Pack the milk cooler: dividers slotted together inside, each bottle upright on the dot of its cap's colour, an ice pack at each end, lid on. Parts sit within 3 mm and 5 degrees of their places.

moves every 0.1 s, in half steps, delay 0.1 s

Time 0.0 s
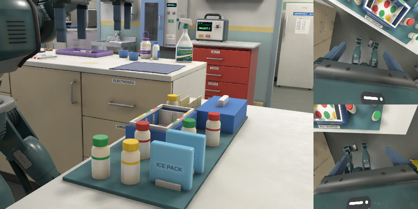C515 R451514457500600500484500401110e403472400 L474510528500600500484500401110e454466600

hold
B502502498
B506507492
B513514484
B520521476
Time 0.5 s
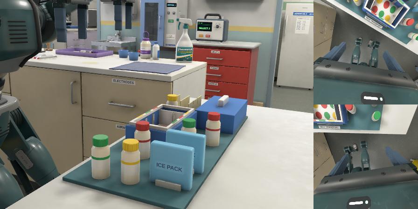C515 R451514457501600500483500401110e403472400 L476510528501600500483500401110e456466600

B525527470
B529531466
B531533463
B532533462
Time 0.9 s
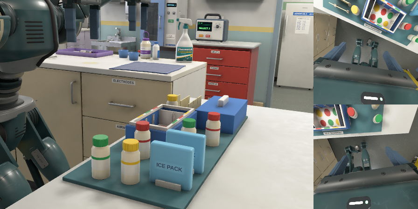C515 R458514459501600500474500403110e405472407 L489510528500600500474500403110e474466601

B532532462
B529530465
B525526470
B520521476
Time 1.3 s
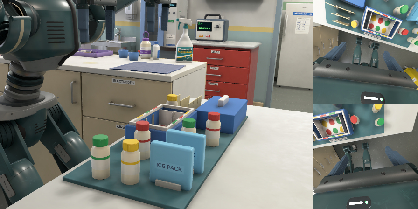C515 R466514461500600499464500407110e407472415 L504510526500600500464500407110e497466600

B513514483
B507507491
hold
hold
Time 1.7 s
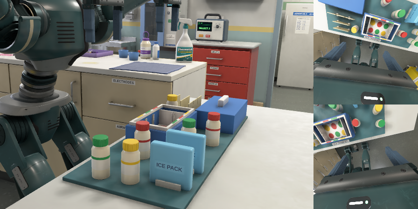C515 R469514461500600499460500408110e409472418 L510510525500600500460500408110e508466599

hold
hold
hold
L506508506500492500460
L511520512500484500460
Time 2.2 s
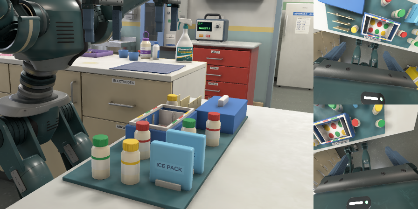C515 R469514461500600499460500408110e409472418 L509510525500600500460500408110e508466599

L518532520500474500460
L524540526500466500460
L526544529500462500460
L526546529500460500460
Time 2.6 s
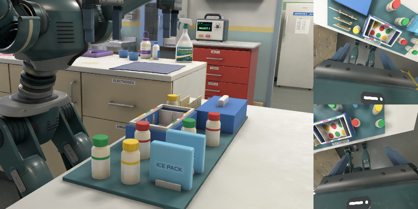C515 R469514461500600499460500408110e409472418 L513516528500600500477500403083e509469603

L526546529500460500460
L526544529500460500461e500512525
L526544529500462500500
L526544529500462500500
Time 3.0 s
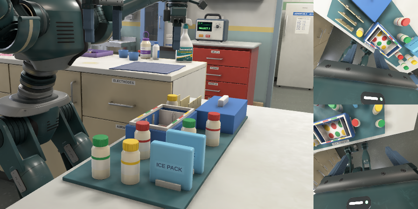C515 R469514461500600499460500408110e409472418 L518525534500600500506500400047e510473609

L527546526500462500500
L527544526500462500500
L525544527500462500500
L526544529502460499500
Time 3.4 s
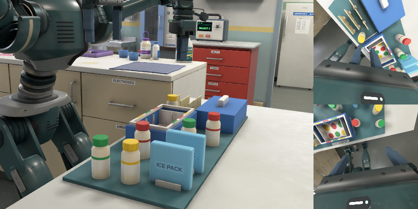C515 R469514461500600499460500408110e409472418 L524535540500600499533500406026e510477614

L526544529500460500500
L526546529500462500500e498514517
L526546529500462500500
L528542528500462500500
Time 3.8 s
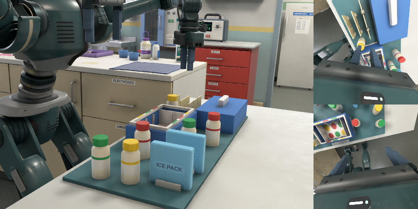C515 R469514461500600499460500408110e409472418 L530546547500600500562500421026e510481619

L528544528500462500500
L526546529500462500500
L525544527502462499500
L525542527500462500500
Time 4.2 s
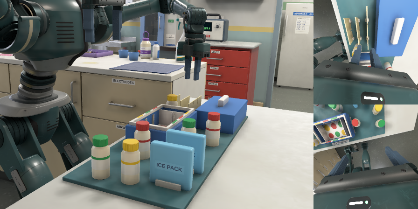C515 R469514461500600499460500408110e409472418 L535554553500600500579500439026e510485622

L519534521500470500500
L513526515500478500500
L509516508
L504508502499496498500
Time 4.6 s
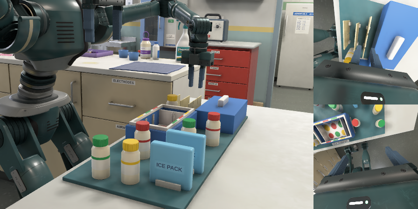C515 R469514461500600499460500408110e409472418 L539561557499600500591501458026e510488624

L500504500
L499502498500500500500
L500500500
hold
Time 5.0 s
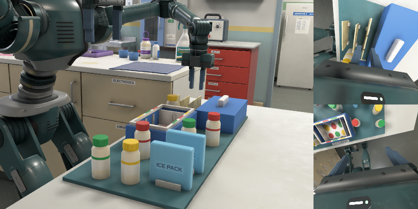C515 R469514461500600499460500408110e409472418 L540563558500600500592500460026e510489624

hold
hold
L500512500
L499524503
L498538504e504508495
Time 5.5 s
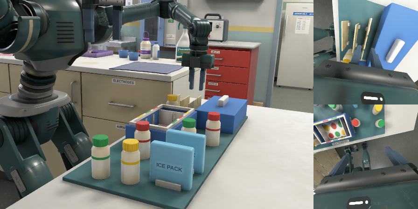C515 R469514461500600499460500408110e409472418 L539564558500600500591500460026e510489624

L499546503500502500486
L499550503
L501550502
L500540500
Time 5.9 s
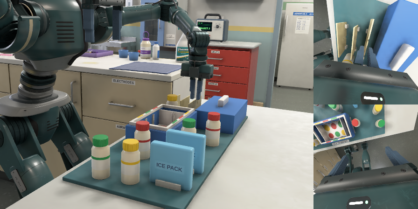C515 R469514461500600499460500408110e409472418 L539574558500600500591500459012e511492623

L500530500
L500516500
hold
hold
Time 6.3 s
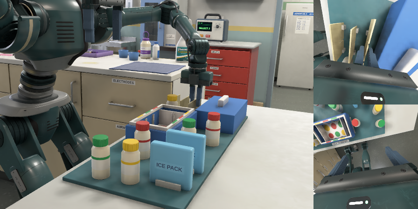C515 R469514461500600499460500408110e409472418 L539579558500600500591500459012e512495622

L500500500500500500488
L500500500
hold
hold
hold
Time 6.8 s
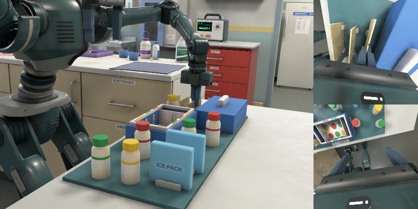C515 R469514461500600499460500408110e409472418 L539579558500600500591500459002e512495622

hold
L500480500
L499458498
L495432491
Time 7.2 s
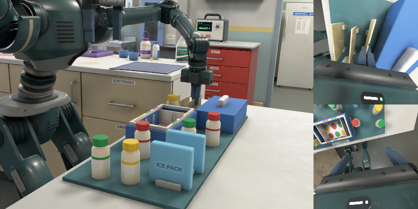C515 R469514461500600499460500408110e409472418 L539577558500600500591500459002e512494622

L491416480e494462497
L478416457e499456478
L466432436
L460454422
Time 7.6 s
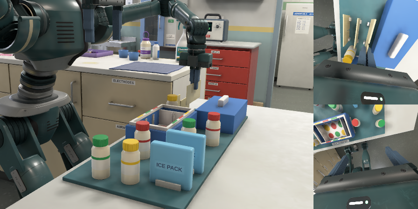C515 R469514461500600499460500408110e409472418 L536560552500600500591500459002e511487621

L457468412
L453482409
L452492408500498500500e511482418
L452498408
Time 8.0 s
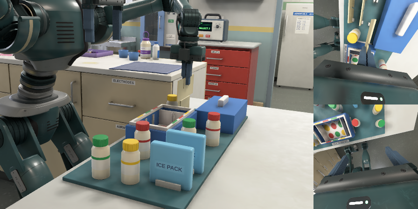C515 R469514461500600499460500408110e409472418 L527554534500600500591500459002e514482607

L452500408
L452504408
L454506407
L454508411
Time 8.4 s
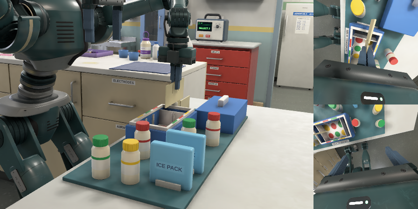C515 R469514461500600499460500408110e409472418 L517555514500600501591500460002e515481588

L459514420e487506420
L472522447e490508446
L487528473e496512472
L496522493
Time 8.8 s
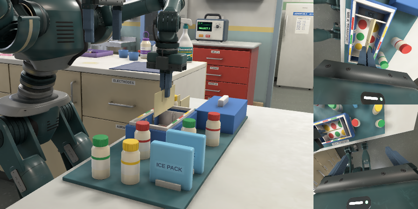C515 R469514461500600499460500408110e409472418 L510558500500600500592500460002e513482572

L500512500
hold
hold
L500500500
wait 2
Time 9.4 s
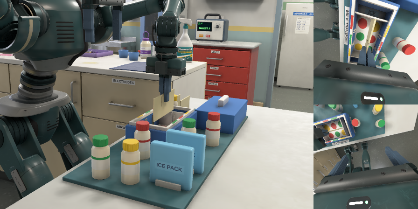C515 R469514461500600499460500408110e409472418 L509561499500600500591500460002e513484571

L502502503
L503506505498500501500
L502508503492500502500
L501508502487500505500
L502506503
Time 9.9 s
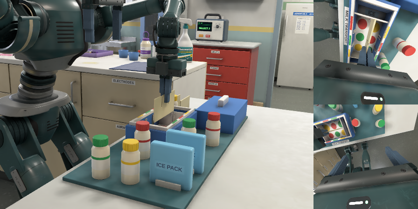C515 R469514461500600499460500408110e409472418 L510562500499600498592500460002e513485572

L504506507
L502510503505500497500
L499516498509500495500
L498522497510500497500
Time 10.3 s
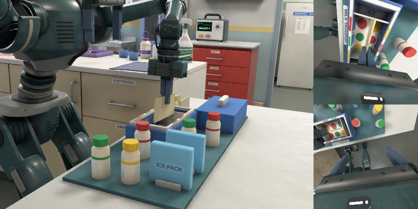C515 R469514461500600499460500408110e409472418 L510563501498600495592499460002e514486575

L498530497506500499500
L499538498503500498500
L499544498
L499540498
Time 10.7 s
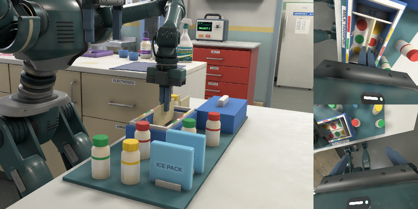C515 R469514461500600499460500408110e409472418 L510569500500600500591500460002e514489570

L500532500
L500518500
hold
hold
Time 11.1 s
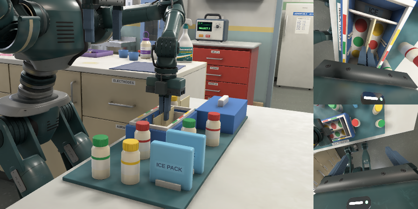C515 R469514461500600499460500408110e409472418 L510576500501600500591499460002e514492569

hold
L500502500500500500512
L500498500
L500478500
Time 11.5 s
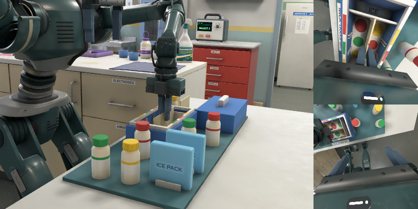C515 R469514461500600499460500408110e409472418 L510576500501600500591499460011e514492569

L501456502
L507450517
L515454538500500500512
L525466568e508470571
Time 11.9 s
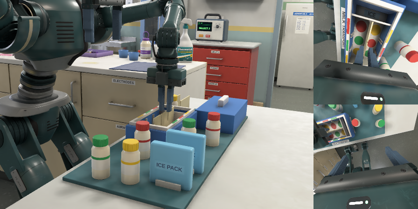C515 R469514461500600500460500408110e409472418 L511568502501600500591499460018e514488571

L532476592e509474592
L535486606e506484603
L536490608e500490608
L538494607
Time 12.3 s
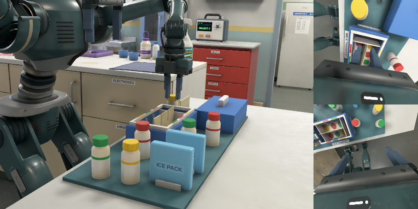C515 R469514461500600500460500408110e409472418 L517563522501600499591499460026e516483590

L539496609
L539498609
L539500609
L538500607501500502500e468510594
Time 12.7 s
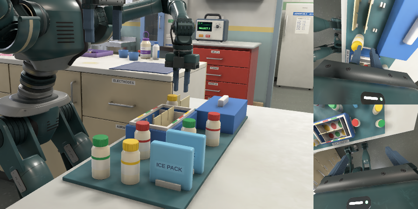C515 R469514461500600500460500408110e409472418 L525562545501600499591499460026e513484612

L535500602
L528500585
L521502562
L512502533
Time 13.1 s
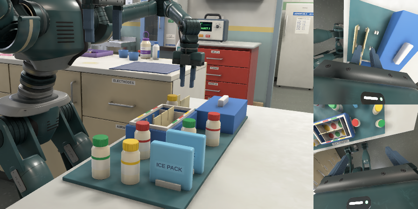C515 R469514461500600499460500408110e409472418 L532562564500600499591500460026e506487631

L504504511
L500504500
hold
hold
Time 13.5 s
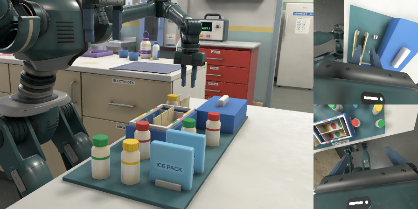C515 R469514461500600499460500408110e409472418 L533563567500600500591500460026e505488634

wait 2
L500512500
L500526500
L499538503
L498546501500500500486e506526499
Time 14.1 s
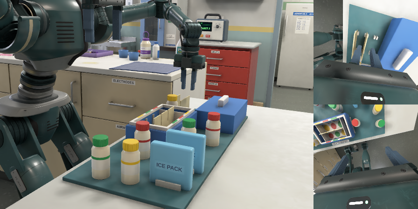C515 R469514461500600499460500408110e409472418 L533566567500600500591500460026e505489633

L498550501e509530495
L500550500
L502540499
L500530500
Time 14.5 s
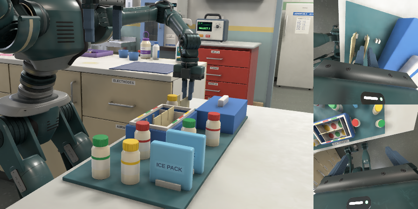C515 R469514461500600499460500408110e409472418 L533577567500600500591500460012e507494632

L500514500
hold
L500500500
L500500500500500500488
hold
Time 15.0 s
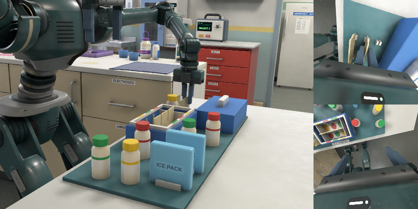C515 R469514461500600499460500408110e409472418 L533579567500600500591500460012e507496632

hold
hold
hold
hold
L500480500
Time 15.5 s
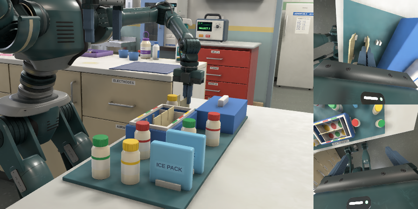C515 R469514461500600499460500408110e409472418 L533579567500600500591500460002e507496632

L500456500500504500500
L499436498500514500500
L500424496500526500500
L497418490502534499500
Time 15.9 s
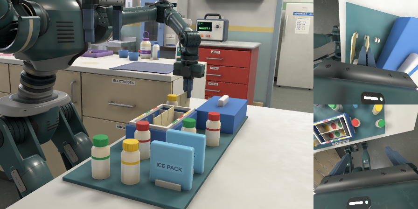C515 R469514461500600499460500408110e409472418 L533572567500600500590500456002e506494633

L495416482502538499500e496466493
L493420472500538500500e502466483
L489426460501538502500e507468475
L485438446501538502500e514468460
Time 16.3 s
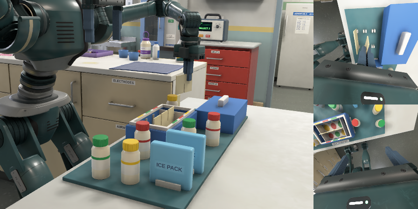C515 R469514461500600499460500408110e409472418 L531554564501600500575500434002e505487632

L481450435500538500500e517468449
L478468425500538500500
L477482419500538500500
L476494417498538501500
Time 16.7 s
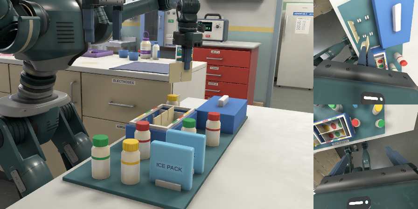C515 R469514461500600499460500408110e409472418 L528543551500600501554500416002e509481622

L478500416498538501500
L477502414498540501500e517494421
L475504415500538500500e513494421
L475506415500538500500e509498419
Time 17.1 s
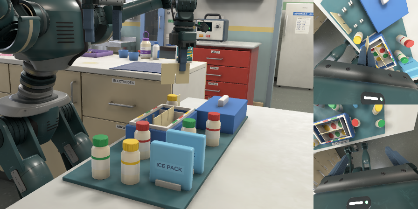C515 R469514461500600499460500408110e409472418 L523543533500600500528500404002e513479606

L476508417500538500500e506504421
L478508416498538501500e503508420
L478510416497538499500e498510420
L476514417497538499500
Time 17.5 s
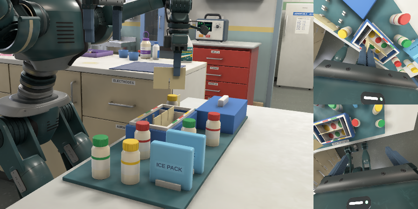C515 R469514461500600499460500408110e409472418 L518544515500600501500501400002e514480589

L477518419500538500500
L480528424500538500500
L482540432500536500500
L487544457498528501500
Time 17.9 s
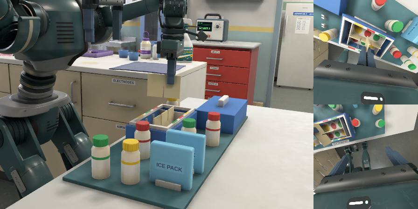C515 R469514461500600499460500408110e409472418 L513548498500600501473501404002e513484572

L494540481497516499500
L500526496499506498500
L500514500500502500500
hold
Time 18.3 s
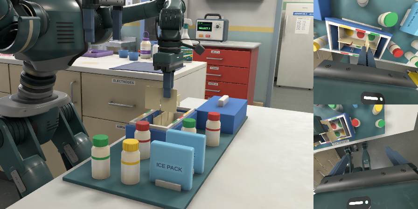C515 R469514461500600499460500408110e409472418 L512556492500600500459500409002e512489565

hold
hold
hold
hold
L502510499496500489500
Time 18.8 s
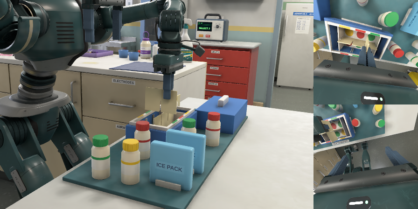C515 R469514461500600499460500408110e409472418 L512557492500600500459500409002e512490566

L501518502491498480500
L495516503493498483500
L493508504497500495500
L497510499502500508500
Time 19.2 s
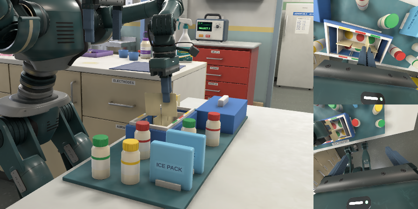C515 R469514461500600499460500408110e409472418 L511559492510599496460501408002e513488567

L505516497507500517500
L505524497506500515500
L505526497504500507500
L503532498502500503500
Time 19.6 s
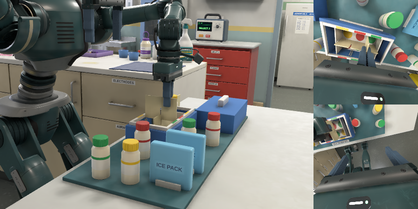C515 R469514461500600499460500408110e409472418 L512563492501600500460500408002e513492565

L502538499
L500544500e500514496
L500540500e500514496
L500534500
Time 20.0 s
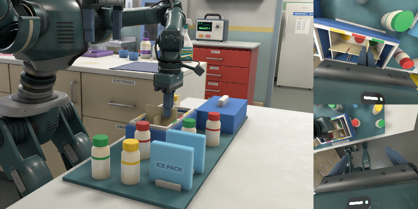C515 R469514461500600499460500408110e409472418 L512571492500600500460500408002e513496564

L500528500
L500514500
hold
hold
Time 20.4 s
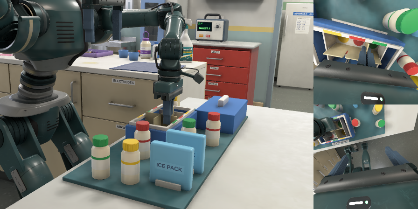C515 R469514461500600499460500408110e409472418 L512576492500600500460500408002e513499563

L500500500500500500512
hold
hold
hold
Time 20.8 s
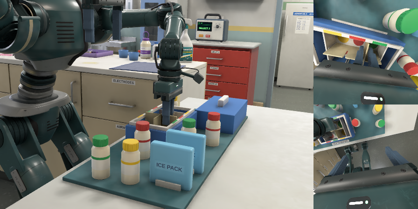C515 R469514461500600499460500408110e409472418 L512576492500600500460500408014e513499563

L500490500
L500470500
L503454505500496500500
L502454512500490500500
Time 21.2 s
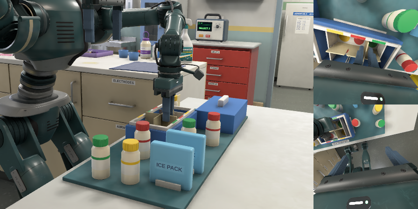C515 R469514461500600499460500408110e409472418 L512572492500600500460500408014e513498563

L504462528500480500512
L509472548500468500500
L511480563500462500500
L510486570500460500500
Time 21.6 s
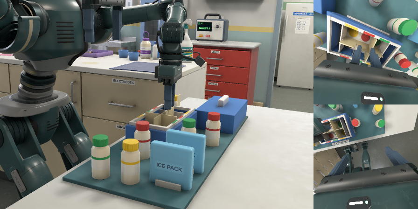C515 R469514461500600499460500408110e409472418 L514564499501600500477500403026e514492570

L510490570501462502500e508478562
L511494567501462502500
L510496570500460500500
L511498572500460500500
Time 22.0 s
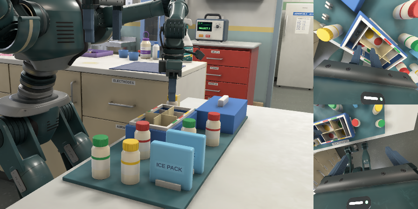C515 R469514461500600500460500408110e409472418 L516563514500600500505500400026e516488584

L510498570500462500500
L510498570503462501500
L510498570503460501500
L512500569500460500500
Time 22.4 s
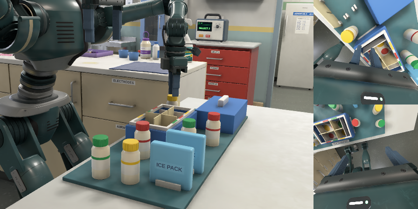C515 R469514461500600500460500408110e409472418 L518562529500600500533500406026e516486599

L510500570500462500500e486494568
L510500570500462500500e482494565
L510500570500460500500
L510502570501460502500
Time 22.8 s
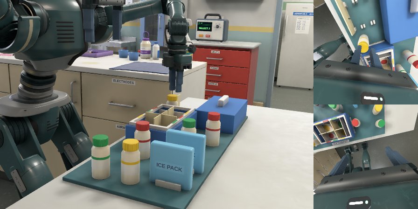C515 R469514461500600499460500408110e409472418 L520562544500600499559499419026e513485614

L513500571503462501500
L513500571502462499500
L510500570500462500500
L510500570500460500500
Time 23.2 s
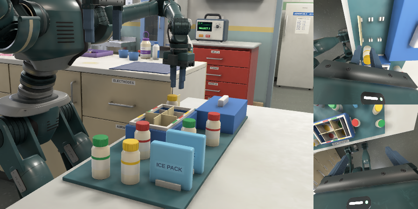C515 R469514461500600500460500408110e409472418 L522562559500600499579499439026e508487628

L510500561502466499500
L508500546502474499500
L505500529500484500500
L502504512e492496509
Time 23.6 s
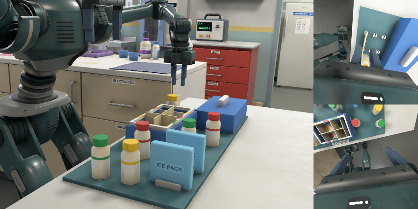C515 R469514461500600499460500408110e409472418 L524562571500600499591499459026e500491640

L500506504e499494498
Le501496497
hold
hold
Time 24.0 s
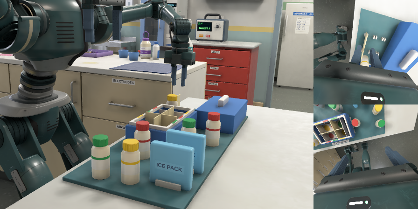C515 R469514461500600499460500408110e409472418 L524563571500600499592500460026e500490640

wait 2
L499510498
L497524499501500502500
L497538499e509520495
L500546500500500500486e508528498
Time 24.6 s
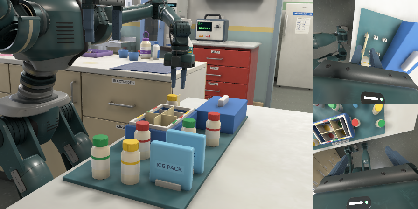C515 R469514461500600499460500408110e409472418 L523566571499600500592500460026e501491640

L498550501e509526492
L498548501e508520493
L499540498500502500500
L500530500
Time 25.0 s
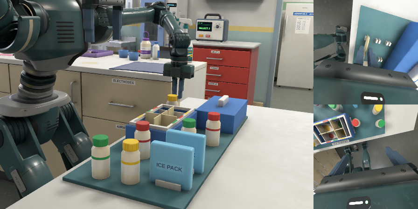C515 R469514461500600499460500408110e409472418 L523577571500600500592500460012e503496639

L500516500
hold
L500500500
L500500500500500500488
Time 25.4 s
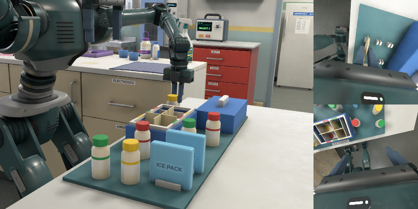C515 R469514461500600499460500408110e409472418 L523579571500600500591501459012e503497638

hold
hold
hold
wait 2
R506514490500500500460 L500478500
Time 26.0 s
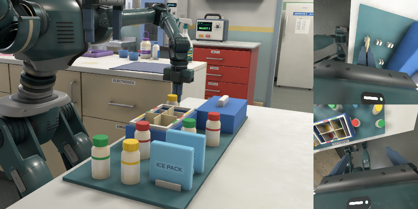C515 R469514461500600499460500408110e409472418 L523579571500600500591501459002e503497638

R512532477500500500460 L500458500
R519554461500500500460 L499446498500510500500
R527568450500500500460 L499444494500524500500
R531578445500500500462 L499440487500532500500
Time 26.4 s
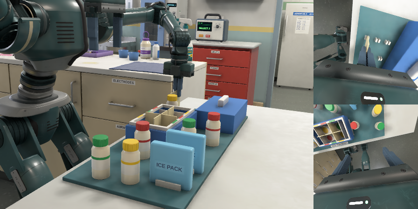C515 R471520457500600499460500408090e409476417 L523572571500600500590500457002e502495639

R532580443e503532489 L501438477500536500500
R532580443e505526493 L498442464500538500500
R532580443 L497450454500540500500
R532580443 L494460446500540500500e523468452
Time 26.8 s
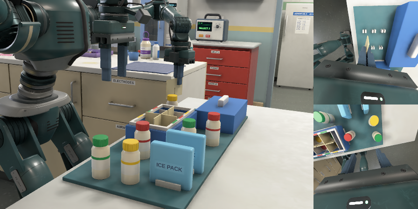C515 R478536445500600500460500408054e410483414 L523560566500600500576500436002e503491637

R532578443 L493468439500540500500
R530578444 L496476436500538500500
R529574446 L495482434500538500500
R524558457 L495488431500538500500
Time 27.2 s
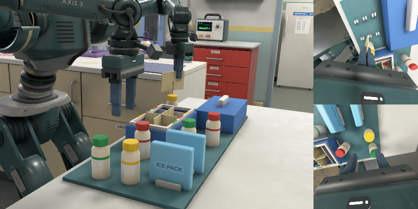C515 R485553433500600500460500408052e413489413 L522552554500600500555500416002e508485626

R515540470 L493492431500540500500
R508520486 L493496431498540501500
L494498430498538501500
L494502430500538500500e513496430
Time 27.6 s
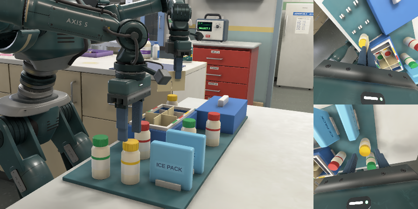C515 R489563427500600500460500408052e416493413 L521550540500600501528501404002e513484613

L493502431500538500500e510496432
R500500500 L493502431498540501500e508500433
L494502430498540501500
L494504430499538498500
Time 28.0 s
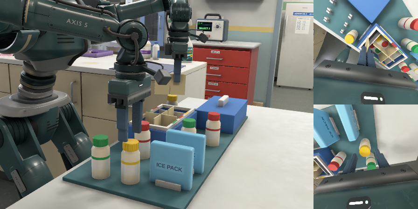C515 R489563427500600500460500408052e416494413 L519551525500600501500501400002e515483598

L494506430499538498500
L495508434498538501500
L496512440498534501500
L497518458500524500500
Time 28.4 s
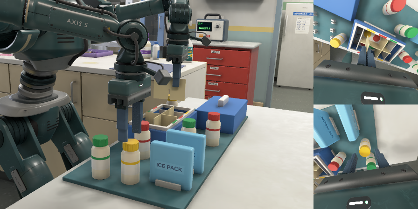C515 R489563427500600500460500408052e416494413 L518552510500600500472500404002e516486584

L497524479499516498500
L499520494
L499512498
hold
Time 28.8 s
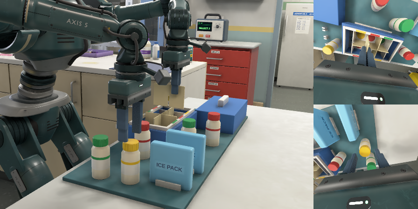C515 R489563427500600500460500408052e416494413 L518556504500600500460500408002e516489578

hold
hold
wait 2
R501514502501502502491 L498510501496500489500
R504528502 L495520503491500480500
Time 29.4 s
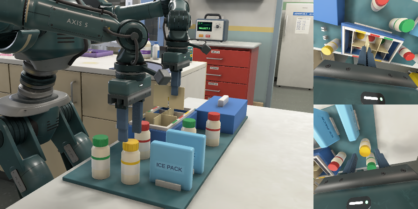C515 R489563427500600500460500408052e416494413 L518556504500600500460500408002e516489578

R502534503 L490518503494500485500
R501530502 L490510503498500497500
R500518500 L498510501502500508500
R500508500500500500484 L503516498506500515500
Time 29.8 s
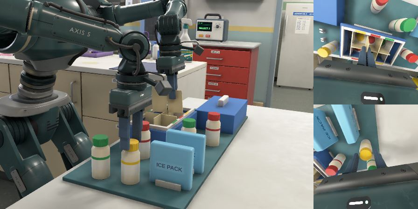C515 R489569427499600500459500409043e418496413 L516560505510599496460500408002e516488579

R500500500 L505522497506500515500
L505526497505500509500
L503532498
L502538499
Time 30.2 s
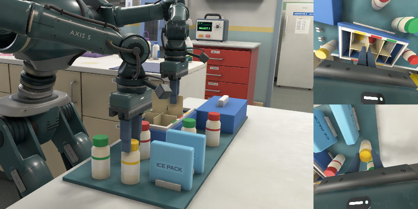C515 R489570427499600500459500409033e418496413 L517564504501600500460500408002e516493577

L500542500e501516493
Re501492502 L501542502e501514493
L500534500
L498526501
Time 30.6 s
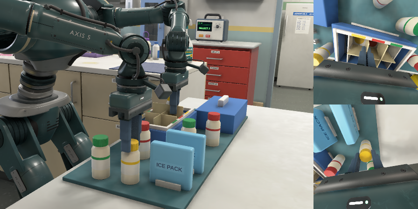C515 R489570427499600500459500409033e418496414 L517572504501600500460500408002e516496576

L498516501
hold
hold
L500500500500500500512
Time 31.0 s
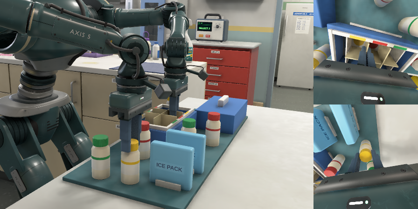C515 R489570427499600500459500409033e418495414 L517576504501600500460500408002e517498575

R500496500 L501496502
R500478500 L501478502
R502454503 L501456502
R503424517 L505428504
R504406532 L510410510500500500540
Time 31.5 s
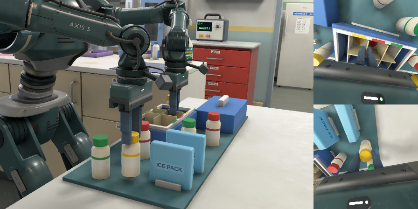C515 R489563428499600500459500409033e417494414 L517570504501600500460500408013e517496576

R507408553e509458511 L527410524500500500538
R510422575e521458516 L546426540
R512444594e532464521 L565456557
R514464605e542472525 L572482565
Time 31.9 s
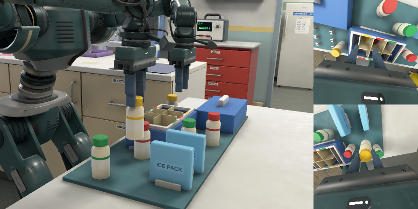C515 R491545440500600500459500409033e419486416 L524552511501600500460500408045e516488583

R516480608e548478528 L559500556
R516490608e556480533 L543500540
R514498609e558482536 L523500519
R515502611e560484541 L508500507
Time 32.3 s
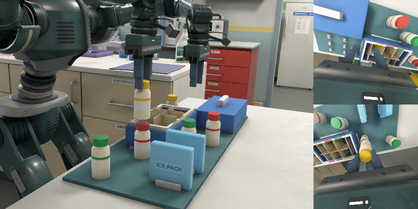C515 R494542463499600500459499409033e429481422 L536551521500600500460500408052e517488593

R515506611e562486548
R514510605
R510516582
R506522552 L500500500
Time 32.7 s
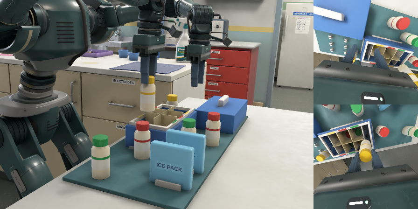C515 R496543486499600500459499409033e443478432 L536552522501600500460500408052e517488593

R503518521
R501510506
R500504500
hold
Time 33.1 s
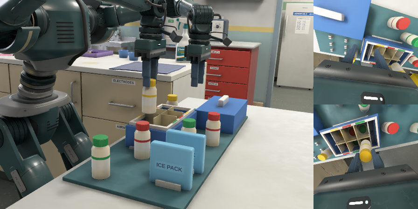C515 R497547490499600500459500409033e447479436 L536552522501600500460500408052e517488593

hold
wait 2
R501512502
R502528503
R500544504
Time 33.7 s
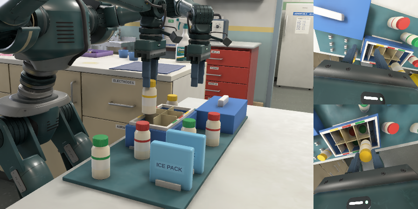C515 R497548490499600500459500409033e447480436 L536552522501600500460500408052e517488593

R501554502e510520501
R500562500e510522501
R500558500
R498548501
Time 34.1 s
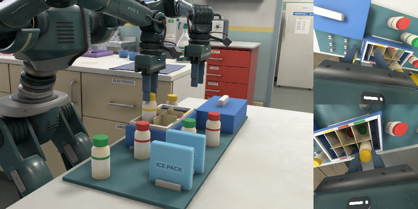C515 R497559491499600500459500409033e450484436 L536552522501600500460500408052e517488593

R500534500
R500518500
hold
hold
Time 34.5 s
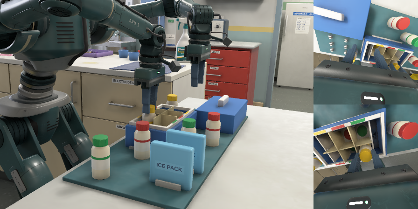C515 R497566491499600500459500409033e451488436 L536552522501600500460500408052e517488593

R500502500500500500510
R500502500500500500509
hold
hold
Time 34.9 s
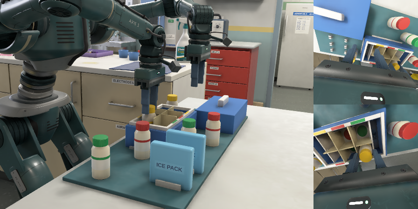C515 R497567491499600500459500409042e451488436 L536552522501600500460500408052e517488593

R500490500
R500472500
R496460493500500500510 L497502490
R490458478 L494506473
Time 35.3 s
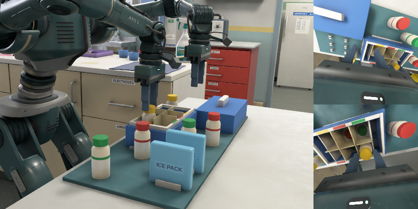C515 R497562490499600500459500409042e450486436 L536552521501600500460500408052e517488593

R480464454 L488512447
R468474428e441486453 L483518422
R460486410e423492442 L481520407
R455494401e416502442 L480522401501500502500
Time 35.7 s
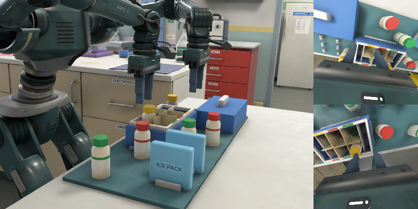C515 R492556479500600500459500409042e443484429 L533555509500600500460501408052e517490584

R455500401500500500500e411508445 L480522401
R455504401 L479522399
R455506401 L479522402
R455508401 L480522403
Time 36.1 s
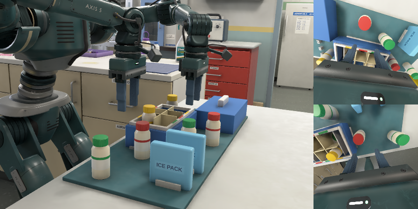C515 R483556458500600501459501409052e424485418 L529559488499600501460501408052e512495562

R456510403500498500500 L484520415
R456516403e419524479 L488514435
R461524419e435520487 L493508460
R476528445e459514493
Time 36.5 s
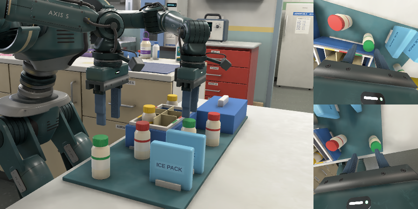C515 R474559438500600501460501408052e406491412 L526563472500600501460501408052e501501542

R488524470 L501502497
R496512489497500499500
hold
hold
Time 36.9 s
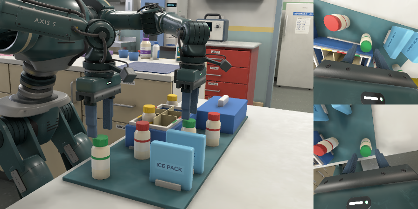C515 R471563432501600500460500408052e400493411 L526563471500600501460501408052e498502540

hold
hold
L502514499498502501491
L502528496
L502534499
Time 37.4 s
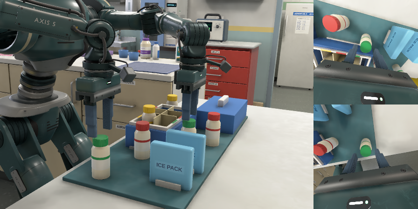C515 R471563432501600500460500408052e400493411 L526565471500600500459500409044e499503540

L499532498
L500520500
hold
hold
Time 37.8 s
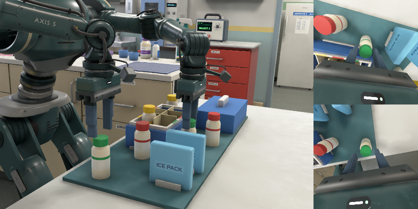C515 R471563432501600500460500408052e400493411 L527570470500600500459500409043e498506539

L500500500500500500484
hold
hold
hold
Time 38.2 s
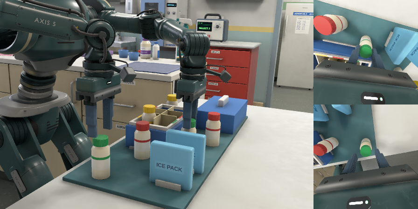C515 R471563432501600500460500408052e400493411 L527570471500600500459500409034e498506539

hold
hold
L498478501
L498454501
L499422505
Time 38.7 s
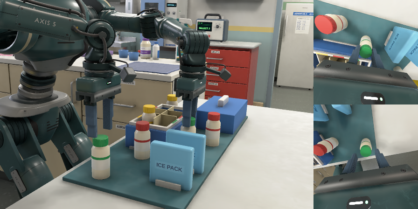C515 R471563432501600500460500408052e400493411 L526567470500600500459500409033e498506539

L495404512
L488396523
L476400534e525428552
L463418553e533430571
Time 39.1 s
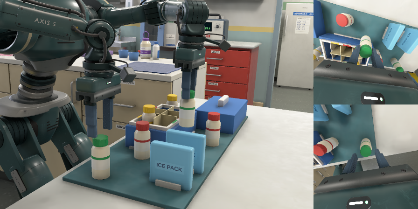C515 R471563432501600500460500408052e400493411 L524548474500600500459500409033e501495544

L453440571
L444468583
L439490588
L441514587
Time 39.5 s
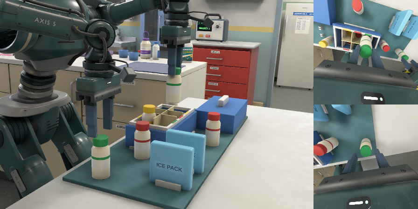C515 R471563432501600500460500408052e400493411 L514537489500600499459500409033e509482561

L446532579
L463542553
L481544527
L493532508e503508505
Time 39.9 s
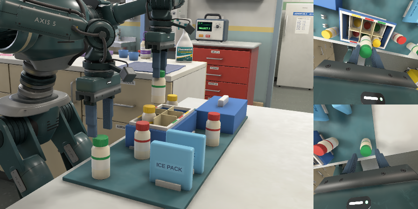C515 R471563432501600500460500408052e400493411 L504543502500600500459500409033e513481576

L498518501
hold
hold
hold
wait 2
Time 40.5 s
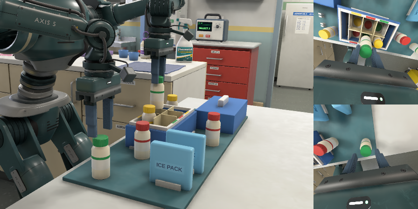C515 R471563432501600500460500408052e400493411 L504547503499600500459500409033e514483576

R502514499501500502491 L499512498
R501528497 L499528498
R501534497 L500546500
R499530498 L500556500
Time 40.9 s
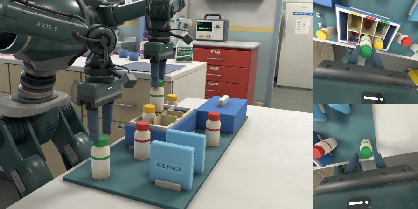C515 R471567432500600500460500408043e401494411 L504551502499600500459500409033e514484576

R500518500 L498562501
R500508500500502500484 L498560501
L500548500
L500534500
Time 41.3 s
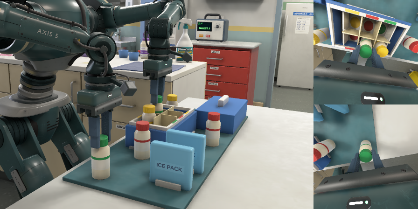C515 R472570432500600500459500409033e402495411 L504564503499600500459500409033e515492574

L500518500
hold
hold
L500500500
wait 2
L500500500498500501510
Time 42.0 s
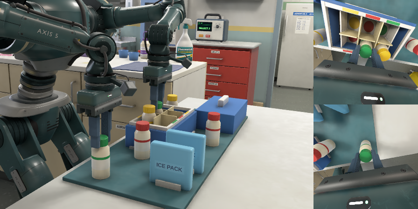C515 R472570432500600500459500409033e402495411 L504567503499600500459500409033e516493574

L500500500500500500509
L500500500500500500500
hold
R500488500 L500490500
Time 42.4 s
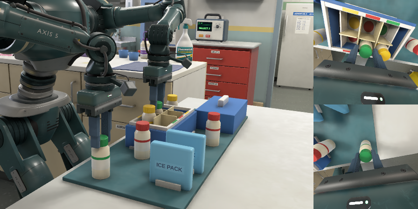C515 R472570432500600500459500409033e402495411 L504567503499600500459500409042e516493574

R501466502 L500470500
R507436508 L512450505500500500510e497470511
R514410520 L532438512
R528404537 L561442518
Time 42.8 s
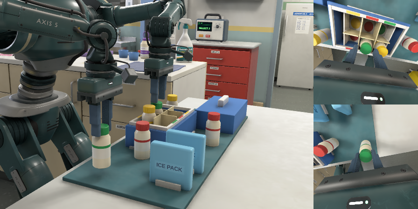C515 R472561433500600500459500409033e401493411 L505560503499600500459500409050e515490575

R542414557e551454517 L584460526
R552434571e571452524 L600480530
R560454581e581458530 L604494533
R565472590e590468536 L604500533
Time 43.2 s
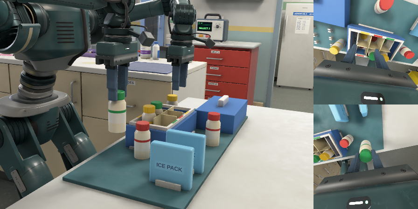C515 R481544446500600500459500409033e411485414 L523552509499600500459499409052e516487582

R567488593e594476543 L604502533
R567496593e592482549 L592500528
R567500593e592488556 L570500522
R566504591e586490562 L542502513
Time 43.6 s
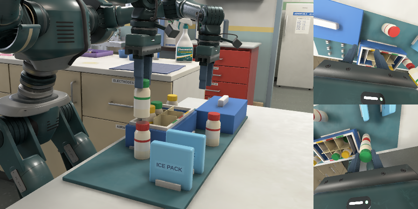C515 R495542465499600500459500409033e430479423 L543552515499600500459499409052e517490585

R566508591 L518500503
R556512578499500498500
R539520556
R522520531
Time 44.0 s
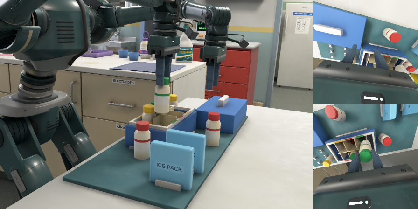C515 R508545484499600500459500409033e450479438 L547552516499600500459499409052e517491584

R509514511
R503506501
hold
hold
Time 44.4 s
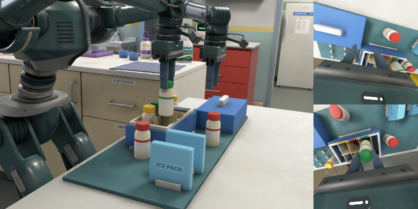C515 R509547486500600500459500409033e451480439 L547552516499600500459499409052e517491584

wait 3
R498514501
R498528501
R498546501
R500556500
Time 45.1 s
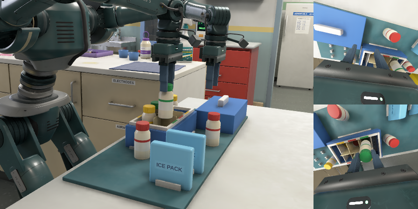C515 R509550486500600500459500409033e452482439 L547552516499600500459499409052e517491584

R500560500e510524501
R500558500e508522502
R498548501e508520502
R499534498
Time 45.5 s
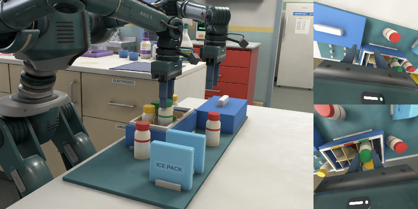C515 R509562486500600500459500409033e454487439 L547552516499600500459499409052e517491584

R500516500
R500506500
hold
hold
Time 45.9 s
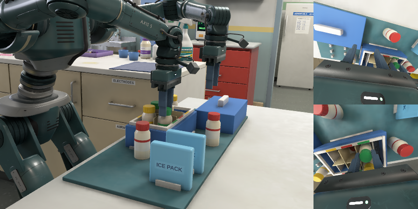C515 R509566486500600500459500409033e454489439 L547552516499600500459499409052e517491584

R500500500500500500510
R500500500500500500509
hold
hold
R500490500
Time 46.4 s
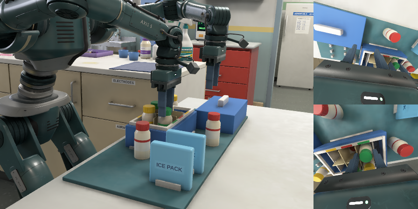C515 R509566486500600500459500409042e454489439 L547552516499600500459499409052e517491584

R500472500
R495456491500500500510 L500504491
R485448478 L498510476
R470458455 L497520451
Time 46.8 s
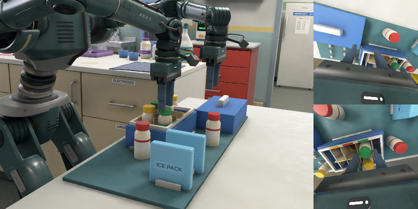C515 R508559484500600500459500409052e452486437 L547553514499600500459499409052e517491582

R456478431e441484449 L496528429
R448502417e430494441 L494534413
R445516416e428506442 L494536409
R454526432e442512455 L496532420501498497500
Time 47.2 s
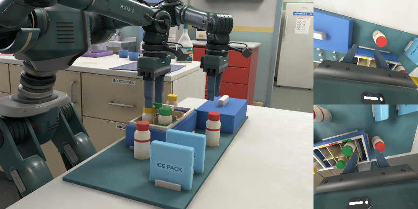C515 R499557470500600500459500409052e442484429 L546558500499600500459500409052e515496569

R470534455 L496524440
R486530480500498500500 L498514464499500498500
R494516494 L501506486
hold
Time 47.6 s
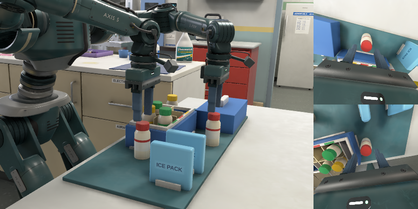C515 R494563462500600500460500408052e433487422 L546563489500600500460500408052e508501553

hold
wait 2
L502514499500500500491
L503528498
L503538498
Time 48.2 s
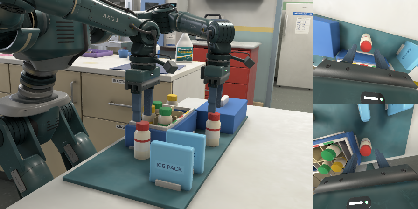C515 R494563462500600500460500408052e433487422 L546564489500600500460500408049e508502553

L502532499
L500520500
hold
hold
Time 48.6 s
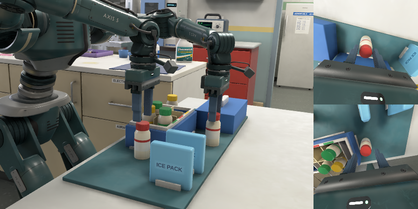C515 R494563462500600500460500408052e433487422 L546570488500600500460500409043e507505552

L500500500500500500485
hold
hold
hold
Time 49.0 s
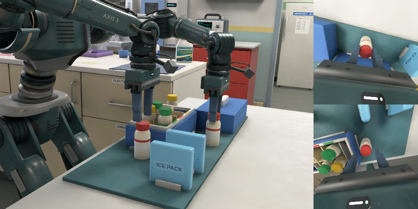C515 R494563462500600500460500408052e433487422 L546570488500600500460500409034e507506552

hold
hold
L498480501
L497458502
L492430507
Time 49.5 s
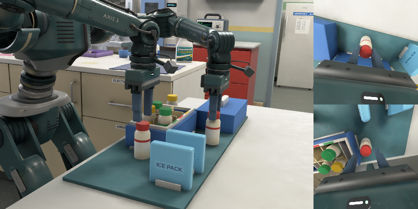C515 R494563462500600500460500408052e433487422 L546568489500600500460500409033e508505552

L480412514
L465408527
L448420539
L435438548
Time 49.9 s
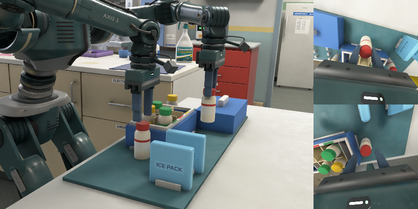C515 R494563462500600500460500408052e433487422 L541550492500600500460500409033e511494559

L425456554e514450577
L418474558
L413486561
L415498560
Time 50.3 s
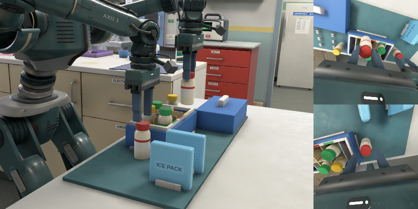C515 R494563462500600500460500408052e433487422 L525542504500600500460500409033e514484576

L420506557
L441518543
L464526525
L485524511
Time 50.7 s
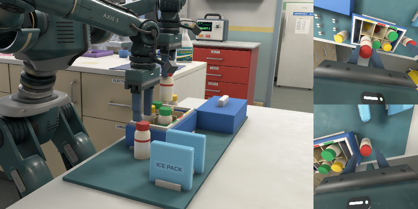C515 R494563462500600500460500408052e433487422 L510544514500600500460500409033e515482588

L495514503501500502500
hold
hold
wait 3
R502514499500502500491 L500514500
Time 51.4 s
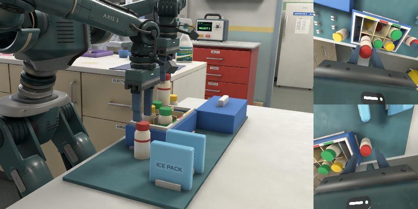C515 R494563462500600500460500408052e433487422 L509547515499600500460500408033e516483589

R503528498 L500528500
R502536499 L500546500
R502530499 L500556500e505520497
R500520500 L500562500e505524493
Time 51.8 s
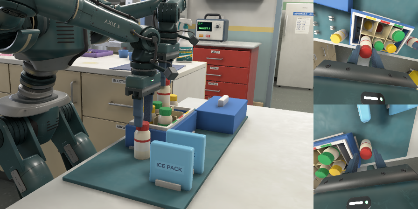C515 R494567461500600500459500409043e434489422 L509553515499600500460500409033e516486588

R500506500500500500485 L500558500e505526493
L500548500e505526497
L500534500e503518498
L500518500e502508499
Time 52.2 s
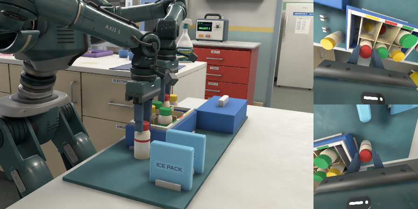C515 R494570461500600500459500409034e435491422 L509565515499600500460500409033e517491586

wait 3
R500500500
hold
hold
L500502500500500500510
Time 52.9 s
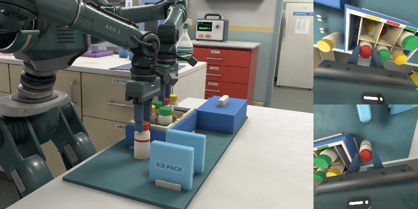C515 R494570461500600500459500409033e435491422 L509567515499600500460500408033e518492586

L500502500500500500509
hold
hold
R500488500 L500490500
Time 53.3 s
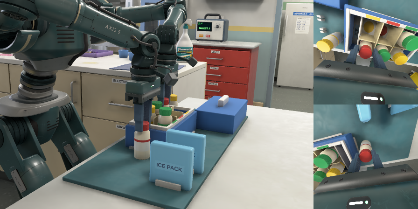C515 R494570461500600500459500409033e435491422 L509567515499600500460500408042e518492586

R500468500 L500472500
R502440503 L502464503
R504414507e493458508 L503468510
R511398515e496450514 L509476527500500500510
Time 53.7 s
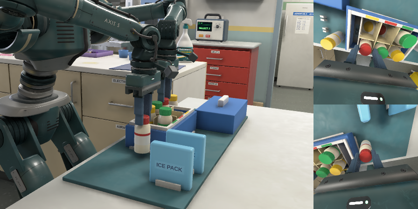C515 R494563462500600500459500409033e434488422 L509563515499600500460500408042e517490587

R516394523e505452520 L513482550
R522404538e519458529 L521490573
R529420550e533462538 L526496591
R538442566 L527504593500500500500
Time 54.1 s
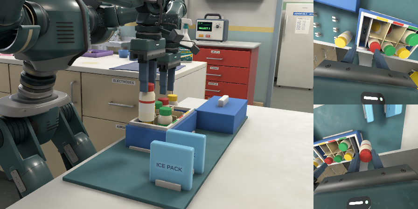C515 R497542466500600500459500409033e434478426 L512559524500600500460500408052e517488597

R546464577 L521512578
R551488586 L515518554
R551508590e566498571 L509520532
R548524583 L504518516e497502511
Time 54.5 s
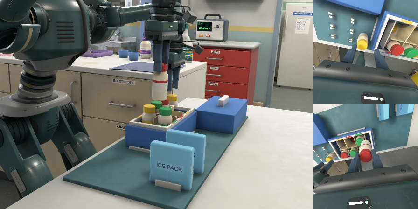C515 R506534482500600500459500409033e446474437 L517561541500600500460499408052e514490614

R538538566
R525546543
R513548523
R505538509
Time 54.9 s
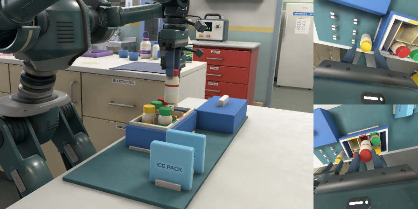C515 R514541497499600500459500409033e457477449 L517563543499600500460500409052e514491615

R501522502
R500508500
hold
hold
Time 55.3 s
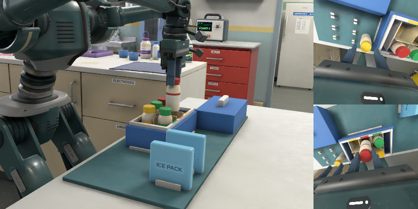C515 R515547498500600500459500409033e458480449 L517563543499600500460500408052e514491615

hold
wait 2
R500514500499500498500 L500514500499500498491
R499528498 L499528498
R499546498 L499534498
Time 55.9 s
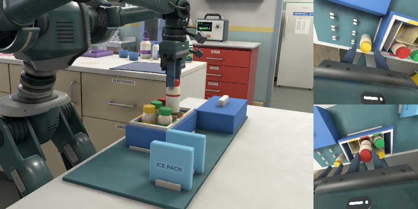C515 R515549498501600500459500409033e458480449 L517565543500600500460500409048e514491615

R502556499e508520502 L500532500
R500560500 L500520500
R500558500 L500508500500500500485
R499548498
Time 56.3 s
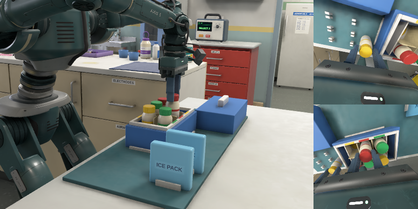C515 R515560498501600500459500409033e460485449 L517570543500600500460500408039e515494614

R500534500
R500516500
hold
hold
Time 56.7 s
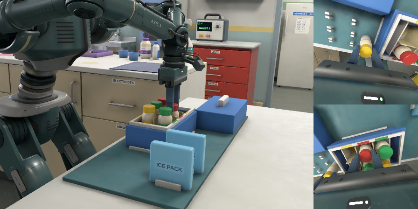C515 R515566498501600500459500409033e461489449 L517570542500600500460500408033e515494614

hold
hold
R500502500498500501510
R500502500498500501509
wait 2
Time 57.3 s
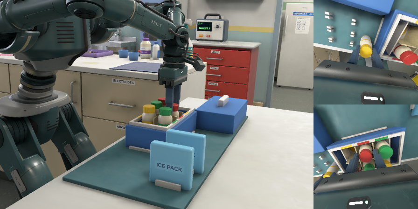C515 R515567497500600499459499409042e461489450 L517570542500600500460500408033e515494614

R500488500 L500488500
R500470500 L500470500
R501456493 L501446497
R503456480 L501422490
R505466451 L504408479e494454485
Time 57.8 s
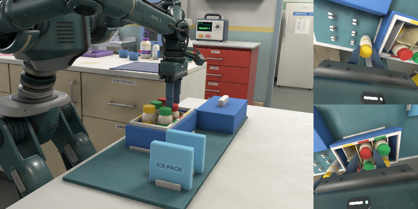C515 R515560497500600499459499409042e460486448 L517562542500600500460500408033e514490615

R508476422 L505406465
R510486400e468498456 L506418446
R512496392e466502457 L507438432501500502500
R513502389e468506461 L510458416
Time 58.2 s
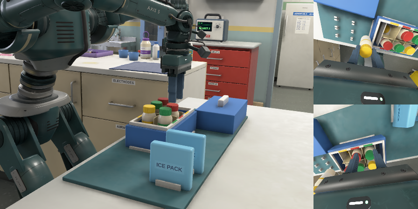C515 R517556480500600499459500409042e453485440 L518544533500600500460500408033e514482606

R512506387 L511476406
R513510389 L509496410
R512516392 L509514426
R510522409 L507526448
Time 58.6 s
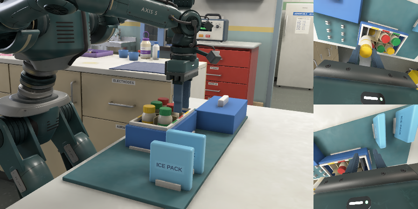C515 R519557459500600500459500409042e450488434 L520540517499600500460500408033e515480591

R507530439 L505534472
R503526468 L501530490
L500518500
R501502497500498500500 L500506500
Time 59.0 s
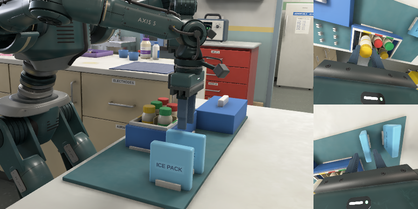C515 R521562445500600500459500409042e448493432 L521546510499600500460500408033e515484584

hold
R501500502500500500500
hold
hold
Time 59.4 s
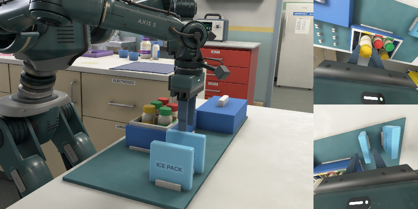C515 R521562445500600500460500408042e448493432 L521547509500600500460500408033e516484584

R500500500
Re502492503
hold
hold
hold
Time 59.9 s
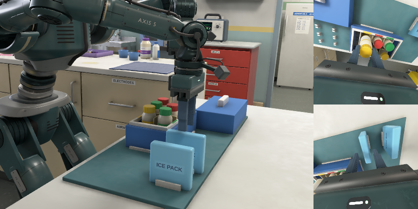C515 R521562445500600500460500408042e448492432 L521547510500600500460500408033e515484584

R502508499500502500500 L498512501
R501518497500502500489 L498528501
R501530497 L498546501
R502536499 L500556500e504520500
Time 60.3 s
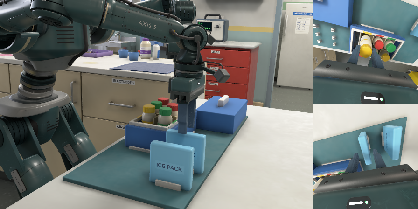C515 R521565445500600500459500409038e449493432 L521551510500600500460500408033e516486584

R500532500 L498562501e504522495
R500524500 L500560500e504524495
L500548500
R500504500 L500534500
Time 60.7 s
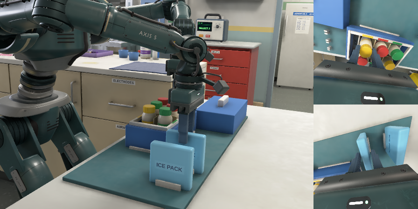C515 R521571444500600500459500409031e449496432 L521564510500600500460500408033e517491582

L500518500
L500506500498500501500
hold
R500500500500500500484
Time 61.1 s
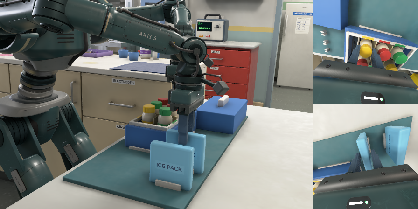C515 R521571444500600500459500409031e450497432 L521567510500600500460499408033e517493582

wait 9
L500500500
hold
hold
hold
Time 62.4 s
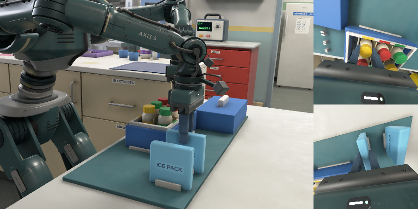C515 R521571444500600500459500409021e449497432 L521567510499600499460499408033e517493582

L500500500500500500510
L500500500500500500509
hold
hold
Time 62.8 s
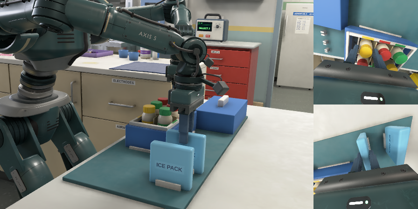C515 R521571444500600500459500409021e449497432 L521567510499600499460499408042e517493582

L500494500
L500478500
L501466502500496500500
L506468506500490500500
L515478514500480500500
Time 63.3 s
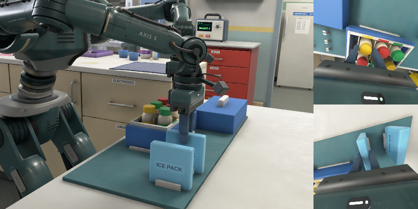C515 R521571444500600500459500409021e449497432 L521563510499600499461499408042e517491583

L526486522500470500500
R500492500 L535492529502464499500
R500472500 L537494532502462499500
R501446502 L538496534500460500500
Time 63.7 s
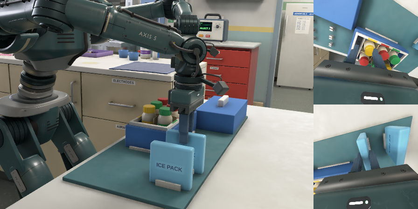C515 R521571444500600500459500409021e449496432 L526559514500600499479499402042e517490587

R500416509 L539496536500460500500
R499400519e494450506 L539498533500462500500
R501396534e496446514 L539498533500462500500
R500404553e502450520 L537498532500462500500
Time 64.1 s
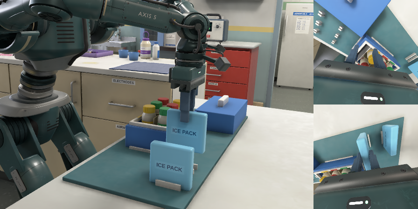C515 R521555446500600500459500409021e448489432 L534558521500600499508499400042e517489593

R498416570e507456524 L538498534502460499500
R497430584e510460529 L538500534502460499500
R498446593e515466535 L538502534500462500500
R497456600e520472539 L538502534500462500500
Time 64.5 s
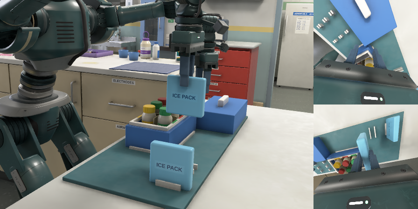C515 R520536462500600499459500409021e450478439 L543558529500600500539500408042e517489599

R498468605e522476543 L539500533500462500500
R497478608502500499500e524478546 L537502532500460500500
R498484609 L537502532500460500500
R498490609 L538504534502462499500
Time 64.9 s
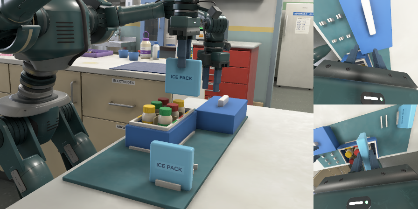C515 R520530482500600499459500409021e453474446 L550558535500600500561500421042e517490601

R496496610 L539504533502462499500
R497506608e528496562 L537508532500462500500
R498522605e529502564 L536510530500462500500e500502504
R497542596e529514559 L532514528500464500500e501502502
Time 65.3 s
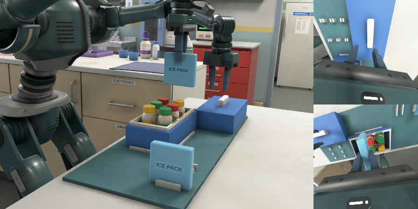C515 R519530505500600500459500409021e460473458 L558559542500600500581500441042e517491603

R497566575e527528544 L523514519500472500500
R498578549e523536528 L511516512502482499500
R498570524e515528514
R498550508 L502502499500498500500
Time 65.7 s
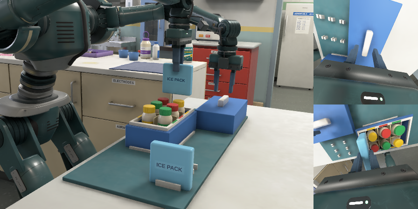C515 R518542521500600500459500409021e465478468 L563562547500600500591500459042e517492604

R500524500
R500510500 L500500500
R500502500
hold
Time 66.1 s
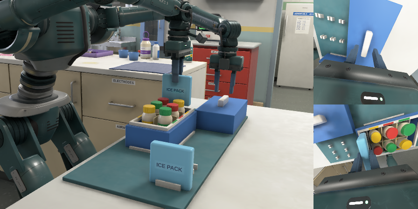C515 R518549522500600500459500409021e467480469 L563563547500600500592500460042e517492603

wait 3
R498508501499498498500
R497520502
R498532501
R500536500
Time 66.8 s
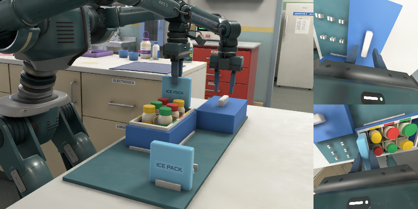C515 R518552522501600499460500408021e467481469 L563563547500600500592500460042e517492603

R500540500
R497542499
R500540500
R500538500
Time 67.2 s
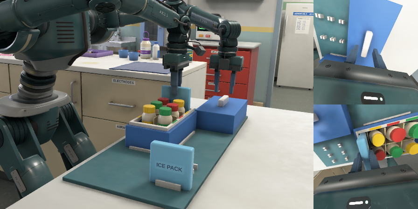C515 R518560522501600500460500408021e468486469 L563563547500600500592500460042e517492603

R500532500
R499524498e502506503
R500512500
hold
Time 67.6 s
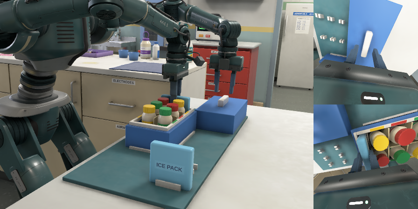C515 R518567522501600500460500408021e469489469 L563563547500600500592500460042e517492603

hold
hold
R500502500500500500510
R500502500500500500508
hold
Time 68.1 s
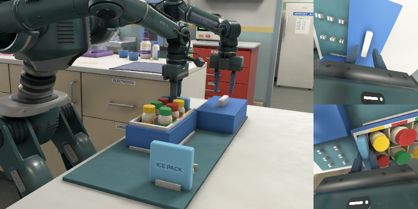C515 R518568522501600499460500408023e469489470 L563563547500600500592500460042e517492603

hold
R500488500
R500466500
R501448493
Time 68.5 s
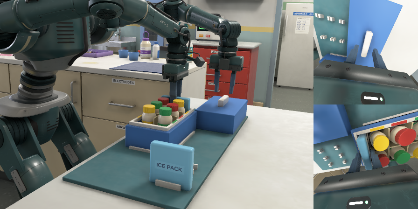C515 R518566522501600499460500408029e469489470 L563563547500600500592500460042e517492603

R499440482
R498444460500500500513
R494452430e471466445
R494466404e465474430
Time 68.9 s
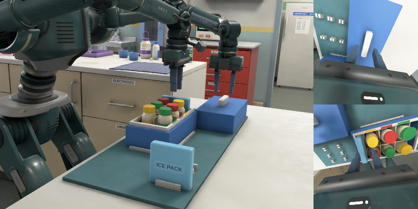C515 R518554517501600499460500408037e467483466 L563563547500600500592500460042e517492603

R493480391500502500500e461486423
R493490387e460496426
R493496387e458500430
R493500387e459504436
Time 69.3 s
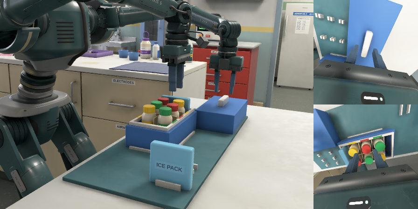C515 R516550494501600500459500409042e459480450 L563563547500600500592500460042e517492603

R493502387501500502500e459508440
R493504387e458510446
R493506387e458512450
R493506387498502501500e461514456
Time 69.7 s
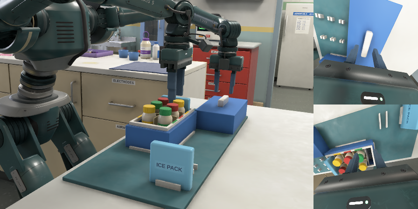C515 R515551467501600501459501409042e448482435 L563563547500600500592500460042e517492603

R493508387e465514463
R493512387e467518466
R494516388e470518471
R493522391500502500500e477522476
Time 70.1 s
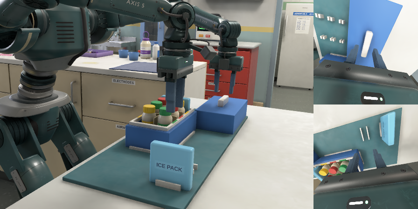C515 R514553446501600500458500409042e442485429 L563563547500600500592500460042e517492603

R492532394e484528479
R493538412e489528485
R497542442
R500534472
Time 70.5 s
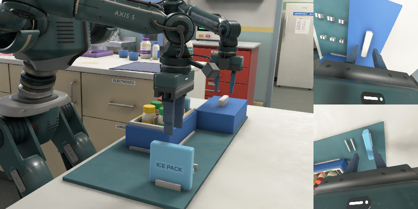C515 R512560426500600501458501409042e438490424 L563563547500600500592500460042e517492603

R500516491
hold
R500500500
hold
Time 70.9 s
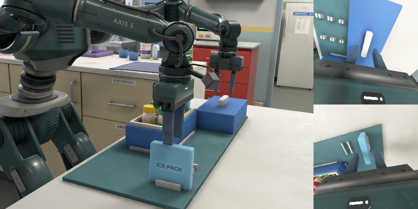C515 R512563423500600500458500409042e438492424 L563563547500600500592500460042e517492603

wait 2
R499514503500500500489
R500530504498498501500
R499540503
R500536500
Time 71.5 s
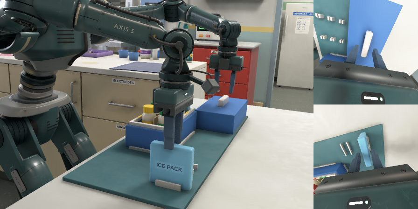C515 R512567424500600500458500409031e439494424 L563563547500600500592500460042e517492603

R500522500
hold
hold
R500500500500500500483
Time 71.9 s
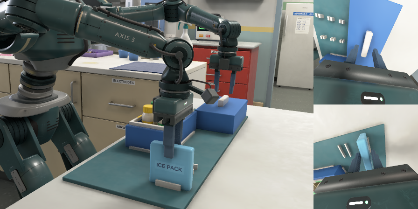C515 R512571424500600500458500409031e440496424 L563563547500600500592500460042e517492603

hold
hold
hold
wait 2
R500480500500500500504
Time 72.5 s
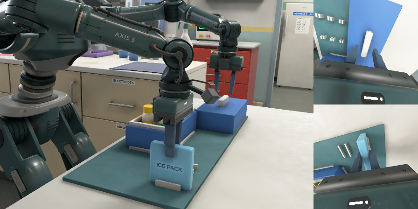C515 R512571424500600500458500409021e440496424 L563563547500600500592500460042e517492603

R499458503
R500428509e491462500
R497410518e489454501
R491406540e485450502
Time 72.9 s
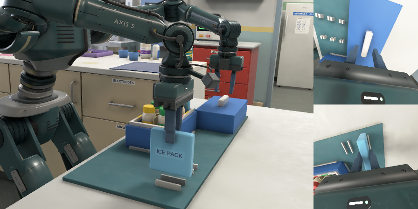C515 R512561425500600499458500409022e439493424 L563563547500600500592500460042e517492603

R485422562e483454503
R482442582502498499500e489460504
R479462593e492468507
R477478601
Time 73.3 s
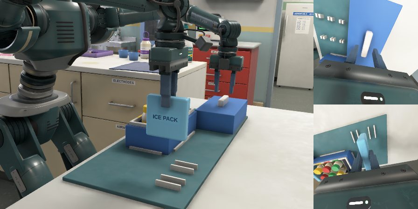C515 R509546439501600500459500409022e435483424 L563563547500600500592500460042e517492603

R476490603
R476496603
R476500603e518482520
R475506602e524482526
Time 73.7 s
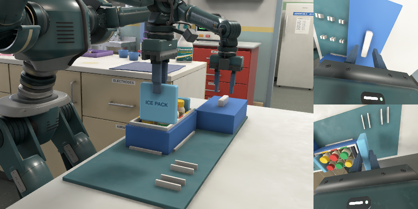C515 R503544460501600499459500409022e436479427 L563563547500600500592500460042e517492603

R477512593501498502500e527486526
R484518569
R492522542
R496520516
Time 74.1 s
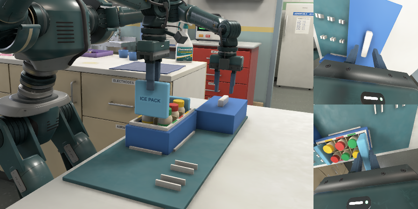C515 R499547477500600500460500408022e441476432 L563563547500600500592500460042e517492603

R498512504
hold
hold
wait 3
R502508499 L500510500
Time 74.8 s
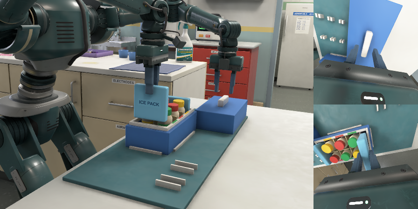C515 R499549479500600500460500408022e442477432 L563563547500600500592500460042e517492603

R503520498499500498500 L503522501499502498487
R502532499 L503536501
R500536500 L503542501500500500500
R498540501 L500538500
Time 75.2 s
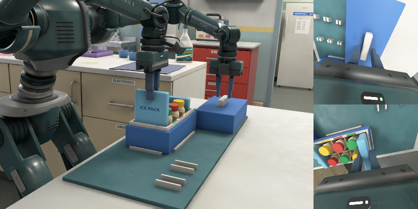C515 R499554478501600499460500408022e443479432 L563568547500600500591500459029e517494603

R500542500 L500528500
R500542500e511516503 L500514500
R500538500e509512504 L500504500500500500471
R500532500
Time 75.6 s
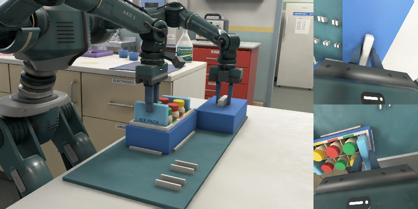C515 R499563478501600499460500408022e445483432 L564573547500600500591500459028e518497602

R500524500
hold
hold
R498500501
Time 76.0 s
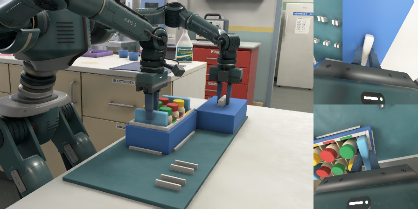C515 R499567478501600499460500408022e446485432 L564573547500600500591500459020e518497602

hold
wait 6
R500502500500500500510
R500502500500500500507
hold
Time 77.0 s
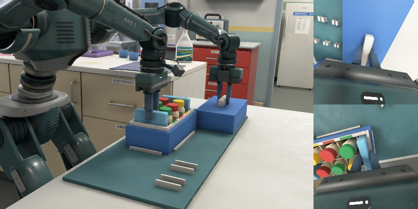C515 R499568478501600500460500408028e446485432 L564573547500600500591500459019e518497602

hold
R500488500 L500486500
R500470500 L500464500
R500452496 L500434500
R496442489 L499408498
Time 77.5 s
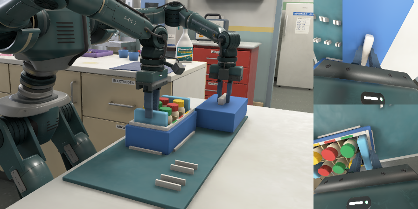C515 R499565478501600500460500408029e446484432 L564570547500600500591500459019e517496603

R489444472500502500531 L499390498
R481454451e455478473 L497384499e488446502
R474470430500500500500e442486464 L496386498e487446498
R468482415e435498459 L495386496
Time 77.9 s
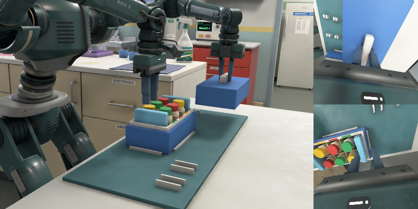C515 R497554473501600500459500409040e439479429 L563549547500600500591500459019e516487604

R464492405e429510456 L494386494
R463498403e429514460 L493386492
R469500417e438514468 L489388488
R476502438e456510479 L482390485
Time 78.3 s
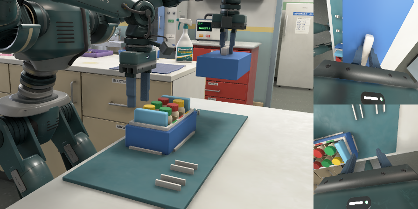C515 R490551454501600500460500409060e425480420 L562525546500600500591500459019e513477602

R484502461 L470410476
R495500482 L454444460
L437474446502500499500
R500500500 L424490435
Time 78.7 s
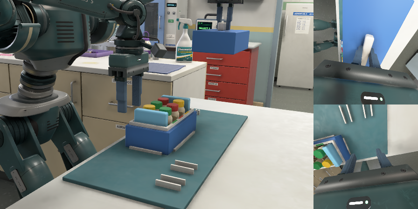C515 R487552444501600500460500409060e418482416 L556507540500600500591500460019e510469597

L415498428
L414500425
L414502425e488482463
L414510427e486482460
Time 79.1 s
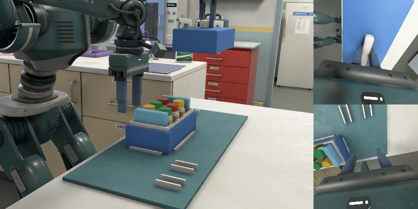C515 R487552444501600499460500409060e418482416 L539506526501600500591500460019e508465592

L416522430e490490458
L421538434e494498457
L429556439
L440572447
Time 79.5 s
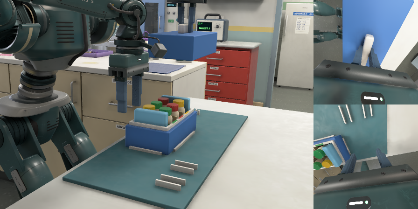C515 R487552444501600499460500409060e418482417 L522511511501600500591500460019e506463583

L452588461
L465600471
L478606482
L488608491e515540482
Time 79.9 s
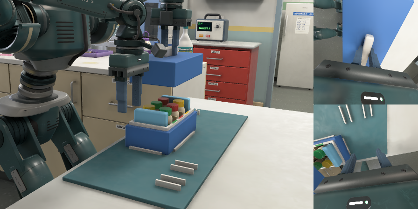C515 R487552444501600499460500409060e418482417 L511529501500600500592500460019e508468576

L495596496e511532487
L497572499
L498546501
L501522502
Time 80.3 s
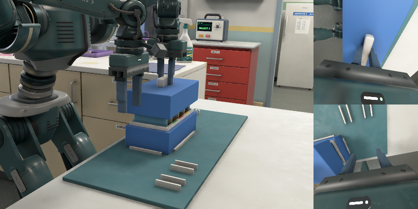C515 R487552444501600499460500409060e418482417 L509549500500600500591500460019e510476572

L503506501
L500500500
hold
hold
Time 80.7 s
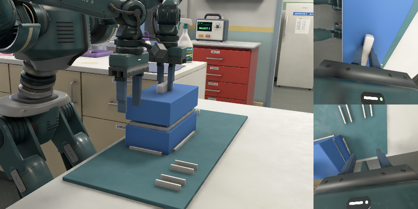C515 R487552444501600499460500409060e418482417 L510552500500600500591500460019e511477572

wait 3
L500502500498500501500
L500506500
L500508500
L500510500
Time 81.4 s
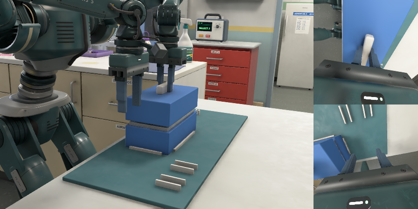C515 R487552444501600499460500409060e418482417 L510553500500600500591500460019e511478572

L500510500
L500510500
L500510500
L500510500
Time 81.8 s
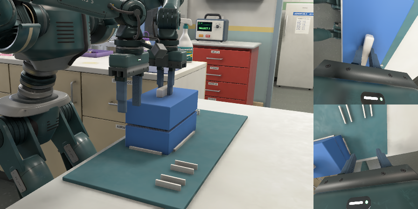C515 R487552444501600499460500409060e418482417 L510556500500600500591500460019e511479572

L500510500
L500510500
hold
hold
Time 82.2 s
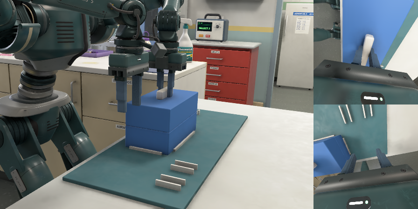C515 R487552444501600499460500409060e418482417 L510557500500600500592500460019e512480571

L500504500500500500515
L500496500
L500478500
L501454502
L501432513
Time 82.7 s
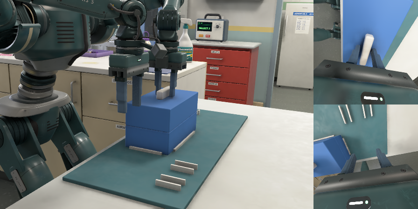C515 R487552444501600499460500409060e418482417 L510555500500600500592500460034e511479572

L501420530500500500536
L501432559
L500456585e498468586
L500480601e497478600
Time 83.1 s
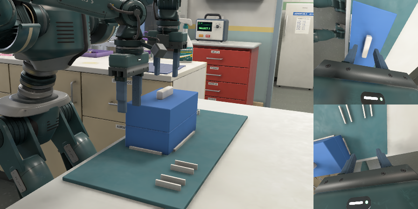C515 R487552444501600499460500409060e418482417 L510541506500600499592499460052e510472580

L500492601
L499500583
L500502560
L499502531
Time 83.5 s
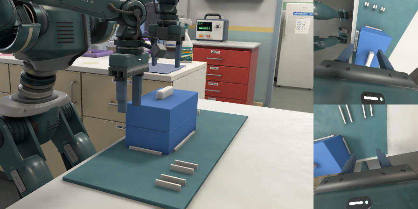C515 R487552444501600499460500409060e418482417 L510538526500600499591499460070e510470600

R500500500
L500500500
hold
hold
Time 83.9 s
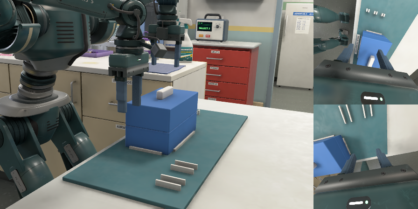C515 R487552444501600499460500409060e418482417 L509538530500600500592500460070e509470604

hold
hold
L502502499
hold
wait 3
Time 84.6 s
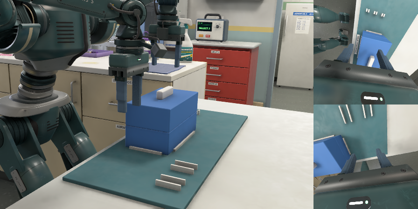C515 R487552444501600499460500409060e418482417 L510538530500600500592500460070e509470604

hold
hold
hold
hold
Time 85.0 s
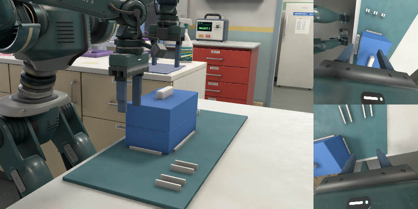C515 R487552444501600499460500409060e418482417 L510538530500600500592500460070e509470604

hold
hold
hold
hold
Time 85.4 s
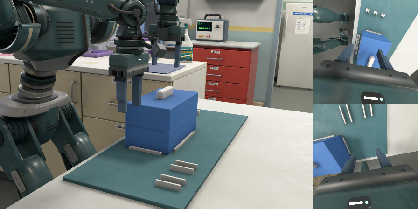C515 R487552444501600499460500409060e418482417 L510538530500600500592500460070e509470604

done
